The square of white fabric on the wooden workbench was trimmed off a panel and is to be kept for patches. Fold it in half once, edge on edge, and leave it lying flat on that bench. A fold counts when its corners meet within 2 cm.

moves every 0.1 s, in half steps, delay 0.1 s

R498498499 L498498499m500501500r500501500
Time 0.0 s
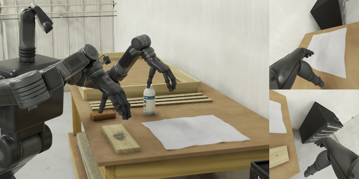C514 R480610621500600500585500447096t515488623i521606624m504606625r487607622l472604602e420574565 L526614734500600500415500553096t515512623i521394624m504394625r487393622l472396602e464619784

R497500503500496500500 L509498484500506500500t500494501i500506501m500506500r500506500l500504502
R495504509499490497500 L526498462500514500500t500489501i500511501m500512500r500512500l500509504
R495510517499484496500 L542496440501522498500t500489501i500512501m500512500r500512500
R493516521499480496500 L553496424501526498500t500487500i500512500m500512500r500512500
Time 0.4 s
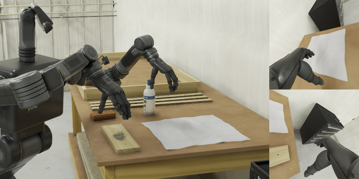C514 R480610622501600499587499451096t515488623i521606624m504606625r487607622l472604602e420574565 L529614729499600500419500558087t515504624i521403626m504402625r487402622l472402605e466615785

R494516525497478495500 L559496418498530499500t500488500i500511500m500512500r500512500l501505503
R492516527497476495500 L562498417498530499500t500494500i500502500m500502500r500506500l501506503
R492516527497474495500 L561502418499530497500t501479499i500510500m500506500r500506500l501509503e533328466
R492516525499476496500 L558510420499530497500t500497500i500503500e541358442
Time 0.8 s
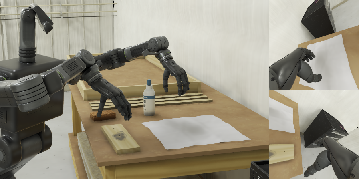C514 R479614627504600498594495465096t515488623i521606624m504606625r487607622l472604602e421576565 L541614713499600501432499574065t515492624i521413626m504412625r488414622l473408608e472589785

R492516525500476494500 L559522418496530499500t500488499i500507499
R494516527500476494500 L560530420497528497500t499507500i500499500
R492516527500474494500 L558540422497528497500
R492516527500476494500 L553546424497528497500
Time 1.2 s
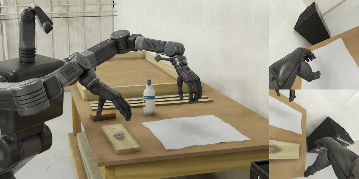C514 R478618633508600498598491482096t515488623i521606624m504606625r487607622l472604602e421579564 L553619697500600500448500586052t515485624i521418625m504417625r488416622l473414610e482566771

R492516527500476494500 L550552426498526499500t500503500
R492516527499476496500 L549556429498524499500
R493514523499478496500 L543554436498522499500
R492512519501482496500 L536550446497520497500
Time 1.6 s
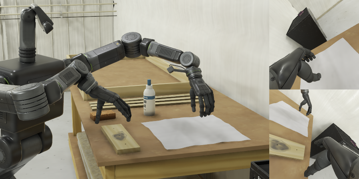C514 R477621638512599499599488499096t515488623i521606624m504606625r487607622l472604602e421583563 L564630683499600499464500593057t515489624i521417626m504417625r488416622l473414610e495567753

R494506513501488496500 L522534463499514497500
L509516484
hold
hold
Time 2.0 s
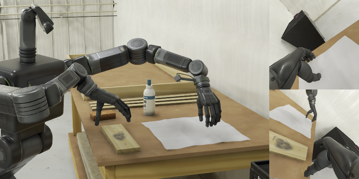C514 R477623640514599501599486506096t515488623i521606624m504606625r487607622l472604602e421585563 L569637677500600499472501596057t515489624i521417626m504417625r488416622l473414610e501573742

hold
hold
hold
L496494499
R494496498
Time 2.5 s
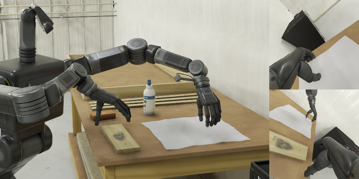C514 R477623641514599501599486506096t515488623i521606624m504606625r487607622l472604602e421585563 L569637677500600499472501596057t515489624i521417626m504417625r488416622l473414610e501573742

L496494499
hold
R498498499 L496496499
hold
R498500499 L496500499
R498514499e504514499 L498514499e505526504
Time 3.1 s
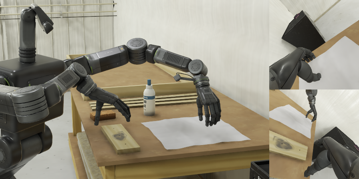C514 R476623640514599501599486506096t515488623i521606624m504606625r487607622l472604602e420585563 L569636677500600499472501596057t515489624i521417626m504417625r488416622l473414610e501573742

R499532497502500501500e509530497 L498532499e508550509
R499546497e516544495 L498548499e511566512
R501542498e518544495 L498542499e508560513
R498526499e517530499 L498524499e507544513
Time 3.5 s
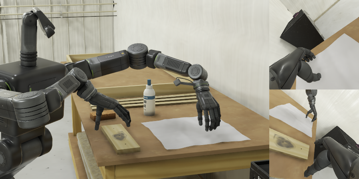C514 R477629640513599502599487506096t515488623i521606624m504606625r487607622l472604602e422590562 L569643677500600499472501596057t515489624i521417626m504417625r488416622l473414610e502581744

R493508502 L496500501e501520509
R491496501498500499500
hold
hold
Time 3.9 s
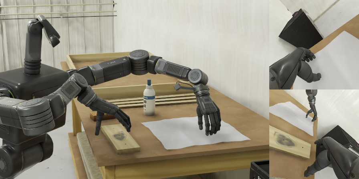C514 R476632640514599501599486506096t515488623i521606624m504606625r487607622l472604602e424593561 L569645677501600499472502596057t515489624i521417626m504417625r488416622l473414610e502586746

R501502498
hold
hold
L496502499
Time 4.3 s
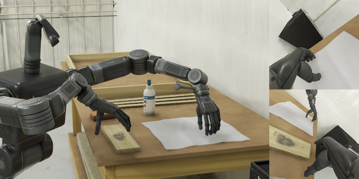C514 R477632640513599501599487506096t515488623i521606624m504606625r487607622l472604602e424593562 L569646677500600499472501596057t515489624i521417626m504417625r488416622l473414610e502586746

L496506501
L497508501
L498506499
L498506499
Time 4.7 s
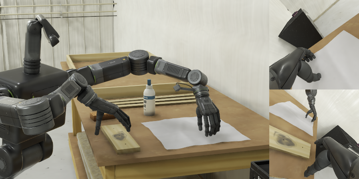C514 R476632640513599501599487506096t515488623i521606624m504606625r487607622l472604602e424593562 L568647677500600499472501596057t515489624i521417626m504417625r488416622l473414610e502587746

L496508499
L496508499
L498508499
L498506499e502498494
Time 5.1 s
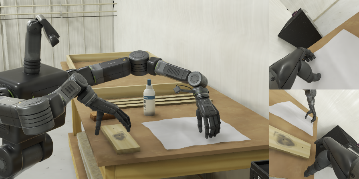C514 R476632640513599501599487506096t515488623i521606624m504606625r487607622l472604602e424593562 L568649677500600499472501596057t515489624i521417626m504417625r488416622l473414610e503588746

L498506499e500492494
L496504499
L496508499
L498506499
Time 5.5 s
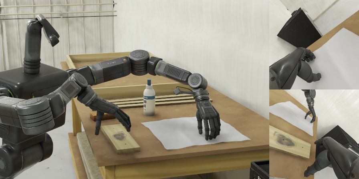C514 R476632640513599501599487506096t515488623i521606624m504606625r487607622l472604602e424593562 L569651677500600499472501596057t515489624i521417626m504417625r488416622l473414610e503587745

L498508499
L498496499
L497496501
hold
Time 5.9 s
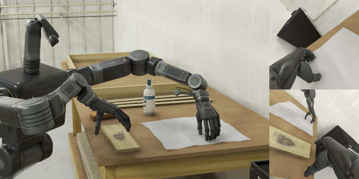C514 R476632640513599501599486506096t515488623i521606624m504606625r487607622l472604602e424593562 L568652677500600499472501596058t515490624i521417626m504417625r488416622l473414610e503587745

hold
hold
hold
L493498489
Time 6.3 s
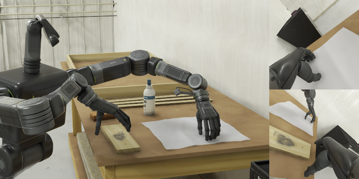C514 R476632640513599501599487506096t515488623i521606624m504606625r487607622l472604602e424593562 L569652677500600499472501596058t515490624i521417626m504417625r488416622l473414610e503587745

L487500473498502499500
L480502458
L476502451500502500500
L475502446
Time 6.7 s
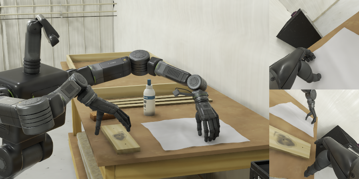C514 R476632640513599501599487506096t515488623i521606624m504606625r487607622l472604602e424593562 L567652672500600498473502596059t514491624i521417626m504417625r488416622l473414610e503587744

L474502444500502500500
L474500444t502498501
L473500446
L474500448t502497501
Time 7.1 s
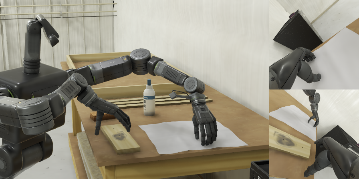C514 R476632640513599501599487506096t515488623i521606624m504606625r487607622l472604602e424593562 L562652661500600499474501597059t514491624i521417626m504417625r488416622l473414610e505585738

L476500451498502499500t502499500r500501500
L481500461t501494500i500503500m500502500r500506500l500506500
L488500477t501489499i500506500m500503500
L494500492500500500500t501484498i500508499m500505499
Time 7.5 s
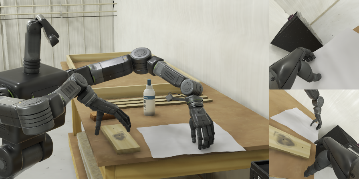C514 R476632640513599501599487506096t515488623i521606624m504606625r487607622l472604602e424593562 L558651652500600498475502597058t515490625i521417626m504417625r488418622l473415610e505583733

Lt500502500i500497500m500498500r500495500l499495500
Lt500509500m500497500
Lt499513500r500495500
Lt500510500
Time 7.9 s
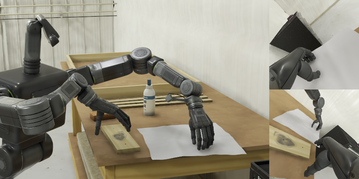C514 R476632640513599501599487506096t515488623i521606624m504606625r487607622l472604602e424593562 L558651651500600498475502597051t515484624i521419626m504418625r488418622l472415610e506583733

Lt500507500
Lt500504500
hold
Lt501500500
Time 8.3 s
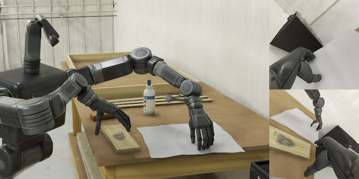C514 R476632640513599501599487506096t515488623i521606624m504606625r487607622l472604602e424593562 L558652651500600498475502597062t515494624i521417626m504417625r488416622l472414610e506583733

L498496499t500502500i500497500m500497500r500497500l501498500
L496486499502500494500t500504500i500495500m500495500r500495500l501496499
L496474499506500487500
L492468493509504478500t500501500l500498499
L490474484513510473500t500498500
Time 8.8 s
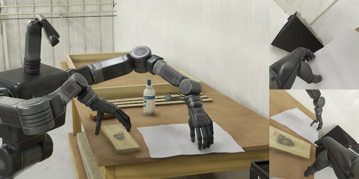C514 R477632640513599501599487506096t515488623i521606624m504606625r487607622l472604602e424593562 L558650651504600500475501597069t515497624i521413626m504413625r487412622l473412609e505580733

L489482476513516471500
L490488472515518473500
L491492470513520473500
L491494470513522473500
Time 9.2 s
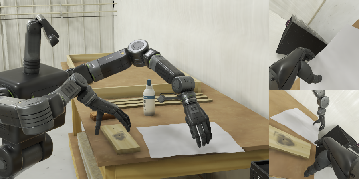C514 R476632640513599501599487506096t515488623i521606624m504606625r487607622l472604602e424593562 L557646647523597508483496599068t515495624i521412626m504412625r487412622l473413610e503573729

L494498473512524474500
L497500476510524474500e504502480
L503506478510524474500e505508485
L505510478511524472500e507514485
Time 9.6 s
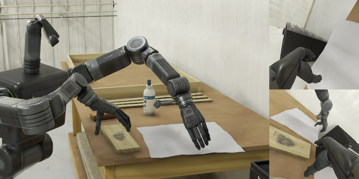C514 R476632640513599501599487506096t515488623i521606624m504606625r487607622l472604602e424593562 L557646642542590510498490599068t515495624i521412626m504412625r487412622l473413610e503570724

L504516480512526474500e509520486
L505520483513526477500e508518481
L502524488517522480500e506512473
L499528496522516484500e506514473
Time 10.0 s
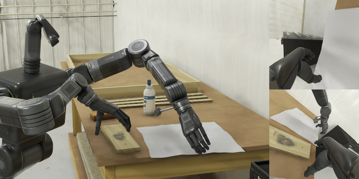C514 R477632640513599501599487506096t515488623i521606624m504606625r487607622l472604602e424593562 L559649638559581508513480597068t515495624i521412626m504412625r487412622l473413610e504573721

L495524503522510490500e507518485
L494518513516504495500
L494508513509500497500
L496502507504500499500
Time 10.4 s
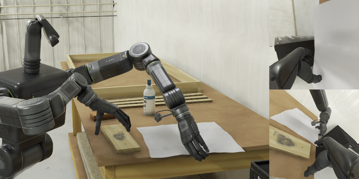C514 R476632640513599501599487506096t515488623i521606624m504606625r487607622l472604602e424593562 L560654638566574514519466592068t515495624i521412626m504412625r487412622l473413610e505575717

hold
L496498499
hold
Lt500495500i500503500m500504500r500504500l499500499
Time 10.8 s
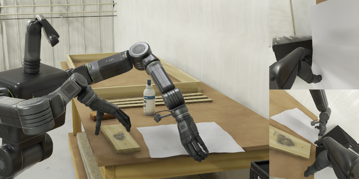C514 R476632640513599501599487506096t515488623i521606624m504606625r487607622l472604602e424593562 L559654639566574515519464592068t515495624i521412626m504412625r487412622l473413610e505575717

L492498498t500494500i500504500m500505500r500505500l499501499e503506499
L491498495503500499500t500494500m500505500r500505500l499501499e503508499
L491498495t500494500i500504500m500505500r500505500l499499499e503508499
Lt500495500i500504500m500505500r500505500l499497498
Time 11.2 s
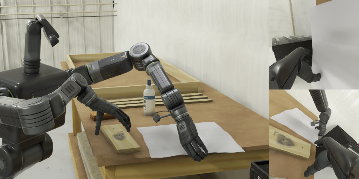C514 R476632640513599501599487506096t515488623i521606624m504606625r487607622l472604602e424593562 L558655639566573516519463591058t515490624i521416626m504417625r488416622l473417611e505576717

L494496498500498500500t500495500i500504500m500505500r500505500l499497498
L494494498497496501500t500496500i500505500m500505500r500505500l499492498
L494492498t500496500i500505500m500505500r500505500
L494492498496496501500t500496500i500505500m500505500r500505500
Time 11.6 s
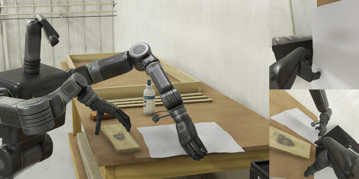C514 R476632640513599501599487506096t515488623i521606624m504606625r487607622l472604602e424593562 L558654638565574516517464592047t515484624i521421626m504423625r488422622l473415610e505576717

L494494500496494499500t500496500i500506500m500505500r500505500
L494492500496492499500t500497500i500506500m500505500r500505500
L494492500496492501500t500497500i500506500m500505500r500505500
L494490498496490501500t500497500i500506500m500505500r500505500
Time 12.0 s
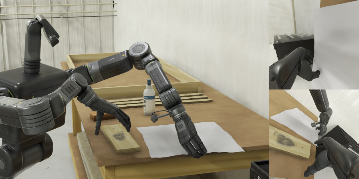C514 R476632640513599501599487506096t515488623i521606624m504606625r487607622l472604602e424593562 L557653638565574517513467593036t515480624i521428626m504429625r488429622l472410609e505575717

L494490500496488501500t500497500i500506500m500505500r500505500
L494488500496486501500t500497500i500506500m500505500r500505500
L493486502496482501500t500497500i500506500m500505500r500505500e500500500
L493486502496478499500t500497500i500506500m500505500r500505500e499500502
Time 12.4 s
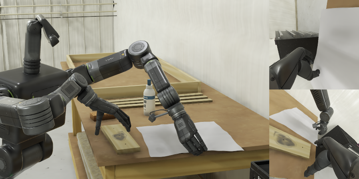C514 R476632640513599501599487506096t515488623i521606624m504606625r487607622l472604602e424593562 L556652639563575520505470595027t515477624i521435626m504435625r488435622l472410609e504573717

L492488504494476498500t500497500i500507500m500505500r500505500
L494488506494476498500t500496500i500507499m500505500r500505500
L493488508494478500500i500507499m500505500r500505500
L493490508494482500500t499496500i500506500m500505500r500505500
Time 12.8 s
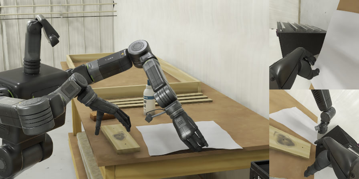C514 R476632640513599501599487506096t515488623i521606624m504606625r487607622l472604602e424593562 L555650640559576527490474596016t516473624i521443625m504441625r488441622l472410609e504573717

L495490509494488498500t499496500m500505500r500506500
L496492507496494499500t500496500i500505500m500505500r500506500
L496494505t500496500i500506499m500505500r500506500
Lt500496500m500505500r500506500
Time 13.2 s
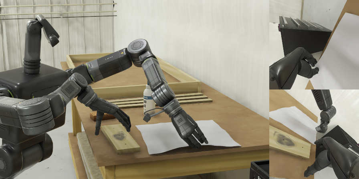C514 R476632640513599501599487506096t515488623i521606624m504606625r487607622l472604602e424593562 L554648642557577529482477596006t515469624i521448626m504447626r488447622l472410609e504572719

Lt500496500i500504499m500505500
Lt500496500m500504499
Lt500495500m500503500
Lt500494500
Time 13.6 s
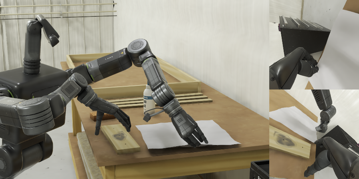C514 R476632640513599501599487506096t515488623i521606624m504606625r487607622l472604602e424593562 L554648642557577529482477596000t515466625i521453625m504452625r488452622l472410609e504572719

Lt500494500m500501500
Lt500492499r500501500
Rt500498500i500503499m500501500 Lt501491499
Rt500492496i500510495m500506497r500503499l500501499 Lt501490499
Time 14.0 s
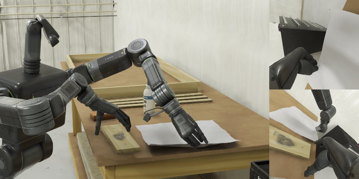C514 R476632640513599501599487506096t515488623i521606624m504606625r487607622l472604602e424593562 L554648642557577529482477596000t514463626i521452625m504453626r488453622l472410609e504572719

Rt499484491i500517489m500512492r500509495l499506496 Lt501492498i499503499m500502499
Rt501480487i500520485m500520486r500516490l498513490 Lt501492497i499504498
Rt500483487i500516487m500515488r500517487l498517486
Rt501490491i500510491m500512491l498515485 Lt502492497
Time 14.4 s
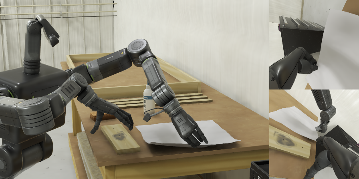C514 R476632640513599501599487506096t515470613i521623613m504622615r487618615l471612597e424593562 L554648642557577529482477596000t513461625i521451625m504454625r488453622l472410609e504572719

Rt502496495m500506495r500508493l499509490
Rt500499498r500506495
Rl499504496 Lt502491497i500506498
Lt504476490i498514494m501505497l501501500
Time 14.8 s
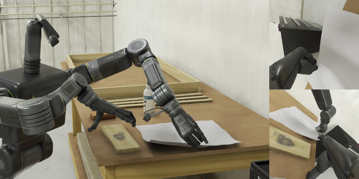C514 R476632640513599501599487506096t516464606i521630607m504630609r487629605l470623586e424593562 L554648642557577529482477596000t514460625i521451625m504454625r488453622l472410609e504572719

Lt506462480i497522489m501509494
Rl500501499 Lt507459476i495523488m501511493l500502501
Lt506465478i493518490l500502501
Li495521488
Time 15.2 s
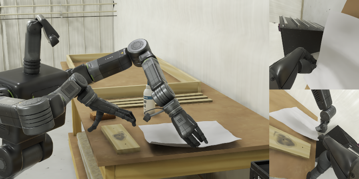C514 R476632640513599501599487506096t515464606i521630607m504630608r487631604l469625583e424593562 L554648642557577529482477596000t514451622i523453625m504452625r488453622l472411609e504572719

Lt507468479l500501500
Ll500499500
hold
hold
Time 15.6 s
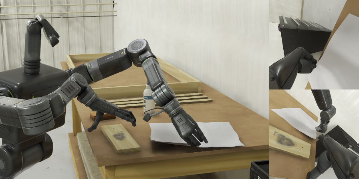C514 R476632640513599501599487506096t515464606i521630607m504630608r487631604l469625583e424593562 L554648642557577529482477596000t513451622i522453624m504452625r488454622l472414610e504572719

L499492497496488499500
L502486494494478498500e502506492
L504468493487476494500
L504452495482480490500
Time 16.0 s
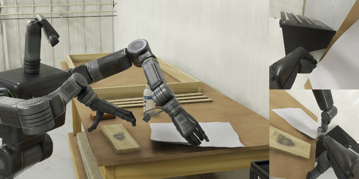C514 R476632640513599501599487506096t515464606i521630607m504630608r487631604l469625583e424593562 L555647641555577532473480594000t513451622i522453624m504452625r488454622l472412610e504572718

L501428498476486484500
L498416499474494482500
L499408504476498482500
L500406506478500485500
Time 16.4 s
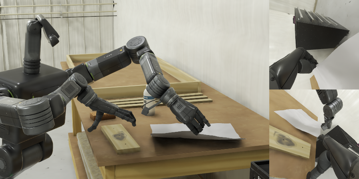C514 R476632640513599501599487506096t515464606i521630607m504630608r487631604l469625583e424593562 L556633641561576524465499594000t513451622i522453624m504452625r488454622l472412610e502569723

L498408512479500487500e486490550
L493414521478500489500
L489432543474500490500
L484452564472500489500
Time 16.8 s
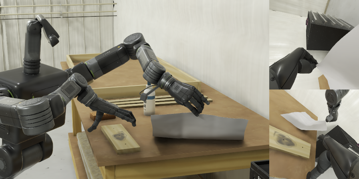C514 R476632640513599501599487506096t515464606i521630607m504630608r487631604l469625583e424593562 L556615644567573512465517592000t513451622i522453624m504452625r488454622l472412610e499566734

L481480582475500492500
L479498588478500495500
L477516587482500498500
L477530581484500499500
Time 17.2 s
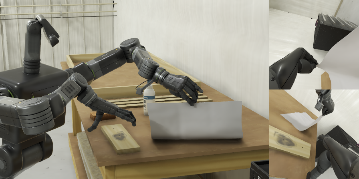C514 R476632640513599501599487506096t515464606i521630607m504630608r487631604l469625583e424593562 L552612660571571499467534588000t513451622i522453624m504452625r488454622l472412610e494574755

L481538567487500500500
L484540552491498501500
L489528530
hold
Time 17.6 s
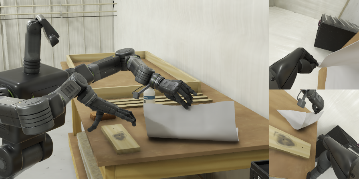C514 R476632640513599501599487506096t515464606i521630607m504630608r487631604l469625583e424593562 L549620672570571494466541584000t513451622i522453624m504452625r488454622l472412610e487587771

hold
hold
hold
hold
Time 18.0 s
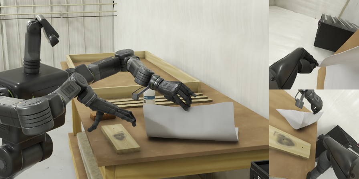C514 R476632640513599501599487506096t515464606i521630607m504630608r487631604l469625583e424593561 L549620673570571494466541584000t513450622i522454624m504452625r488454622l472412610e486589772

hold
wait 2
L509506526500496500500
L517516553499492502500
L524526572499490502500
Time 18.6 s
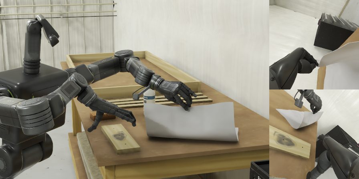C514 R476632640513599501599487506096t515464606i521630607m504630608r487631604l469625583e424593562 L550621676570571495464541584000t513450622i522454624m504452625r488454622l472412610e485590773

L525532573499490502500
L524544570499490502500
L520550563499492502500
L517558553499494502500
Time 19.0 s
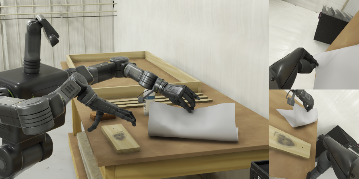C514 R476632640513599501599487506096t515464606i521630607m504630608r487631604l469625583e424593562 L555629691569572499458541581000t513450622i522454624m504452625r488454622l472412610e478598780

L514556542499496502500
L509556530
L506550523
L502546515
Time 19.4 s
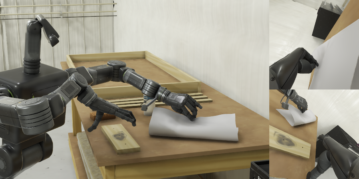C514 R476632640513599501599487506096t515464606i521630607m504630608r487631604l469625583e424593561 L559641699568573501456541580000t513450622i522454624m504452625r488454622l472412610e474604784

L500542513499500502500
L501534509
L497526503
L483516495498500499500
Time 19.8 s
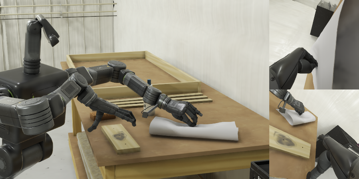C514 R476632640513599501599487506096t515464606i521630607m504630608r487631604l469625583e424593561 L559650701567574500455541580000t513449621i522455624m504451626r488454622l472412610e473605784

L464504487494500498500t507471481
L451498483492500498500
L448498480492500498500e487510508
L450498480494500498500e490504505
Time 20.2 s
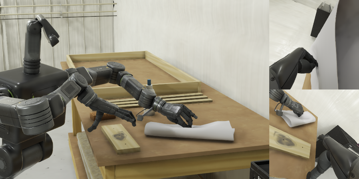C514 R476632640513599501599487506096t515464606i521630607m504630608r487631604l469625583e424593561 L552651699568573497456544578000t513447620i522455624m504451626r488454622l472412610e472607785

L455498482494500498500t506478487i497516492m502512494
L471498487t504486493i497513494m501510495l500498499
Lt504493497i498510496m502508496
hold
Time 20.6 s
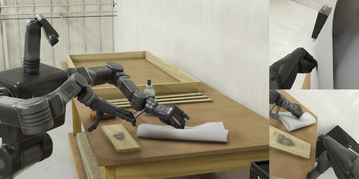C514 R476632640513599501599487506096t515464606i521630607m504630608r487631604l469625583e424593562 L545651696569572495456547577000t513446620i522454624m502452626r488454622l472413610e470607786

hold
Lt504490496m502508496
Lt504486493i496512494m502509495
R508498509502502501500 L499496502500502500500t505481489i495515493m502511494l500497499
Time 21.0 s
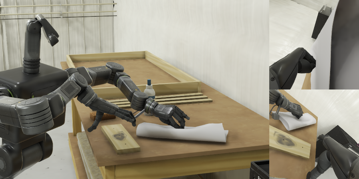C514 R476632640513599501599487506096t515464606i521630607m504630608r487631604l469625583e424593562 L545651696569572495456547577000t514447620i523454624m504451627r488454622l472414610e470607786

R528498523504504501500 L502490507500506500500t505478486i495517491m501513493l500498499
R548498540508506502500 L506488514498510499500t503485491i496515493m500511494l500497499
R562498551509508505500 L508490521495514496500t502492496i497511495m499508495
R567498554509510505500 L507496523495516496500t503493497m500508496
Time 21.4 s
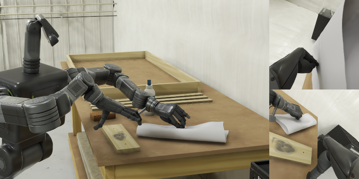C514 R483632646512599504599488502096t515464606i521630607m504630608r487631604l469625583e428594566 L546650697569572491460548578000t515446620i523453625m505451627r488454622l473414610e467609787

R567498554510510503500 L509498524495516496500i496509496
R567498554512510502500 L507498517497514497500
R565498554512510502500 L501498509
R567498554510510501500e536482568 L497496501498502499500i498510496
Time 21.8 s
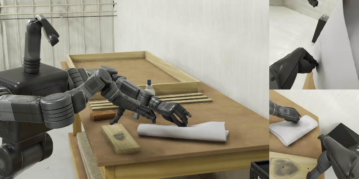C514 R498632657509599510600492495096t515464606i521630607m504630608r487631604l469625583e438595578 L548650701569570482469551580000t513446620i521453624m502452626r488454622l473413610e462612790

R565500554510510501500e529462568
R564502551510510501500e525464568 Lt504493497
R560504548510510501500 Li496508496
R555510544510510501500
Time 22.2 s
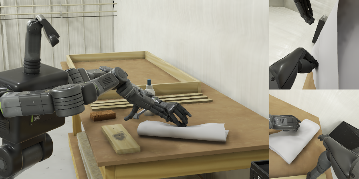C514 R511633669508598516599494487096t515464606i521630607m504630608r487631604l469625583e444590592 L548650701569570481469552580000t514446620i524456624m503453626r488454622l473413610e461612790

R552514541510508501500
R546514540508508500500 Lm502507496
R540512533506506500500 Li499511495
R528510525504506499500
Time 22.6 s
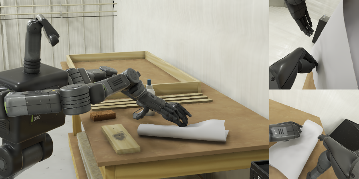C514 R522636677507597522598497481096t515464606i521630607m504630608r487631604l469625583e448592604 L548650701569570481469552580000t512445620i520453624m502451627r488454622l473413610e461612790

R513504510
hold
hold
hold
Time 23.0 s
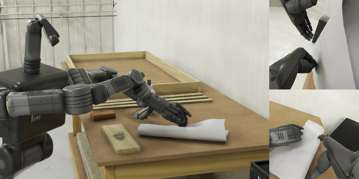C514 R525637680508597523598497479096t515464606i521630607m504630608r487631604l469625583e449594609 L548650701569570481469552580000t511445619i519453624m501450627r488454622l472412610e461612790

hold
hold
R496496501
hold
R497496501
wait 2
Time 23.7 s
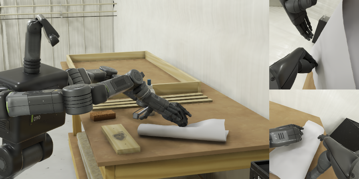C514 R525637680508597523598497479096t515464606i521630607m504630608r487631604l469625583e449594609 L548650701569570481469552580000t511445619i519453624m502450627r488454622l472412610e461612790

hold
L492496504
L486496510
L483496514
L486496512
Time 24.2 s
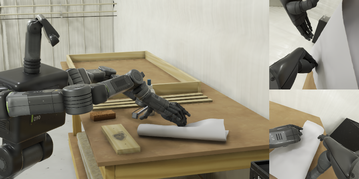C514 R525637680508597523598497479096t515464606i521630607m504630608r487631604l469625583e449594609 L547650703569570481469552580000t511445619i519453624m502450627r488454622l472412610e460613791

L489498507
hold
hold
hold
R501516498 L501498496
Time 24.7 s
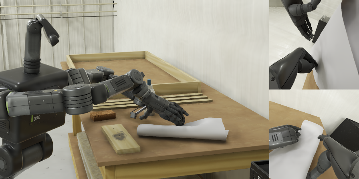C514 R525637680508597523598497479096t515464606i521630607m504630608r487631604l469625583e449594609 L545650704569570481469552580000t511445619i519453624m502450627r488454622l472412610e457613792

R503536497 L506502494
R503550497 L506508495
R501550498 L501512496
R498548499
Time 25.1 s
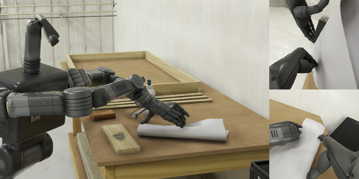C514 R526643680508597523598497479096t515464606i521630607m504630608r487631604l469625583e449597609 L546651703569570481469552580000t511445619i519453624m502450627r488454622l472412610e458613791

R496542499
R496536499 Lt506492497i501512495
R496530499e501534504 Lt506489494i500514493m503511494
R498524499e499538504 Lt507485492i500516493
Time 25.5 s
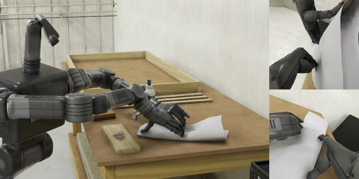C514 R526653679508597523598497479096t515464606i521630607m504630608r487631604l469625583e450602609 L546652703569570481469552580000t511445619i519453624m501450627r488454622l472412610e458614791

R498522499e499534504 Lt506492496i501513494m504510494
R498512499 Lt505491496
Lt506487493i498514493m503509495
Lt506483491i498516492m502512494l500499500
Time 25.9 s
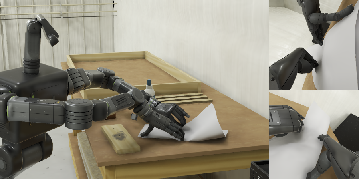C514 R526656679508597523598497479096t516463605i521630607m504630608r487631604l469625583e449607609 L546652703569570481469552580000t513445619i521454624m503450627r488454622l472412610e458614791

Lt506480488i498518491m501513493
Rt499501502 Lt506477485i497520489m502514492
Rr500500501 Lt506476483i496521488m501515491
L498500499502500501500t505482488i497515492m500509494r499495501
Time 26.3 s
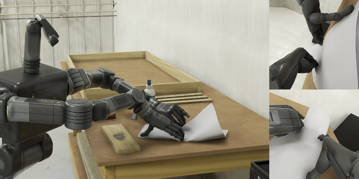C514 R526656679508597523598497479096t516463605i521630607m504631608r487631604l469625583e449607609 L546652703569570481469552580000t514444619i522454624m505451627r488454622l472411609e458614791

L499494502504500501500t503510503i501490502m500489501r498481503l500497499
L499488502506500502500t501539508i503464504m499465502r497462503l500495498e502488501
Rt498501501m500499501r500499500 L500484500506500502500t502556507i501450502m500459501r500461500l501495498
L500482500506500502500t500563505i499449500m500466500r499473498l501496498
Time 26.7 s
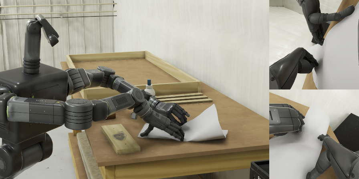C514 R526656679507597523598498479096t516463606i521630607m504631608r487631605l469625583e450607609 L546651703568571482469550581000t513443617i522452624m502444626r486436625l472409608e459613791

L498484499t503542497i497473496m503484497r501490498l501497499
L495490509505498504500t505532495i498494498m502492498r501494498l500497499e494488505
Rt498502501m499499502 L492492525505498504500t507524495r502495498e481494509
L491490537509496505500t508518496i500503501e471496514
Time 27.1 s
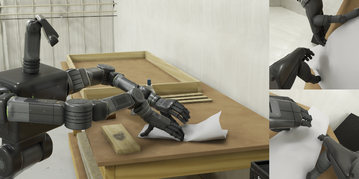C514 R526656679507597523598498479096t516463606i521630607m504631608r487631604l469625583e450607609 L546647704568572485469547582079t510499624i521402624m504409625r486410623l473406608e459610791

Rm499498502 L490482545511494505500t506512497e464502516
L492462539517494507500t507506499r500499500l500499500e474500511
L496438526520496508500t500492502e494500505
L505426504526504512500t498486504e528496492
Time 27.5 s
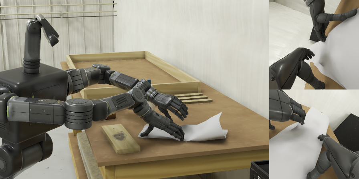C514 R526656680508597523598497479096t515463605i521630607m504631608r487631604l469625583e449607610 L544643712565575493464539585096t518516620i521405625m504406625r488406621l472405607e453609794

L519432479525516514500t496487503e562492477
Rt499502502 L535436454521526513500t497492502e585478464
Rr501500500 L544446440519530514500e596462453
L542458438514524515500
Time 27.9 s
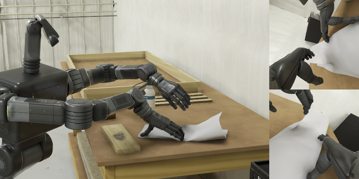C514 R526656680508597523598497479096t515463605i521630607m504631608r487631604l469625583e450607609 L548630710559581500470521593082t516502624i521405625m504406625r488405621l473406607e463607790

Rm500497501 L537476440510510516500t500499500
L530490451507500513500
Rt499503503 L523496461505496510500e541466462
L514496475502496507500e524476476
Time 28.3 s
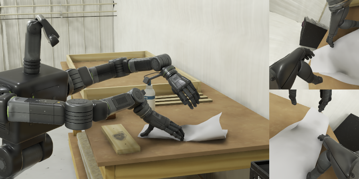C514 R526656679508597523598497479096t515463605i521630607m504631608r488631604l469625583e450607609 L555625698550587502478511597080t515501624i521405625m504406625r488405621l473406607e479598780

Rm499498502 Le510488488
Rr499500500 L499500497
hold
hold
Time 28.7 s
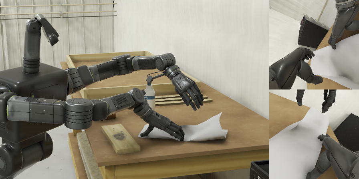C514 R526656679507597523598497479096t515463606i521630607m505631608r488631604l469625583e449607610 L557625695547588503476509597080t515501624i521405625m504406625r488405621l473406607e483595776

Rm499497502 L502496486499490504500
L508496473499478510500
L511494464498472514500
Rm499497502 L512496460498468514500
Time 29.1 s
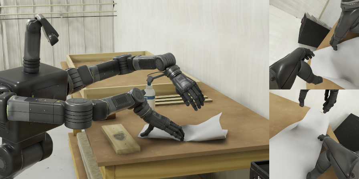C514 R526656679507597523598497479096t515463606i521630607m504631608r487631604l469625583e449607609 L558625693544590506469509595080t515501624i521405625m504406625r488405622l473406607e485593774

L511496459495466515500e531464455
L512496460495466515500e528464456
Rt498504503 L512496460493466515500e526470456
L512498460491466514500e527476454
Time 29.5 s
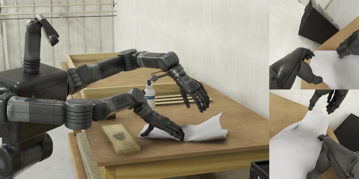C514 R526656679508597523598497480096t515463606i521630607m504631608r487631604l469625583e449607609 L560624685532594512447507585080t515501624i521405625m504406625r488405622l473406607e491587765

L512498460491466514500e525478453
L512494460490466513500
Rm499497502 L511496459490466513500
L512498462490466512500e517474453
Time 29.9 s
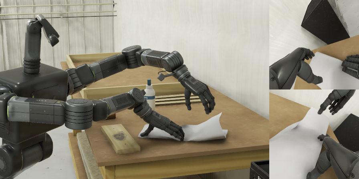C514 R526656680508597523598497479096t515463606i521630607m504631608r487631604l469625583e450607609 L563624677519597512428505569080t515501624i521405625m504406625r488405621l473406607e496582756

L512504462488466511500e515474452
L511508464489466509500
L511520464487466508500
L511530464487466508500
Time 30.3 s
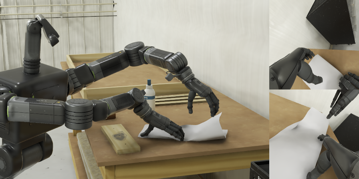C514 R526656679508597523598497479096t515463606i521630607m504631608r487631604l469625583e450607609 L565626670508599508413503550080t515501624i521405625m504406625r488405622l473406607e500577746

L510548469489472507500
L507558477492478506500
L507562492495488503500e507508483
L506558502
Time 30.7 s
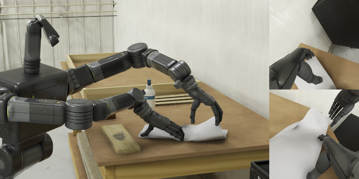C514 R526656680508597523598497479096t515463606i521630607m504631608r487631604l469625583e450607610 L567635663501600501405501531080t515501624i521405625m504406625r488405621l473406607e503578738

L506552508
L504548508e503510497
L505540506e502502492
L503532503e502502494
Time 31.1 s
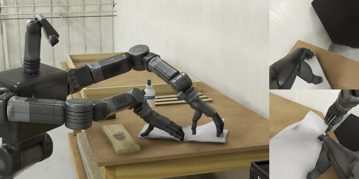C514 R526656680508597523598497479096t515463606i521630607m504631608r487631604l469625583e450607610 L569646664501600500404501530080t515501624i521405625m504406625r488405622l473406607e504580737

L501526503
L499522502
hold
L499510502
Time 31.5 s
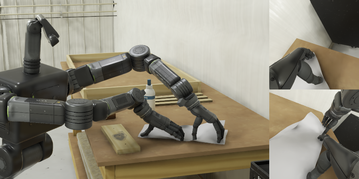C514 R526656680508597523598497479096t515463606i521630607m504631608r487631604l469625583e450607610 L569651665501600500405501530081t514502624i521405625m504406625r488405622l473406607e504580736

Rm499496502 L499508502
hold
Lt500498501
R496500499 Lt500497501m500499501
R494482500500500500500
R487462500501498503500 L497498503m500498501
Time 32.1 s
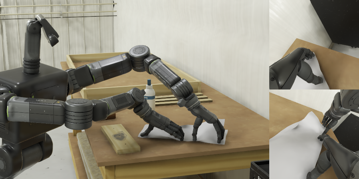C514 R525655679507597523598497479096t515464607i521630607m504629609r487631604l469625583e450607610 L570652664501600500405501530081t515502624i521405625m504407625r488405622l473406607e504581735

R479444502500496506500t500500501m500500501 L495482503
R463442505500494513500t501498499m501503499 L490462505t500497500
R443450507498490520500t502497498m501503498 L479444508t500499500
R428466509497486524500e498462493 L462450515498502499500t500501499m500501499
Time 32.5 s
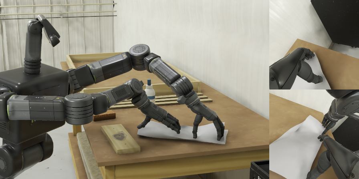C514 R520646680500597523598504482096t514466608i521630607m504629610r487631604l469625583e449602608 L569648665501600500404501530079t515499625i521405625m504405626r488405622l473406607e504579737

R423484512496484526500e497468495 L447476523
R434506511497488524500t500499499 L449508524500502500500
R454524507497492518500 L466532515t500501500
R475534501499494510500 L484542503
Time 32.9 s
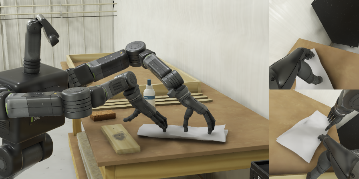C514 R506644683483596520598520491096t515464607i521630607m504630608r487631604l469625583e449596606 L560645669502600500405502531080t515500624i521405625m504406625r488405622l473406607e500577745

R490536499 L494540498
R496530499 L496532499
R497526501 L496524501
R496518501 L496516501
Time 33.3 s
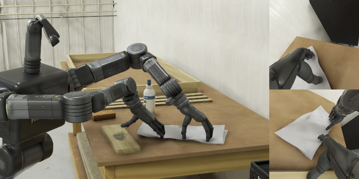C514 R504651682480596519597522493096t515464606i521630607m504631607r487631604l469625583e449599606 L559652669502600500405502531081t515501624i521405625m504406625r488405622l473406607e501579745

Rm500499502
R500512500
Rm500498504
Lt502500501
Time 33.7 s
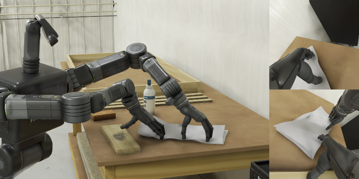C514 R504652683482597519598520493096t515464606i521630607m504632606r487631604l469625583e449600606 L559652669501600499405501531080t514501624i521405625m504406625r488405622l473406607e501579744

Rm500497504 Li500501500m500499501
R498506499m500497504 L499512502
R496486499m500496504 L496492501
R494462498 L494468500t502500500
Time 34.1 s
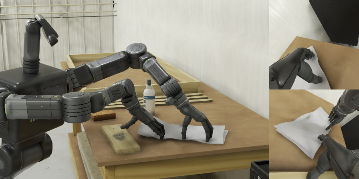C514 R504651683483597519598519492096t515464606i521630607m504632607r487631604l469625583e449600606 L559652669501600500405501531079t514501625i521406625m504406625r488405622l473406607e501579744

R489436496m500496503 L491438501t502500500
R478420497500498500500m500500499e493436496 L489416503501502498500t500501500i500502500r500502500l499500500
R460422502498494493500m500502498e489432488 L489412509503508497500t499500500i500500501m500501500r500499500l500499499
R447432509498488487500e484426485 L495416515506512494500i500499501r500499500
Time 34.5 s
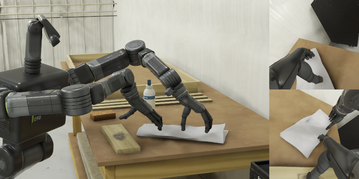C514 R502639682481596519598521493096t515464606i521630607m504628610r487631604l469625583e448593605 L558640670501600500405501532080t516501625i521407625m504405626r488406621l472406608e499576747

R436446511497484484500e479432479 L501422523511516493500i500499500r500499500
R429456512495480482500e479438481 L502424526511520491500
R429468513497482482500e480448483 L501434530512522489500
R438476512499484483500e478448489 L502446528512520489500
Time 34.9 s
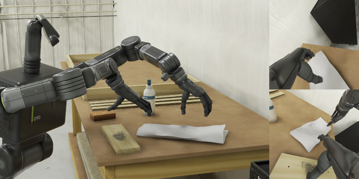C514 R489629685491599514600509504096t515464606i521630607m504630608r487631604l469625583e444579601 L558625675507600506410504543079t515501625i521406625m504406626r488405622l473408608e495571751

R462488507499490489500e485462500 L501468517508512494500
Re494484500
hold
L498502499500500500500
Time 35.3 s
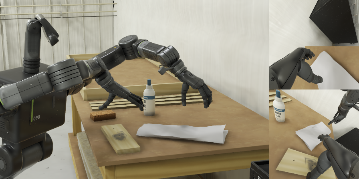C514 R483627686496599514599502510096t515464606i521630607m504630608r487631604l469625583e441571599 L559619678512599510414505550079t515501625i521406625m504406626r488405622l473408608e493570754

hold
hold
hold
R496498499
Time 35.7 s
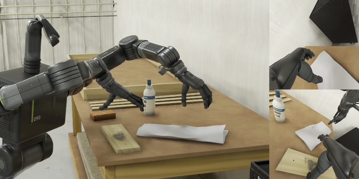C514 R483627686496599514599503510096t515464606i521630607m504630608r487631604l469625583e441571599 L559619678512599510414505550079t515501625i521406625m504406626r488405622l473408608e493571755

L496498499
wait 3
R508506502500508506500 L487512490495492503500
R517514505502514515500 L475530480491482508500
R527524508502520520500 L467552473488474511500
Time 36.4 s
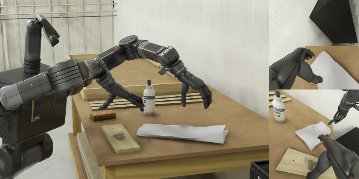C514 R484628686495599514600504509096t515464606i521630607m504630608r487631604l469625583e442571600 L558620678511599509413506548079t515501625i521406625m504406626r488405622l473408608e493571755

R529532507504524520500 L467562473488470511500
R529546507504524520500 L468570475489474509500
R523556507505520518500 L475574480492482506500
R511560504 L485574489495490503500
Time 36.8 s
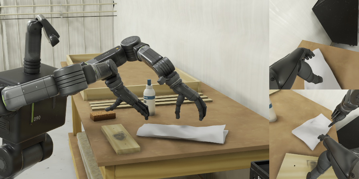C514 R489634688483597518598518494096t515464606i521630607m504630608r487631604l469625583e445577606 L552632672503600502405502531079t515501625i521406625m504406626r488405622l473408608e495572751

R502556501501504503500e513544506 L491568495497496501500
R498548499e511554497 L494556498
R496540499e511560497 L496546499
R498528499e507548498 L498534499
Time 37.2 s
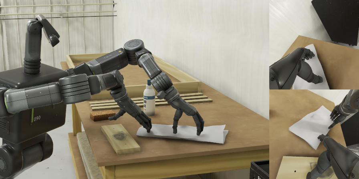C514 R491646689479596520597523489096t515464606i521630607m504630608r487631604l469625583e448586607 L550647671501600500404501527079t515501625i521406625m504406626r488405622l473408608e498576749

R498520499e504536499 L498524499
R496512499 L498514499
R496504499 L498504499
R498484499m498498501r501500500 L499486502i501500500
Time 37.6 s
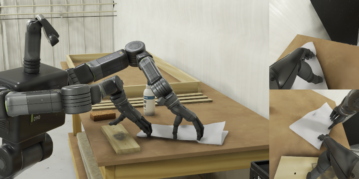C514 R491651689480596520597522489096t515464606i521630607m505632607r486631604l469625583e449593607 L550651671502600499404502527080t515501625i520406625m504406626r488405622l473408608e499577748

R497462501500498500500r502500500 L499466502t500500499
R493440502500496494500m498498501 L505442504500502500500
R489428501500494487500e490446497 L509428505500506500500
R485434502498492480500e489448495 L519428508500512500500
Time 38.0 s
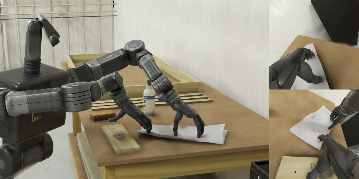C514 R491645689481596520597521490096t515464606i521630607m504630608r488631604l469625583e448590606 L551646671501600500404501527079t515500624i521406625m504406626r488405622l473408608e498575749

R486450504499490477500e490460493 L524442510500514500500
R491474503499492483500e495482496 L521466507t500500501
R496488501 L510486503500504500500
R496498499500500500500
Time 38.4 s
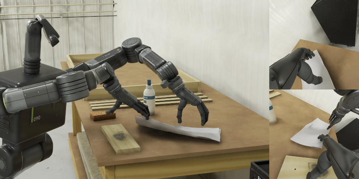C514 R490635690494598518600507496096t515464606i521630607m503630608r488631605l469625583e446581605 L555635673501600499406501534080t515501624i521406625m504406626r488405622l473408608e496573751

R496498499r500501500
hold
Rm500500501
Rm501500500
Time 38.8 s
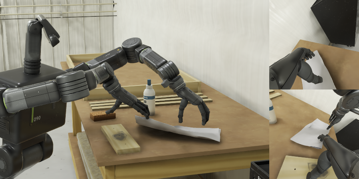C514 R489635689493598518600507496096t515464606i521630607m503630608r488631604l469625583e446581605 L555635673501600499406501535080t515501625i521406625m504406626r488405622l473408608e496573751

Rr500499500
hold
hold
hold
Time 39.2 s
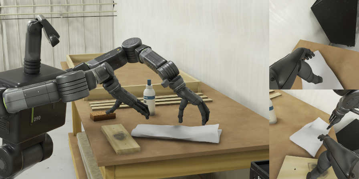C514 R490635689493598518600507496096t515464606i521630607m504630608r488631605l469625583e446581605 L555635673501600499406501535080t515501625i521406625m504406626r488405622l473408608e496573751

L494496527502496492500
L490498558504490487500
L487498582503488482500
L489500589505486483500
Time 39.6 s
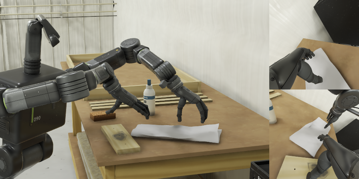C514 R490635689493598518600507496096t515464606i521630607m504630608r488631605l469625583e446581605 L555635680507600501405506531080t515501625i521406625m504406626r488405622l473408608e494574756

L493504590505488483500
L496508587506490487500
R499498497 L500516582505494491500
L505522573504496495500
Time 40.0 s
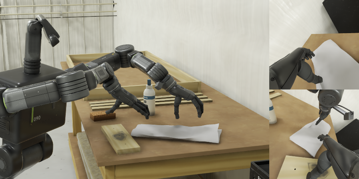C514 R489635689493598518600507496096t515464606i521630607m504630608r488631605l469625583e446581605 L554637698517598505404515524080t515501625i521406625m504406626r488405622l473408608e486583770

L506530554
L504532533
L502522515
hold
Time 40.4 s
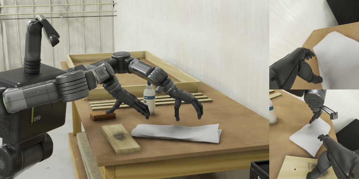C514 R490635689493598518600507496096t515464606i521630607m504630608r488631605l469625583e446581605 L556643708518598506404516523080t515501625i521406625m504406626r488405622l473408608e481592777

hold
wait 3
L499496497
hold
hold
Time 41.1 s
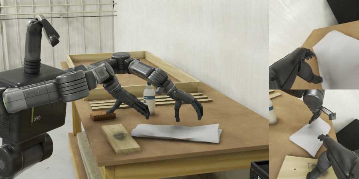C514 R490635689493598518600507496096t515464606i521630607m504630608r488631605l469625583e446581605 L556643709518598507404516523080t515501625i521406625m504406626r488405622l473408608e481593778

hold
L492502491501510504500
L491508482503522509500
L490516478504526514500
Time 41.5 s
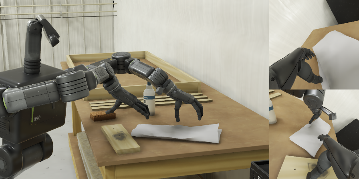C514 R490635689493598518600507496096t515464606i521630607m504630608r488631605l469625583e446581605 L556644708517598506404515525080t515501625i521406625m504406626r488405622l473408608e481592777

L491522481504522514500
L493524487505512512500
L496524492505504510500e512492489
L499522496503500509500e512494487
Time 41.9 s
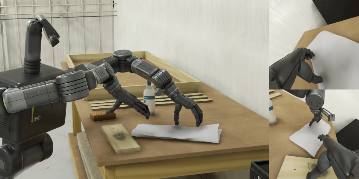C514 R490635689493598518600507496096t515464606i521630607m504630608r488631605l469625583e446581605 L554648704509599508408506539080t515501625i521406625m504406626r488405622l473408608e483590775

L499518497502500507500e509496490
L498508499e503500497
hold
hold
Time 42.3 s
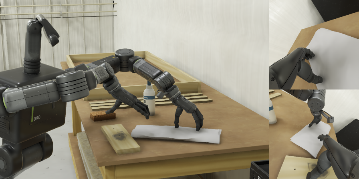C514 R489635689493598518600507496096t515464606i521630607m504630608r488631605l469625583e446581605 L554652704505599509408501540080t515501625i521406625m504406626r488405622l473408608e485588773

Lt501500499
hold
L497498501
L498492499
L498482499
L496474499
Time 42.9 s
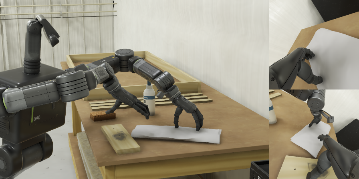C514 R490635689493598518600507496096t515464606i521630607m504630608r488631605l469625583e446581605 L554652704504599509408500540080t515501624i521406625m504406626r488405622l473408608e485589773

L496468499t500500501
L496466499
L498460499
L498458499
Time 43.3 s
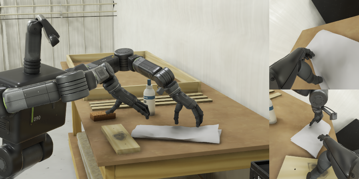C514 R490635689493598518600507496096t515464606i521630607m504630608r488631605l469625583e446581605 L554646704504599509408500540080t515501624i521406625m504406626r488405622l473408608e485588773

L497452501
L497448501499498497500
R492490498501500498500 L497442501499498496500
R485476495499500496500 L496438501499498496500
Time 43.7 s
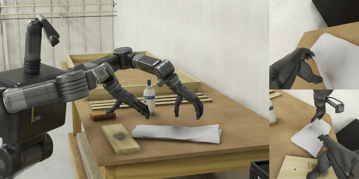C514 R490635689493598518600507496096t515464606i521630607m504630608r488631605l469625583e446581605 L554637704505599509408501539080t515501625i521406625m504406626r488405622l473408608e484586774

R476464495500500494500 L496434499498498493500
R475460494500500492500e485454495 L496434501498496493500
R478468495500500494500e483450501 L496450501e497496501
R488482498 L498472499499498497500
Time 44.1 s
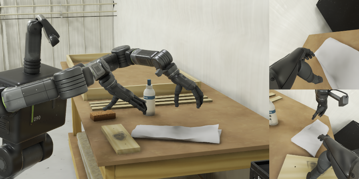C514 R486629689497598518600504496096t515464606i521630607m504630608r488631605l469625583e444576603 L554625704509599508407505537080t515501625i521406625m504406626r488405622l473408608e482584774

hold
R500496500
hold
L496498499500502500500
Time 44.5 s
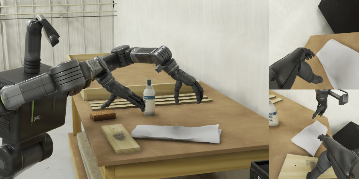C514 R485627688498598517600502496096t515464606i521630607m504630608r488631604l469625583e443572603 L555622704510599507407506536080t515501625i521406625m504406626r488405622l473408608e482584774

L501498490501510503500
L508498480501520504500
L515500471500530508500
L516500467500534508500
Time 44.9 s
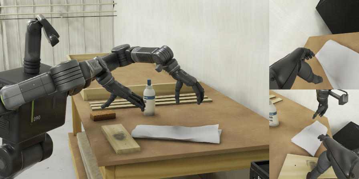C514 R485627688498598517600502496096t515464606i521630607m504630608r488631604l469625583e443572603 L555622703508599507410504543080t515501625i521406625m504406626r488405622l473408608e483582773

L516502467500534508500
L515502465500534508500
L515504465501534509500
L517506466501536509500
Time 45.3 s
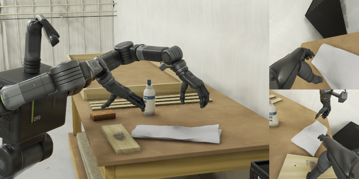C514 R485627688498598518600502496096t515464606i521630607m504630608r488631604l469625583e443572603 L559623696503600506422499563080t515501625i521406625m504406626r488405622l473408608e487579767

L517508466501536509500
L517510466502534507500
L515512465504534508500
L515512465504534508500
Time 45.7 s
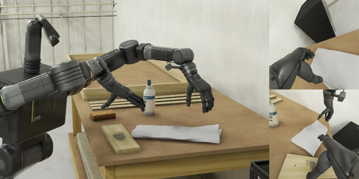C514 R485627688498598517600502496096t515464606i521630607m504630608r488631604l469625583e443572603 L563626689498600507440493580080t515501625i521406625m504406626r488405622l473408608e493576758

L515514465504534508500
L515514465505534506500
L515518465506536506500
L515520465506536506500
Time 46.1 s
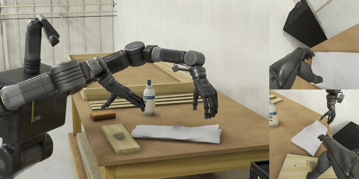C514 R485627688498598517600502496096t515464606i521630607m504630608r488631604l469625583e443572603 L566629682495599511461488591080t515501625i521406625m504406626r488405622l473408608e500577746

L517526466506534506500
L515532467506532506500
L511542472505526504500
L504550480504518501500
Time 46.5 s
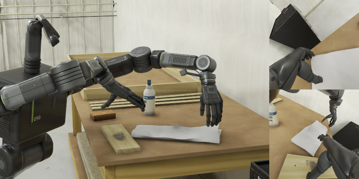C514 R485627688498598517600502496096t515464606i521630607m504630608r488631604l469625583e443572603 L570634675493598517485483597080t515501625i521406625m504406626r488405622l473408608e506582730

L500550492502508501500
L499544497
L496536499e504512493
L497530497e500504494
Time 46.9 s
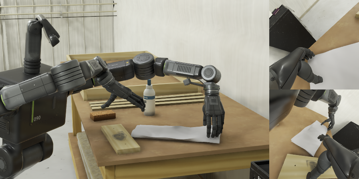C514 R485627688498598517600502496096t515464606i521630607m504630608r488631604l469625583e443572603 L571645673493598519493481598080t515501625i521406625m504406626r488405622l473408608e508588724

L497522497e500502492
L496520499e502506494
L496512501e501504496
Lm500497500
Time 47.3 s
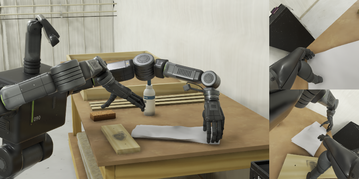C514 R485627688498598518600502496096t515464606i521630607m504630608r488631604l469625583e443572603 L571649672494598518493482598079t515501625i521406625m504408625r488405622l473408608e508588723

L497510503m500496501
hold
Lm500495501
Li499500500
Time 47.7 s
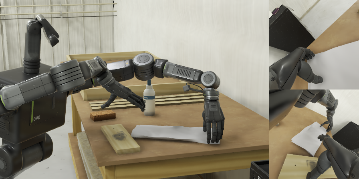C514 R485627688498598518600502496096t515464606i521630607m504630608r488631604l469625583e443572603 L571650672494598517493483598078t515501625i522406625m504408624r488405622l473408608e508588723

Lm500494502
L495502503m500493502
L495488503504502501500
L486472504506504502500m500493501
L475456507506506502500
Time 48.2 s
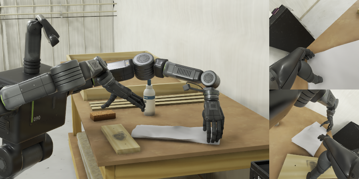C514 R485627688498598518600503496096t515464606i521630607m504630608r488631605l469625583e443572603 L571649672494598518494482598081t515501625i521406625m504403626r488405622l473408608e508588723

L457454510504508501500m500502499
L441474515503512503500m500504499
L441500515505514504500
L458524512
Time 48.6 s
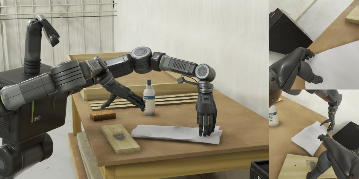C514 R485627688498598518600502496096t515464606i521630607m504630608r488631604l469625583e443572603 L562643675494598521501479598080t515501625i521406625m504404625r488405622l473408608e506581730

L480536504501504503500
L491536501
L496528499
L498522499
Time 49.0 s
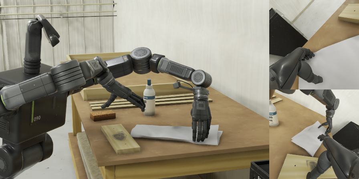C514 R485627688498598518600502496096t515464606i521630607m504630608r488631604l469625583e443572603 L559649676493597522504478598079t515501625i521407625m504406625r488405622l473408608e505583734

L497522501i501498500
L497522503m499498502
Li501496500m499497502
Li501495500m499496502
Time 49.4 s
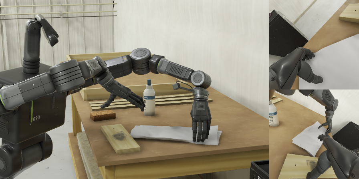C514 R485627688499598517600502496096t515464606i521630607m504630608r488631604l469625583e443572603 L559650675494598519504481598077t515501625i520409626m504409624r488405621l473408608e505584734

L498520506i501494500m499495502
Li501493499m499494502
L499512504i501493499m499494502
L497502503i501492499m499493502l499497499
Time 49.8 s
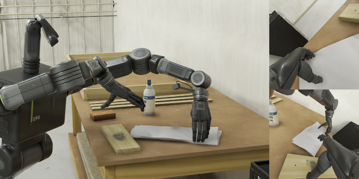C514 R485627688498598517600502496096t515464606i521630607m504630608r488631604l469625583e443572603 L559649675494598519504482598077t515501625i521408626m505408625r488405621l473407608e505584735

L497488503
L497476503i501495499
L495462503504500499500i501498499m499497501
L490448505501498496500i500502500m500502500
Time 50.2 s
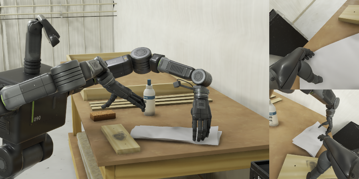C514 R486627688498598518600503496096t515464606i521630607m504630608r488631604l469625583e443572603 L559647676493597521504479598084t515501625i522401625m504402627r488405621l472405607e505583734

L483442514497494495500i499504501m500504499
L476442522494490494500i499504501
L469442532488484490500
L462444541486480485500
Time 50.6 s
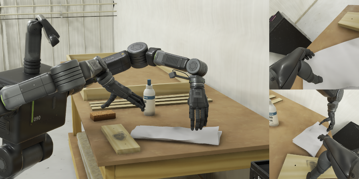C514 R485627688498598518600502496096t515464606i521630607m504630608r488631604l469625583e443572603 L556636679496598518499482598081t515501625i521405626m504405626r488405621l472405607e502578741

L457452543486480485500
L459462538486482485500
L474480521492488491500
L489492507
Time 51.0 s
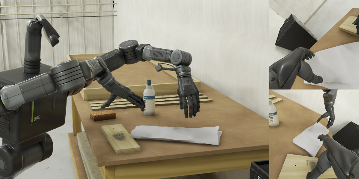C514 R485627689498598517600502496096t515464606i521630607m504630608r488631605l469625583e443572603 L549628687505600508484493598080t515501625i521405626m504405626r488405621l472405607e492577760

hold
L497498497500500500500
hold
hold
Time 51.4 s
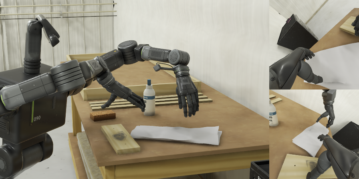C514 R485627688498598518600503496096t515464606i521630607m504630608r488631604l469625583e443572603 L548627687505600508483493598080t515501625i521405626m504405626r488405621l472405607e491577762

L493500487505508504500
L492504470512518510500
L491510455517526512500
L490516451517528512500
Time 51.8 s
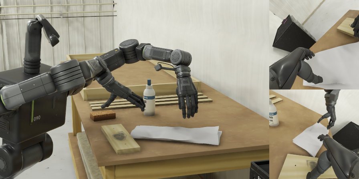C514 R485627689498598517600502496096t515464606i521630607m504630608r488631604l469625583e443572603 L547628684502599513491487599080t515501625i521405626m504405626r488405621l472405607e493576758

L488526452519528512500
L486536456518526510500
L489548467515520507500
L493554481509512505500
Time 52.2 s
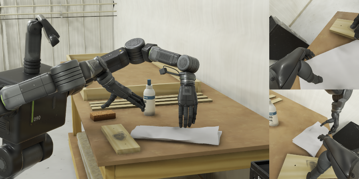C514 R485627688498598518600502496096t515464606i521630607m504630608r488631604l469625583e443572603 L545634675498597525511475596080t515501625i521405626m504405626r488405621l472405607e499573743

L497552497
L500542508
L502532515
L501526517
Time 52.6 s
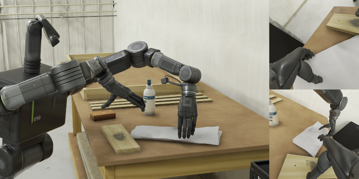C514 R485627688498598517600502496096t515464606i521630607m504630608r488631604l469625583e443572603 L545645675497596528514473595080t515501625i521405626m504405626r488405621l472405607e502576739

L501520511
L500518506
L499512502
hold
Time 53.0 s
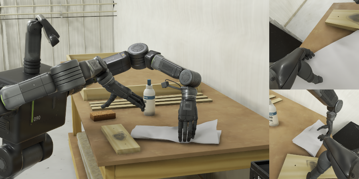C514 R485627688498598518600502496096t515464606i521630607m504630608r488631604l469625583e443572603 L546648677497596527514473595080t515501625i521405626m504406625r488405621l472405607e502579740

hold
hold
Lm500498501
L497498503r499500500
L497484503
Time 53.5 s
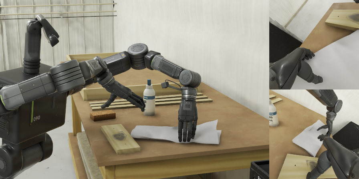C514 R485627688498598518600502496096t515464606i521630607m504630608r488631604l469625583e443572603 L546649676498596526514474596079t515501625i521406626m504407625r488405621l472405607e502579741

R498500499497494501500 L492468500504500499500
R497506501496486507500 L483452493505502497500
R496512501492478512500 L466452483507502498500m500501500
R495518503489474515500 L446464473509502499500
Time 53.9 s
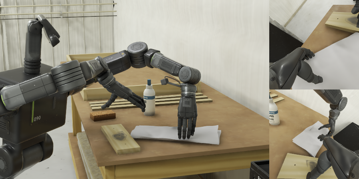C514 R485628688496599516600504500096t515464606i521630607m504630608r488631604l469625583e443573603 L545644677498596528515472595081t515501625i521406626m504405626r487405622l472405607e501576741

R497524503486472517500 L436486470507502498500r501500500
R499530504486472517500 L436508476
R499540504489474515500 L448526486
R499552502491480510500 L467536498
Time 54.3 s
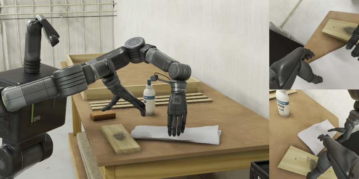C514 R485633689482598505597517518096t515464606i521630607m504630608r488631604l469625583e445577605 L534640672500595533516468593080t515501625i521406626m504405626r488405621l472405607e500572741

R497558501494488505500 L485536508
R496554501 L495526515
R496546499 L500512521
R496540499500500500500e508542500 L504502522
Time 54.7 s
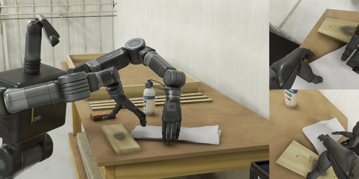C514 R485644689477597499594522526096t515464606i521630607m504630608r488631604l469625583e447583607 L530647673499595533516468593080t515501625i521406626m504406626r488405621l472405607e500574743

R498532499e509552499 L503500524
R498526499e507548498 L506500523
R498516499e504530499 L504500522
R496508499m500501500 L502500520
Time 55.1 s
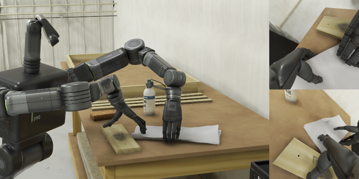C514 R485651689477597499594522527096t515464606i521630607m504630608r488631604l469625583e448591607 L531648677500595532515469594080t515501625i521406626m504405626r488405621l472405607e499575747

L502500515m500500499
Rm500500501 L501500509
hold
Rm500500502
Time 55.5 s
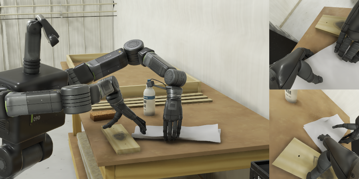C514 R485652689479598499594521527096t515464606i521630607m504631607r488631604l469625583e449593606 L532648680500595532516468594080t515501625i521406626m504406625r488405621l472405607e498576749

Lm500500501
Rm500499502 L497498497t500499500i500501500m500504501r500503500l500502501
Rm500499502 L494496486t500493500i500507500m500506501r500505500l500504502
Rm500498502 L493490475500498500500t500490500i500510500r500505500
L505476470497498497500m500505500r500505500l500504501
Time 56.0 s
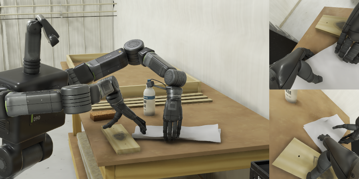C514 R485652689479598499594520527096t515464606i521630607m504631607r488631604l469625583e449593606 L531648678499595532515468594073t515497625i521409626m504410625r488409621l472407608e498575748

R497500497m500498503 L522466471493500496500t500498500i500503500m500505500r500505500l500505501
R496484499499500502500 L544460474487502494500t500502500i500499500m500501500r500506500l500505501
R496464499500500500500 L563462478482502490500t500493500i500504500m500502500r500507500l500506500
R494442498501502496500m500499500 L579468487481500488500t500500499i500501500r500501500l500501500
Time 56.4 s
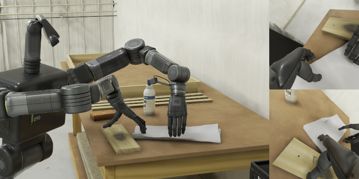C514 R485650689479598499594520527096t515464606i521630607m504630610r488631604l469625583e449592606 L538642673502596526515474595064t515493625i521414626m504414626r488415621l472413609e499574744

R493432496503506490500 L588476494479498487500t500496500i500502500m500502500l500499500
R490438493504514487500m500501498 L595482498479498487500t500502500i500499500
R486450491502522486500 L600488502479496485500
R482460490502526486500e488450505 L602496502479496485500
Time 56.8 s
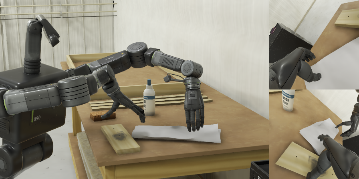C514 R484638688486599502597513521096t515464606i521630607m504630609r488631604l469625583e447585604 L557638671510599512512487598059t515490625i521416626m504415626r488415621l472413609e502577741

R484468491502528486500e483438507 L597506503481496488500
R484476491502526486500 L584518501482498490500
R485482493499522489500 L569532501486498491500
R491488495500512494500 L544538499491498495500e511530459
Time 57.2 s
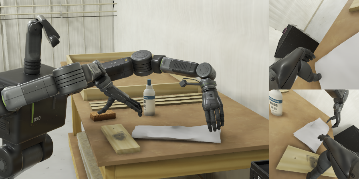C514 R481633687497600505600503502096t515464606i521630607m504630608r488631604l469625583e444575605 L576640671517599499509499600060t515491625i521416626m504416626r488415621l472413609e506586733

R494494498 L519542500e506512468
R496498499500500500500 L504536501499500497500e503502482
L497534501e504504489
L498524499e501502490
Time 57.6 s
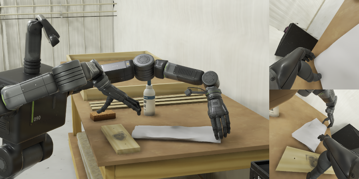C514 R481632686498600505600502499096t515464606i521630607m504630608r488631604l469625583e444573606 L581649671519598496509502600060t515491625i521416626m504416626r488415621l472413609e508589727

L496518499e501502490
L497510501500498500500
hold
L497506501
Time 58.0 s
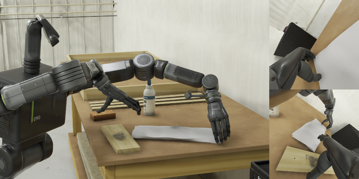C514 R481632686498600505600502499096t515464606i521630607m504630608r488631604l469625583e444573606 L581651671519598496508502600060t515491625i521416626m504416626r488415621l472413609e508589726

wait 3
L497506501502500501500t500498500i500502500m500503500r500503500l500502500
Lt500496500i500504500m500505500r500505500l500504500
L496506501m500505500l500504500
Lt500496500i500504500m500505500r500505500l500504500
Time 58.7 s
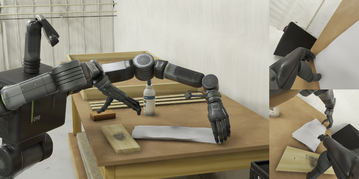C514 R481632686498600505600502499096t515464606i521630607m504630608r488631604l469625583e444573606 L581651670519598497508502600058t515490625i521416626m504418626r488418621l472415609e508589725

Li500505500l500503500
L497506501t501496500
Lt501495500
hold
Lt501495500i500504500
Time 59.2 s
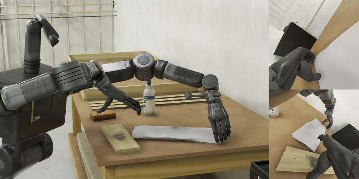C514 R481632686498600505600502499096t515464606i521630607m504630608r488631604l469625583e444573606 L581651670519598497508502600053t514488625i521418626m504423626r488422621l472420609e508589726

Li500504500
hold
Lt501491500i500510500m500505500r500505500l500506500
Lt501488500i500512500l500509500
Li501512500m500506500l500504500
Lt501495500i501507500m500505500r499505500l500504500
Li501503499m500501499r499506500l500504500
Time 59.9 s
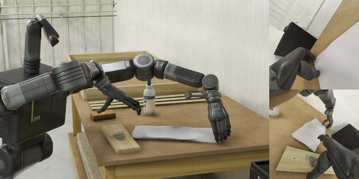C514 R481632686498600505600502499096t515464606i521630607m504630608r488631604l469625583e444573606 L581651670519598496508502600037t515479625i520425626m504428626r488427622l472427609e508589725

Lt501485496i500511497m500505498r500507500l500506500
L494508505504502499500t503471490i500518495m500508497r500505500l500505500
Lt503468488i499519495m500509497
Lt502482493i500512497m500506499r500502500l500503500
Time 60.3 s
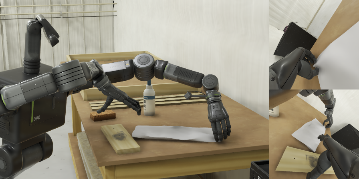C514 R481632686498600505600502499096t515464606i521630607m504630608r488631604l469625583e444573606 L581652670519598497508502600017t516465622i521434624m504433624r487434622l472432610e508589726

Lt500499501i500504500r500504500l500504500
L497502501t500505503i500501501m500500502r500504500
Lt499508504i500500501r500504500l501503500
Lt499508503i500500501r500504500l501503500
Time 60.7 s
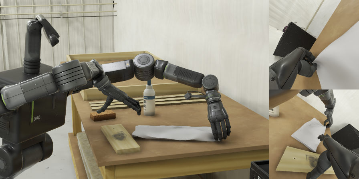C514 R481632686498600505600502499096t515464606i521630607m504630608r488631604l469625583e444573606 L581652670519598497508501600000t516455619i521440623m504439623r487438622l472436610e508589726

Lt499507503i500499502m500500501l500503500
Lt500505502i500498502
Lt500504502r500501500l500502500
Lr500502500l500502500
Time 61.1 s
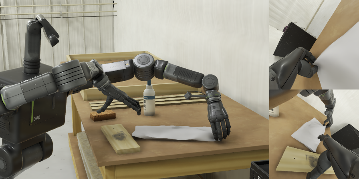C514 R481632686498600505600502499096t515464606i521630607m504630608r488631604l469625583e444573606 L581652670519598497509501600009t515464623i521441624m504438625r487442622l472439610e508589725

Lt500502501
Lm500501500
hold
L497504501t500501500
L497500497t500507501i500492502m500494501r500493501l499494501
L496496492t500517501i500482502m500484501r500486501l499485501
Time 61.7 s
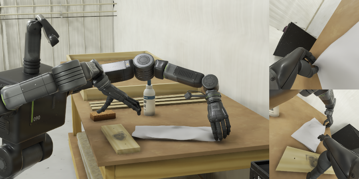C514 R481632686498600505600502499096t515464606i521630607m504630608r488631604l469625583e444573606 L581652670519598497509501600011t515466624i521441624m504439625r487443622l472441610e508589725

L494492486t500523500i500477501m500479500r500475500l500479501
L492486479t500519500i500479500m500482500l500481500e502504494
L491478474i501483499r500486499l501485498e500500492
L491466476502500501500i500494500m500496500r500494499l501492498e501498490
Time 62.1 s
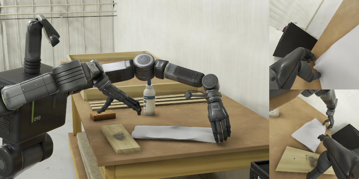C514 R481632686498600505600502499096t515464606i521630607m504630608r488631604l469625583e444573606 L580650667519598498509501600055t515488625i521418625m504418626r487419622l471419611e508588725

L488452479508500500500i500499500r500497500e500490487
L481442486512498502500e500478487
L468438496517498507500i500502500
L449444509517498514500
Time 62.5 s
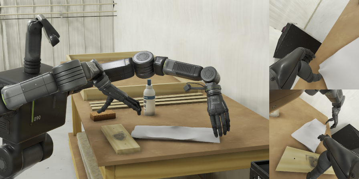C514 R481631686498600505600502499096t515464606i521630607m504630608r488631604l469625583e444573606 L578641664518598504508495600061t515491625i521415625m504416626r487415622l472413609e508585723

L435460520516500515500
L431470527515500513500
L437484528512498510500
L446490525508498507500
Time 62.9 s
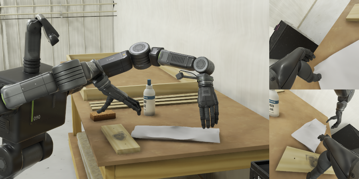C514 R481632686498600505600502499096t515464606i521630607m504630608r488631604l469625583e443572606 L566633669509599515509485598060t515491625i521416625m504416626r487415622l472413609e505576728

L466496517
hold
L496498499
hold
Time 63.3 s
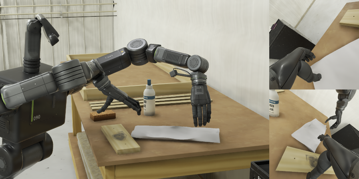C514 R481632686498600505600502499096t515464606i521630607m504630608r488631604l469625583e443572606 L560633672507598517508482598060t515491625i521416625m504416626r487415622l472413609e502573734

hold
L489480503497500501500
L479464506494498500500
L470450508490496499500
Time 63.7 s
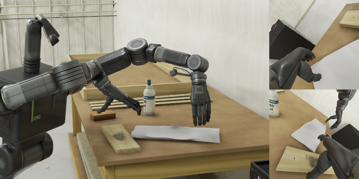C514 R481632686498600505600502499096t515464606i521630607m504630608r488631604l469625583e443572606 L559631672506598516508483598060t515491625i521416625m504416626r487415622l472413609e502573735

L465446510490496497500
L468448509490498499500
L475456507492498500500
L484476503
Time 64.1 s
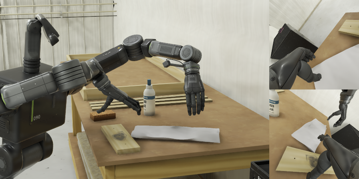C514 R481632686498600505600502499096t515464606i521630607m504630608r488631604l469625583e443572606 L553621674507599509506490599060t515491625i521416625m504416626r487415622l472413609e498569743

hold
L496496499
hold
hold
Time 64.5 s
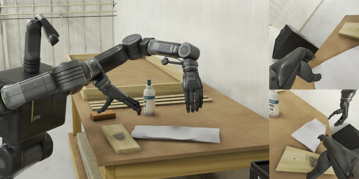C514 R481632686498600505600502499096t515464606i521630607m504630608r488631604l469625583e443572606 L552620674507599509505491599060t515491625i521416625m504416626r487415622l472413609e497569745

hold
hold
hold
hold
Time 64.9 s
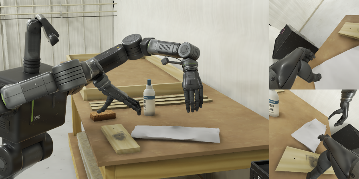C514 R481632686498600505600502499096t515464606i521630607m504630608r488631604l469625583e443572606 L552619674507599509505491599060t515491625i521416625m504416626r487415622l472413609e497569745

hold
hold
hold
hold
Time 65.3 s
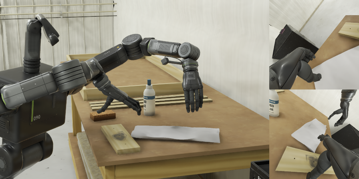C514 R481632686498600505600502499096t515464606i521630607m504630608r488631604l469625583e443572606 L552619674507599509505491599060t515491625i521416625m504416626r487415622l472413609e497569745

done
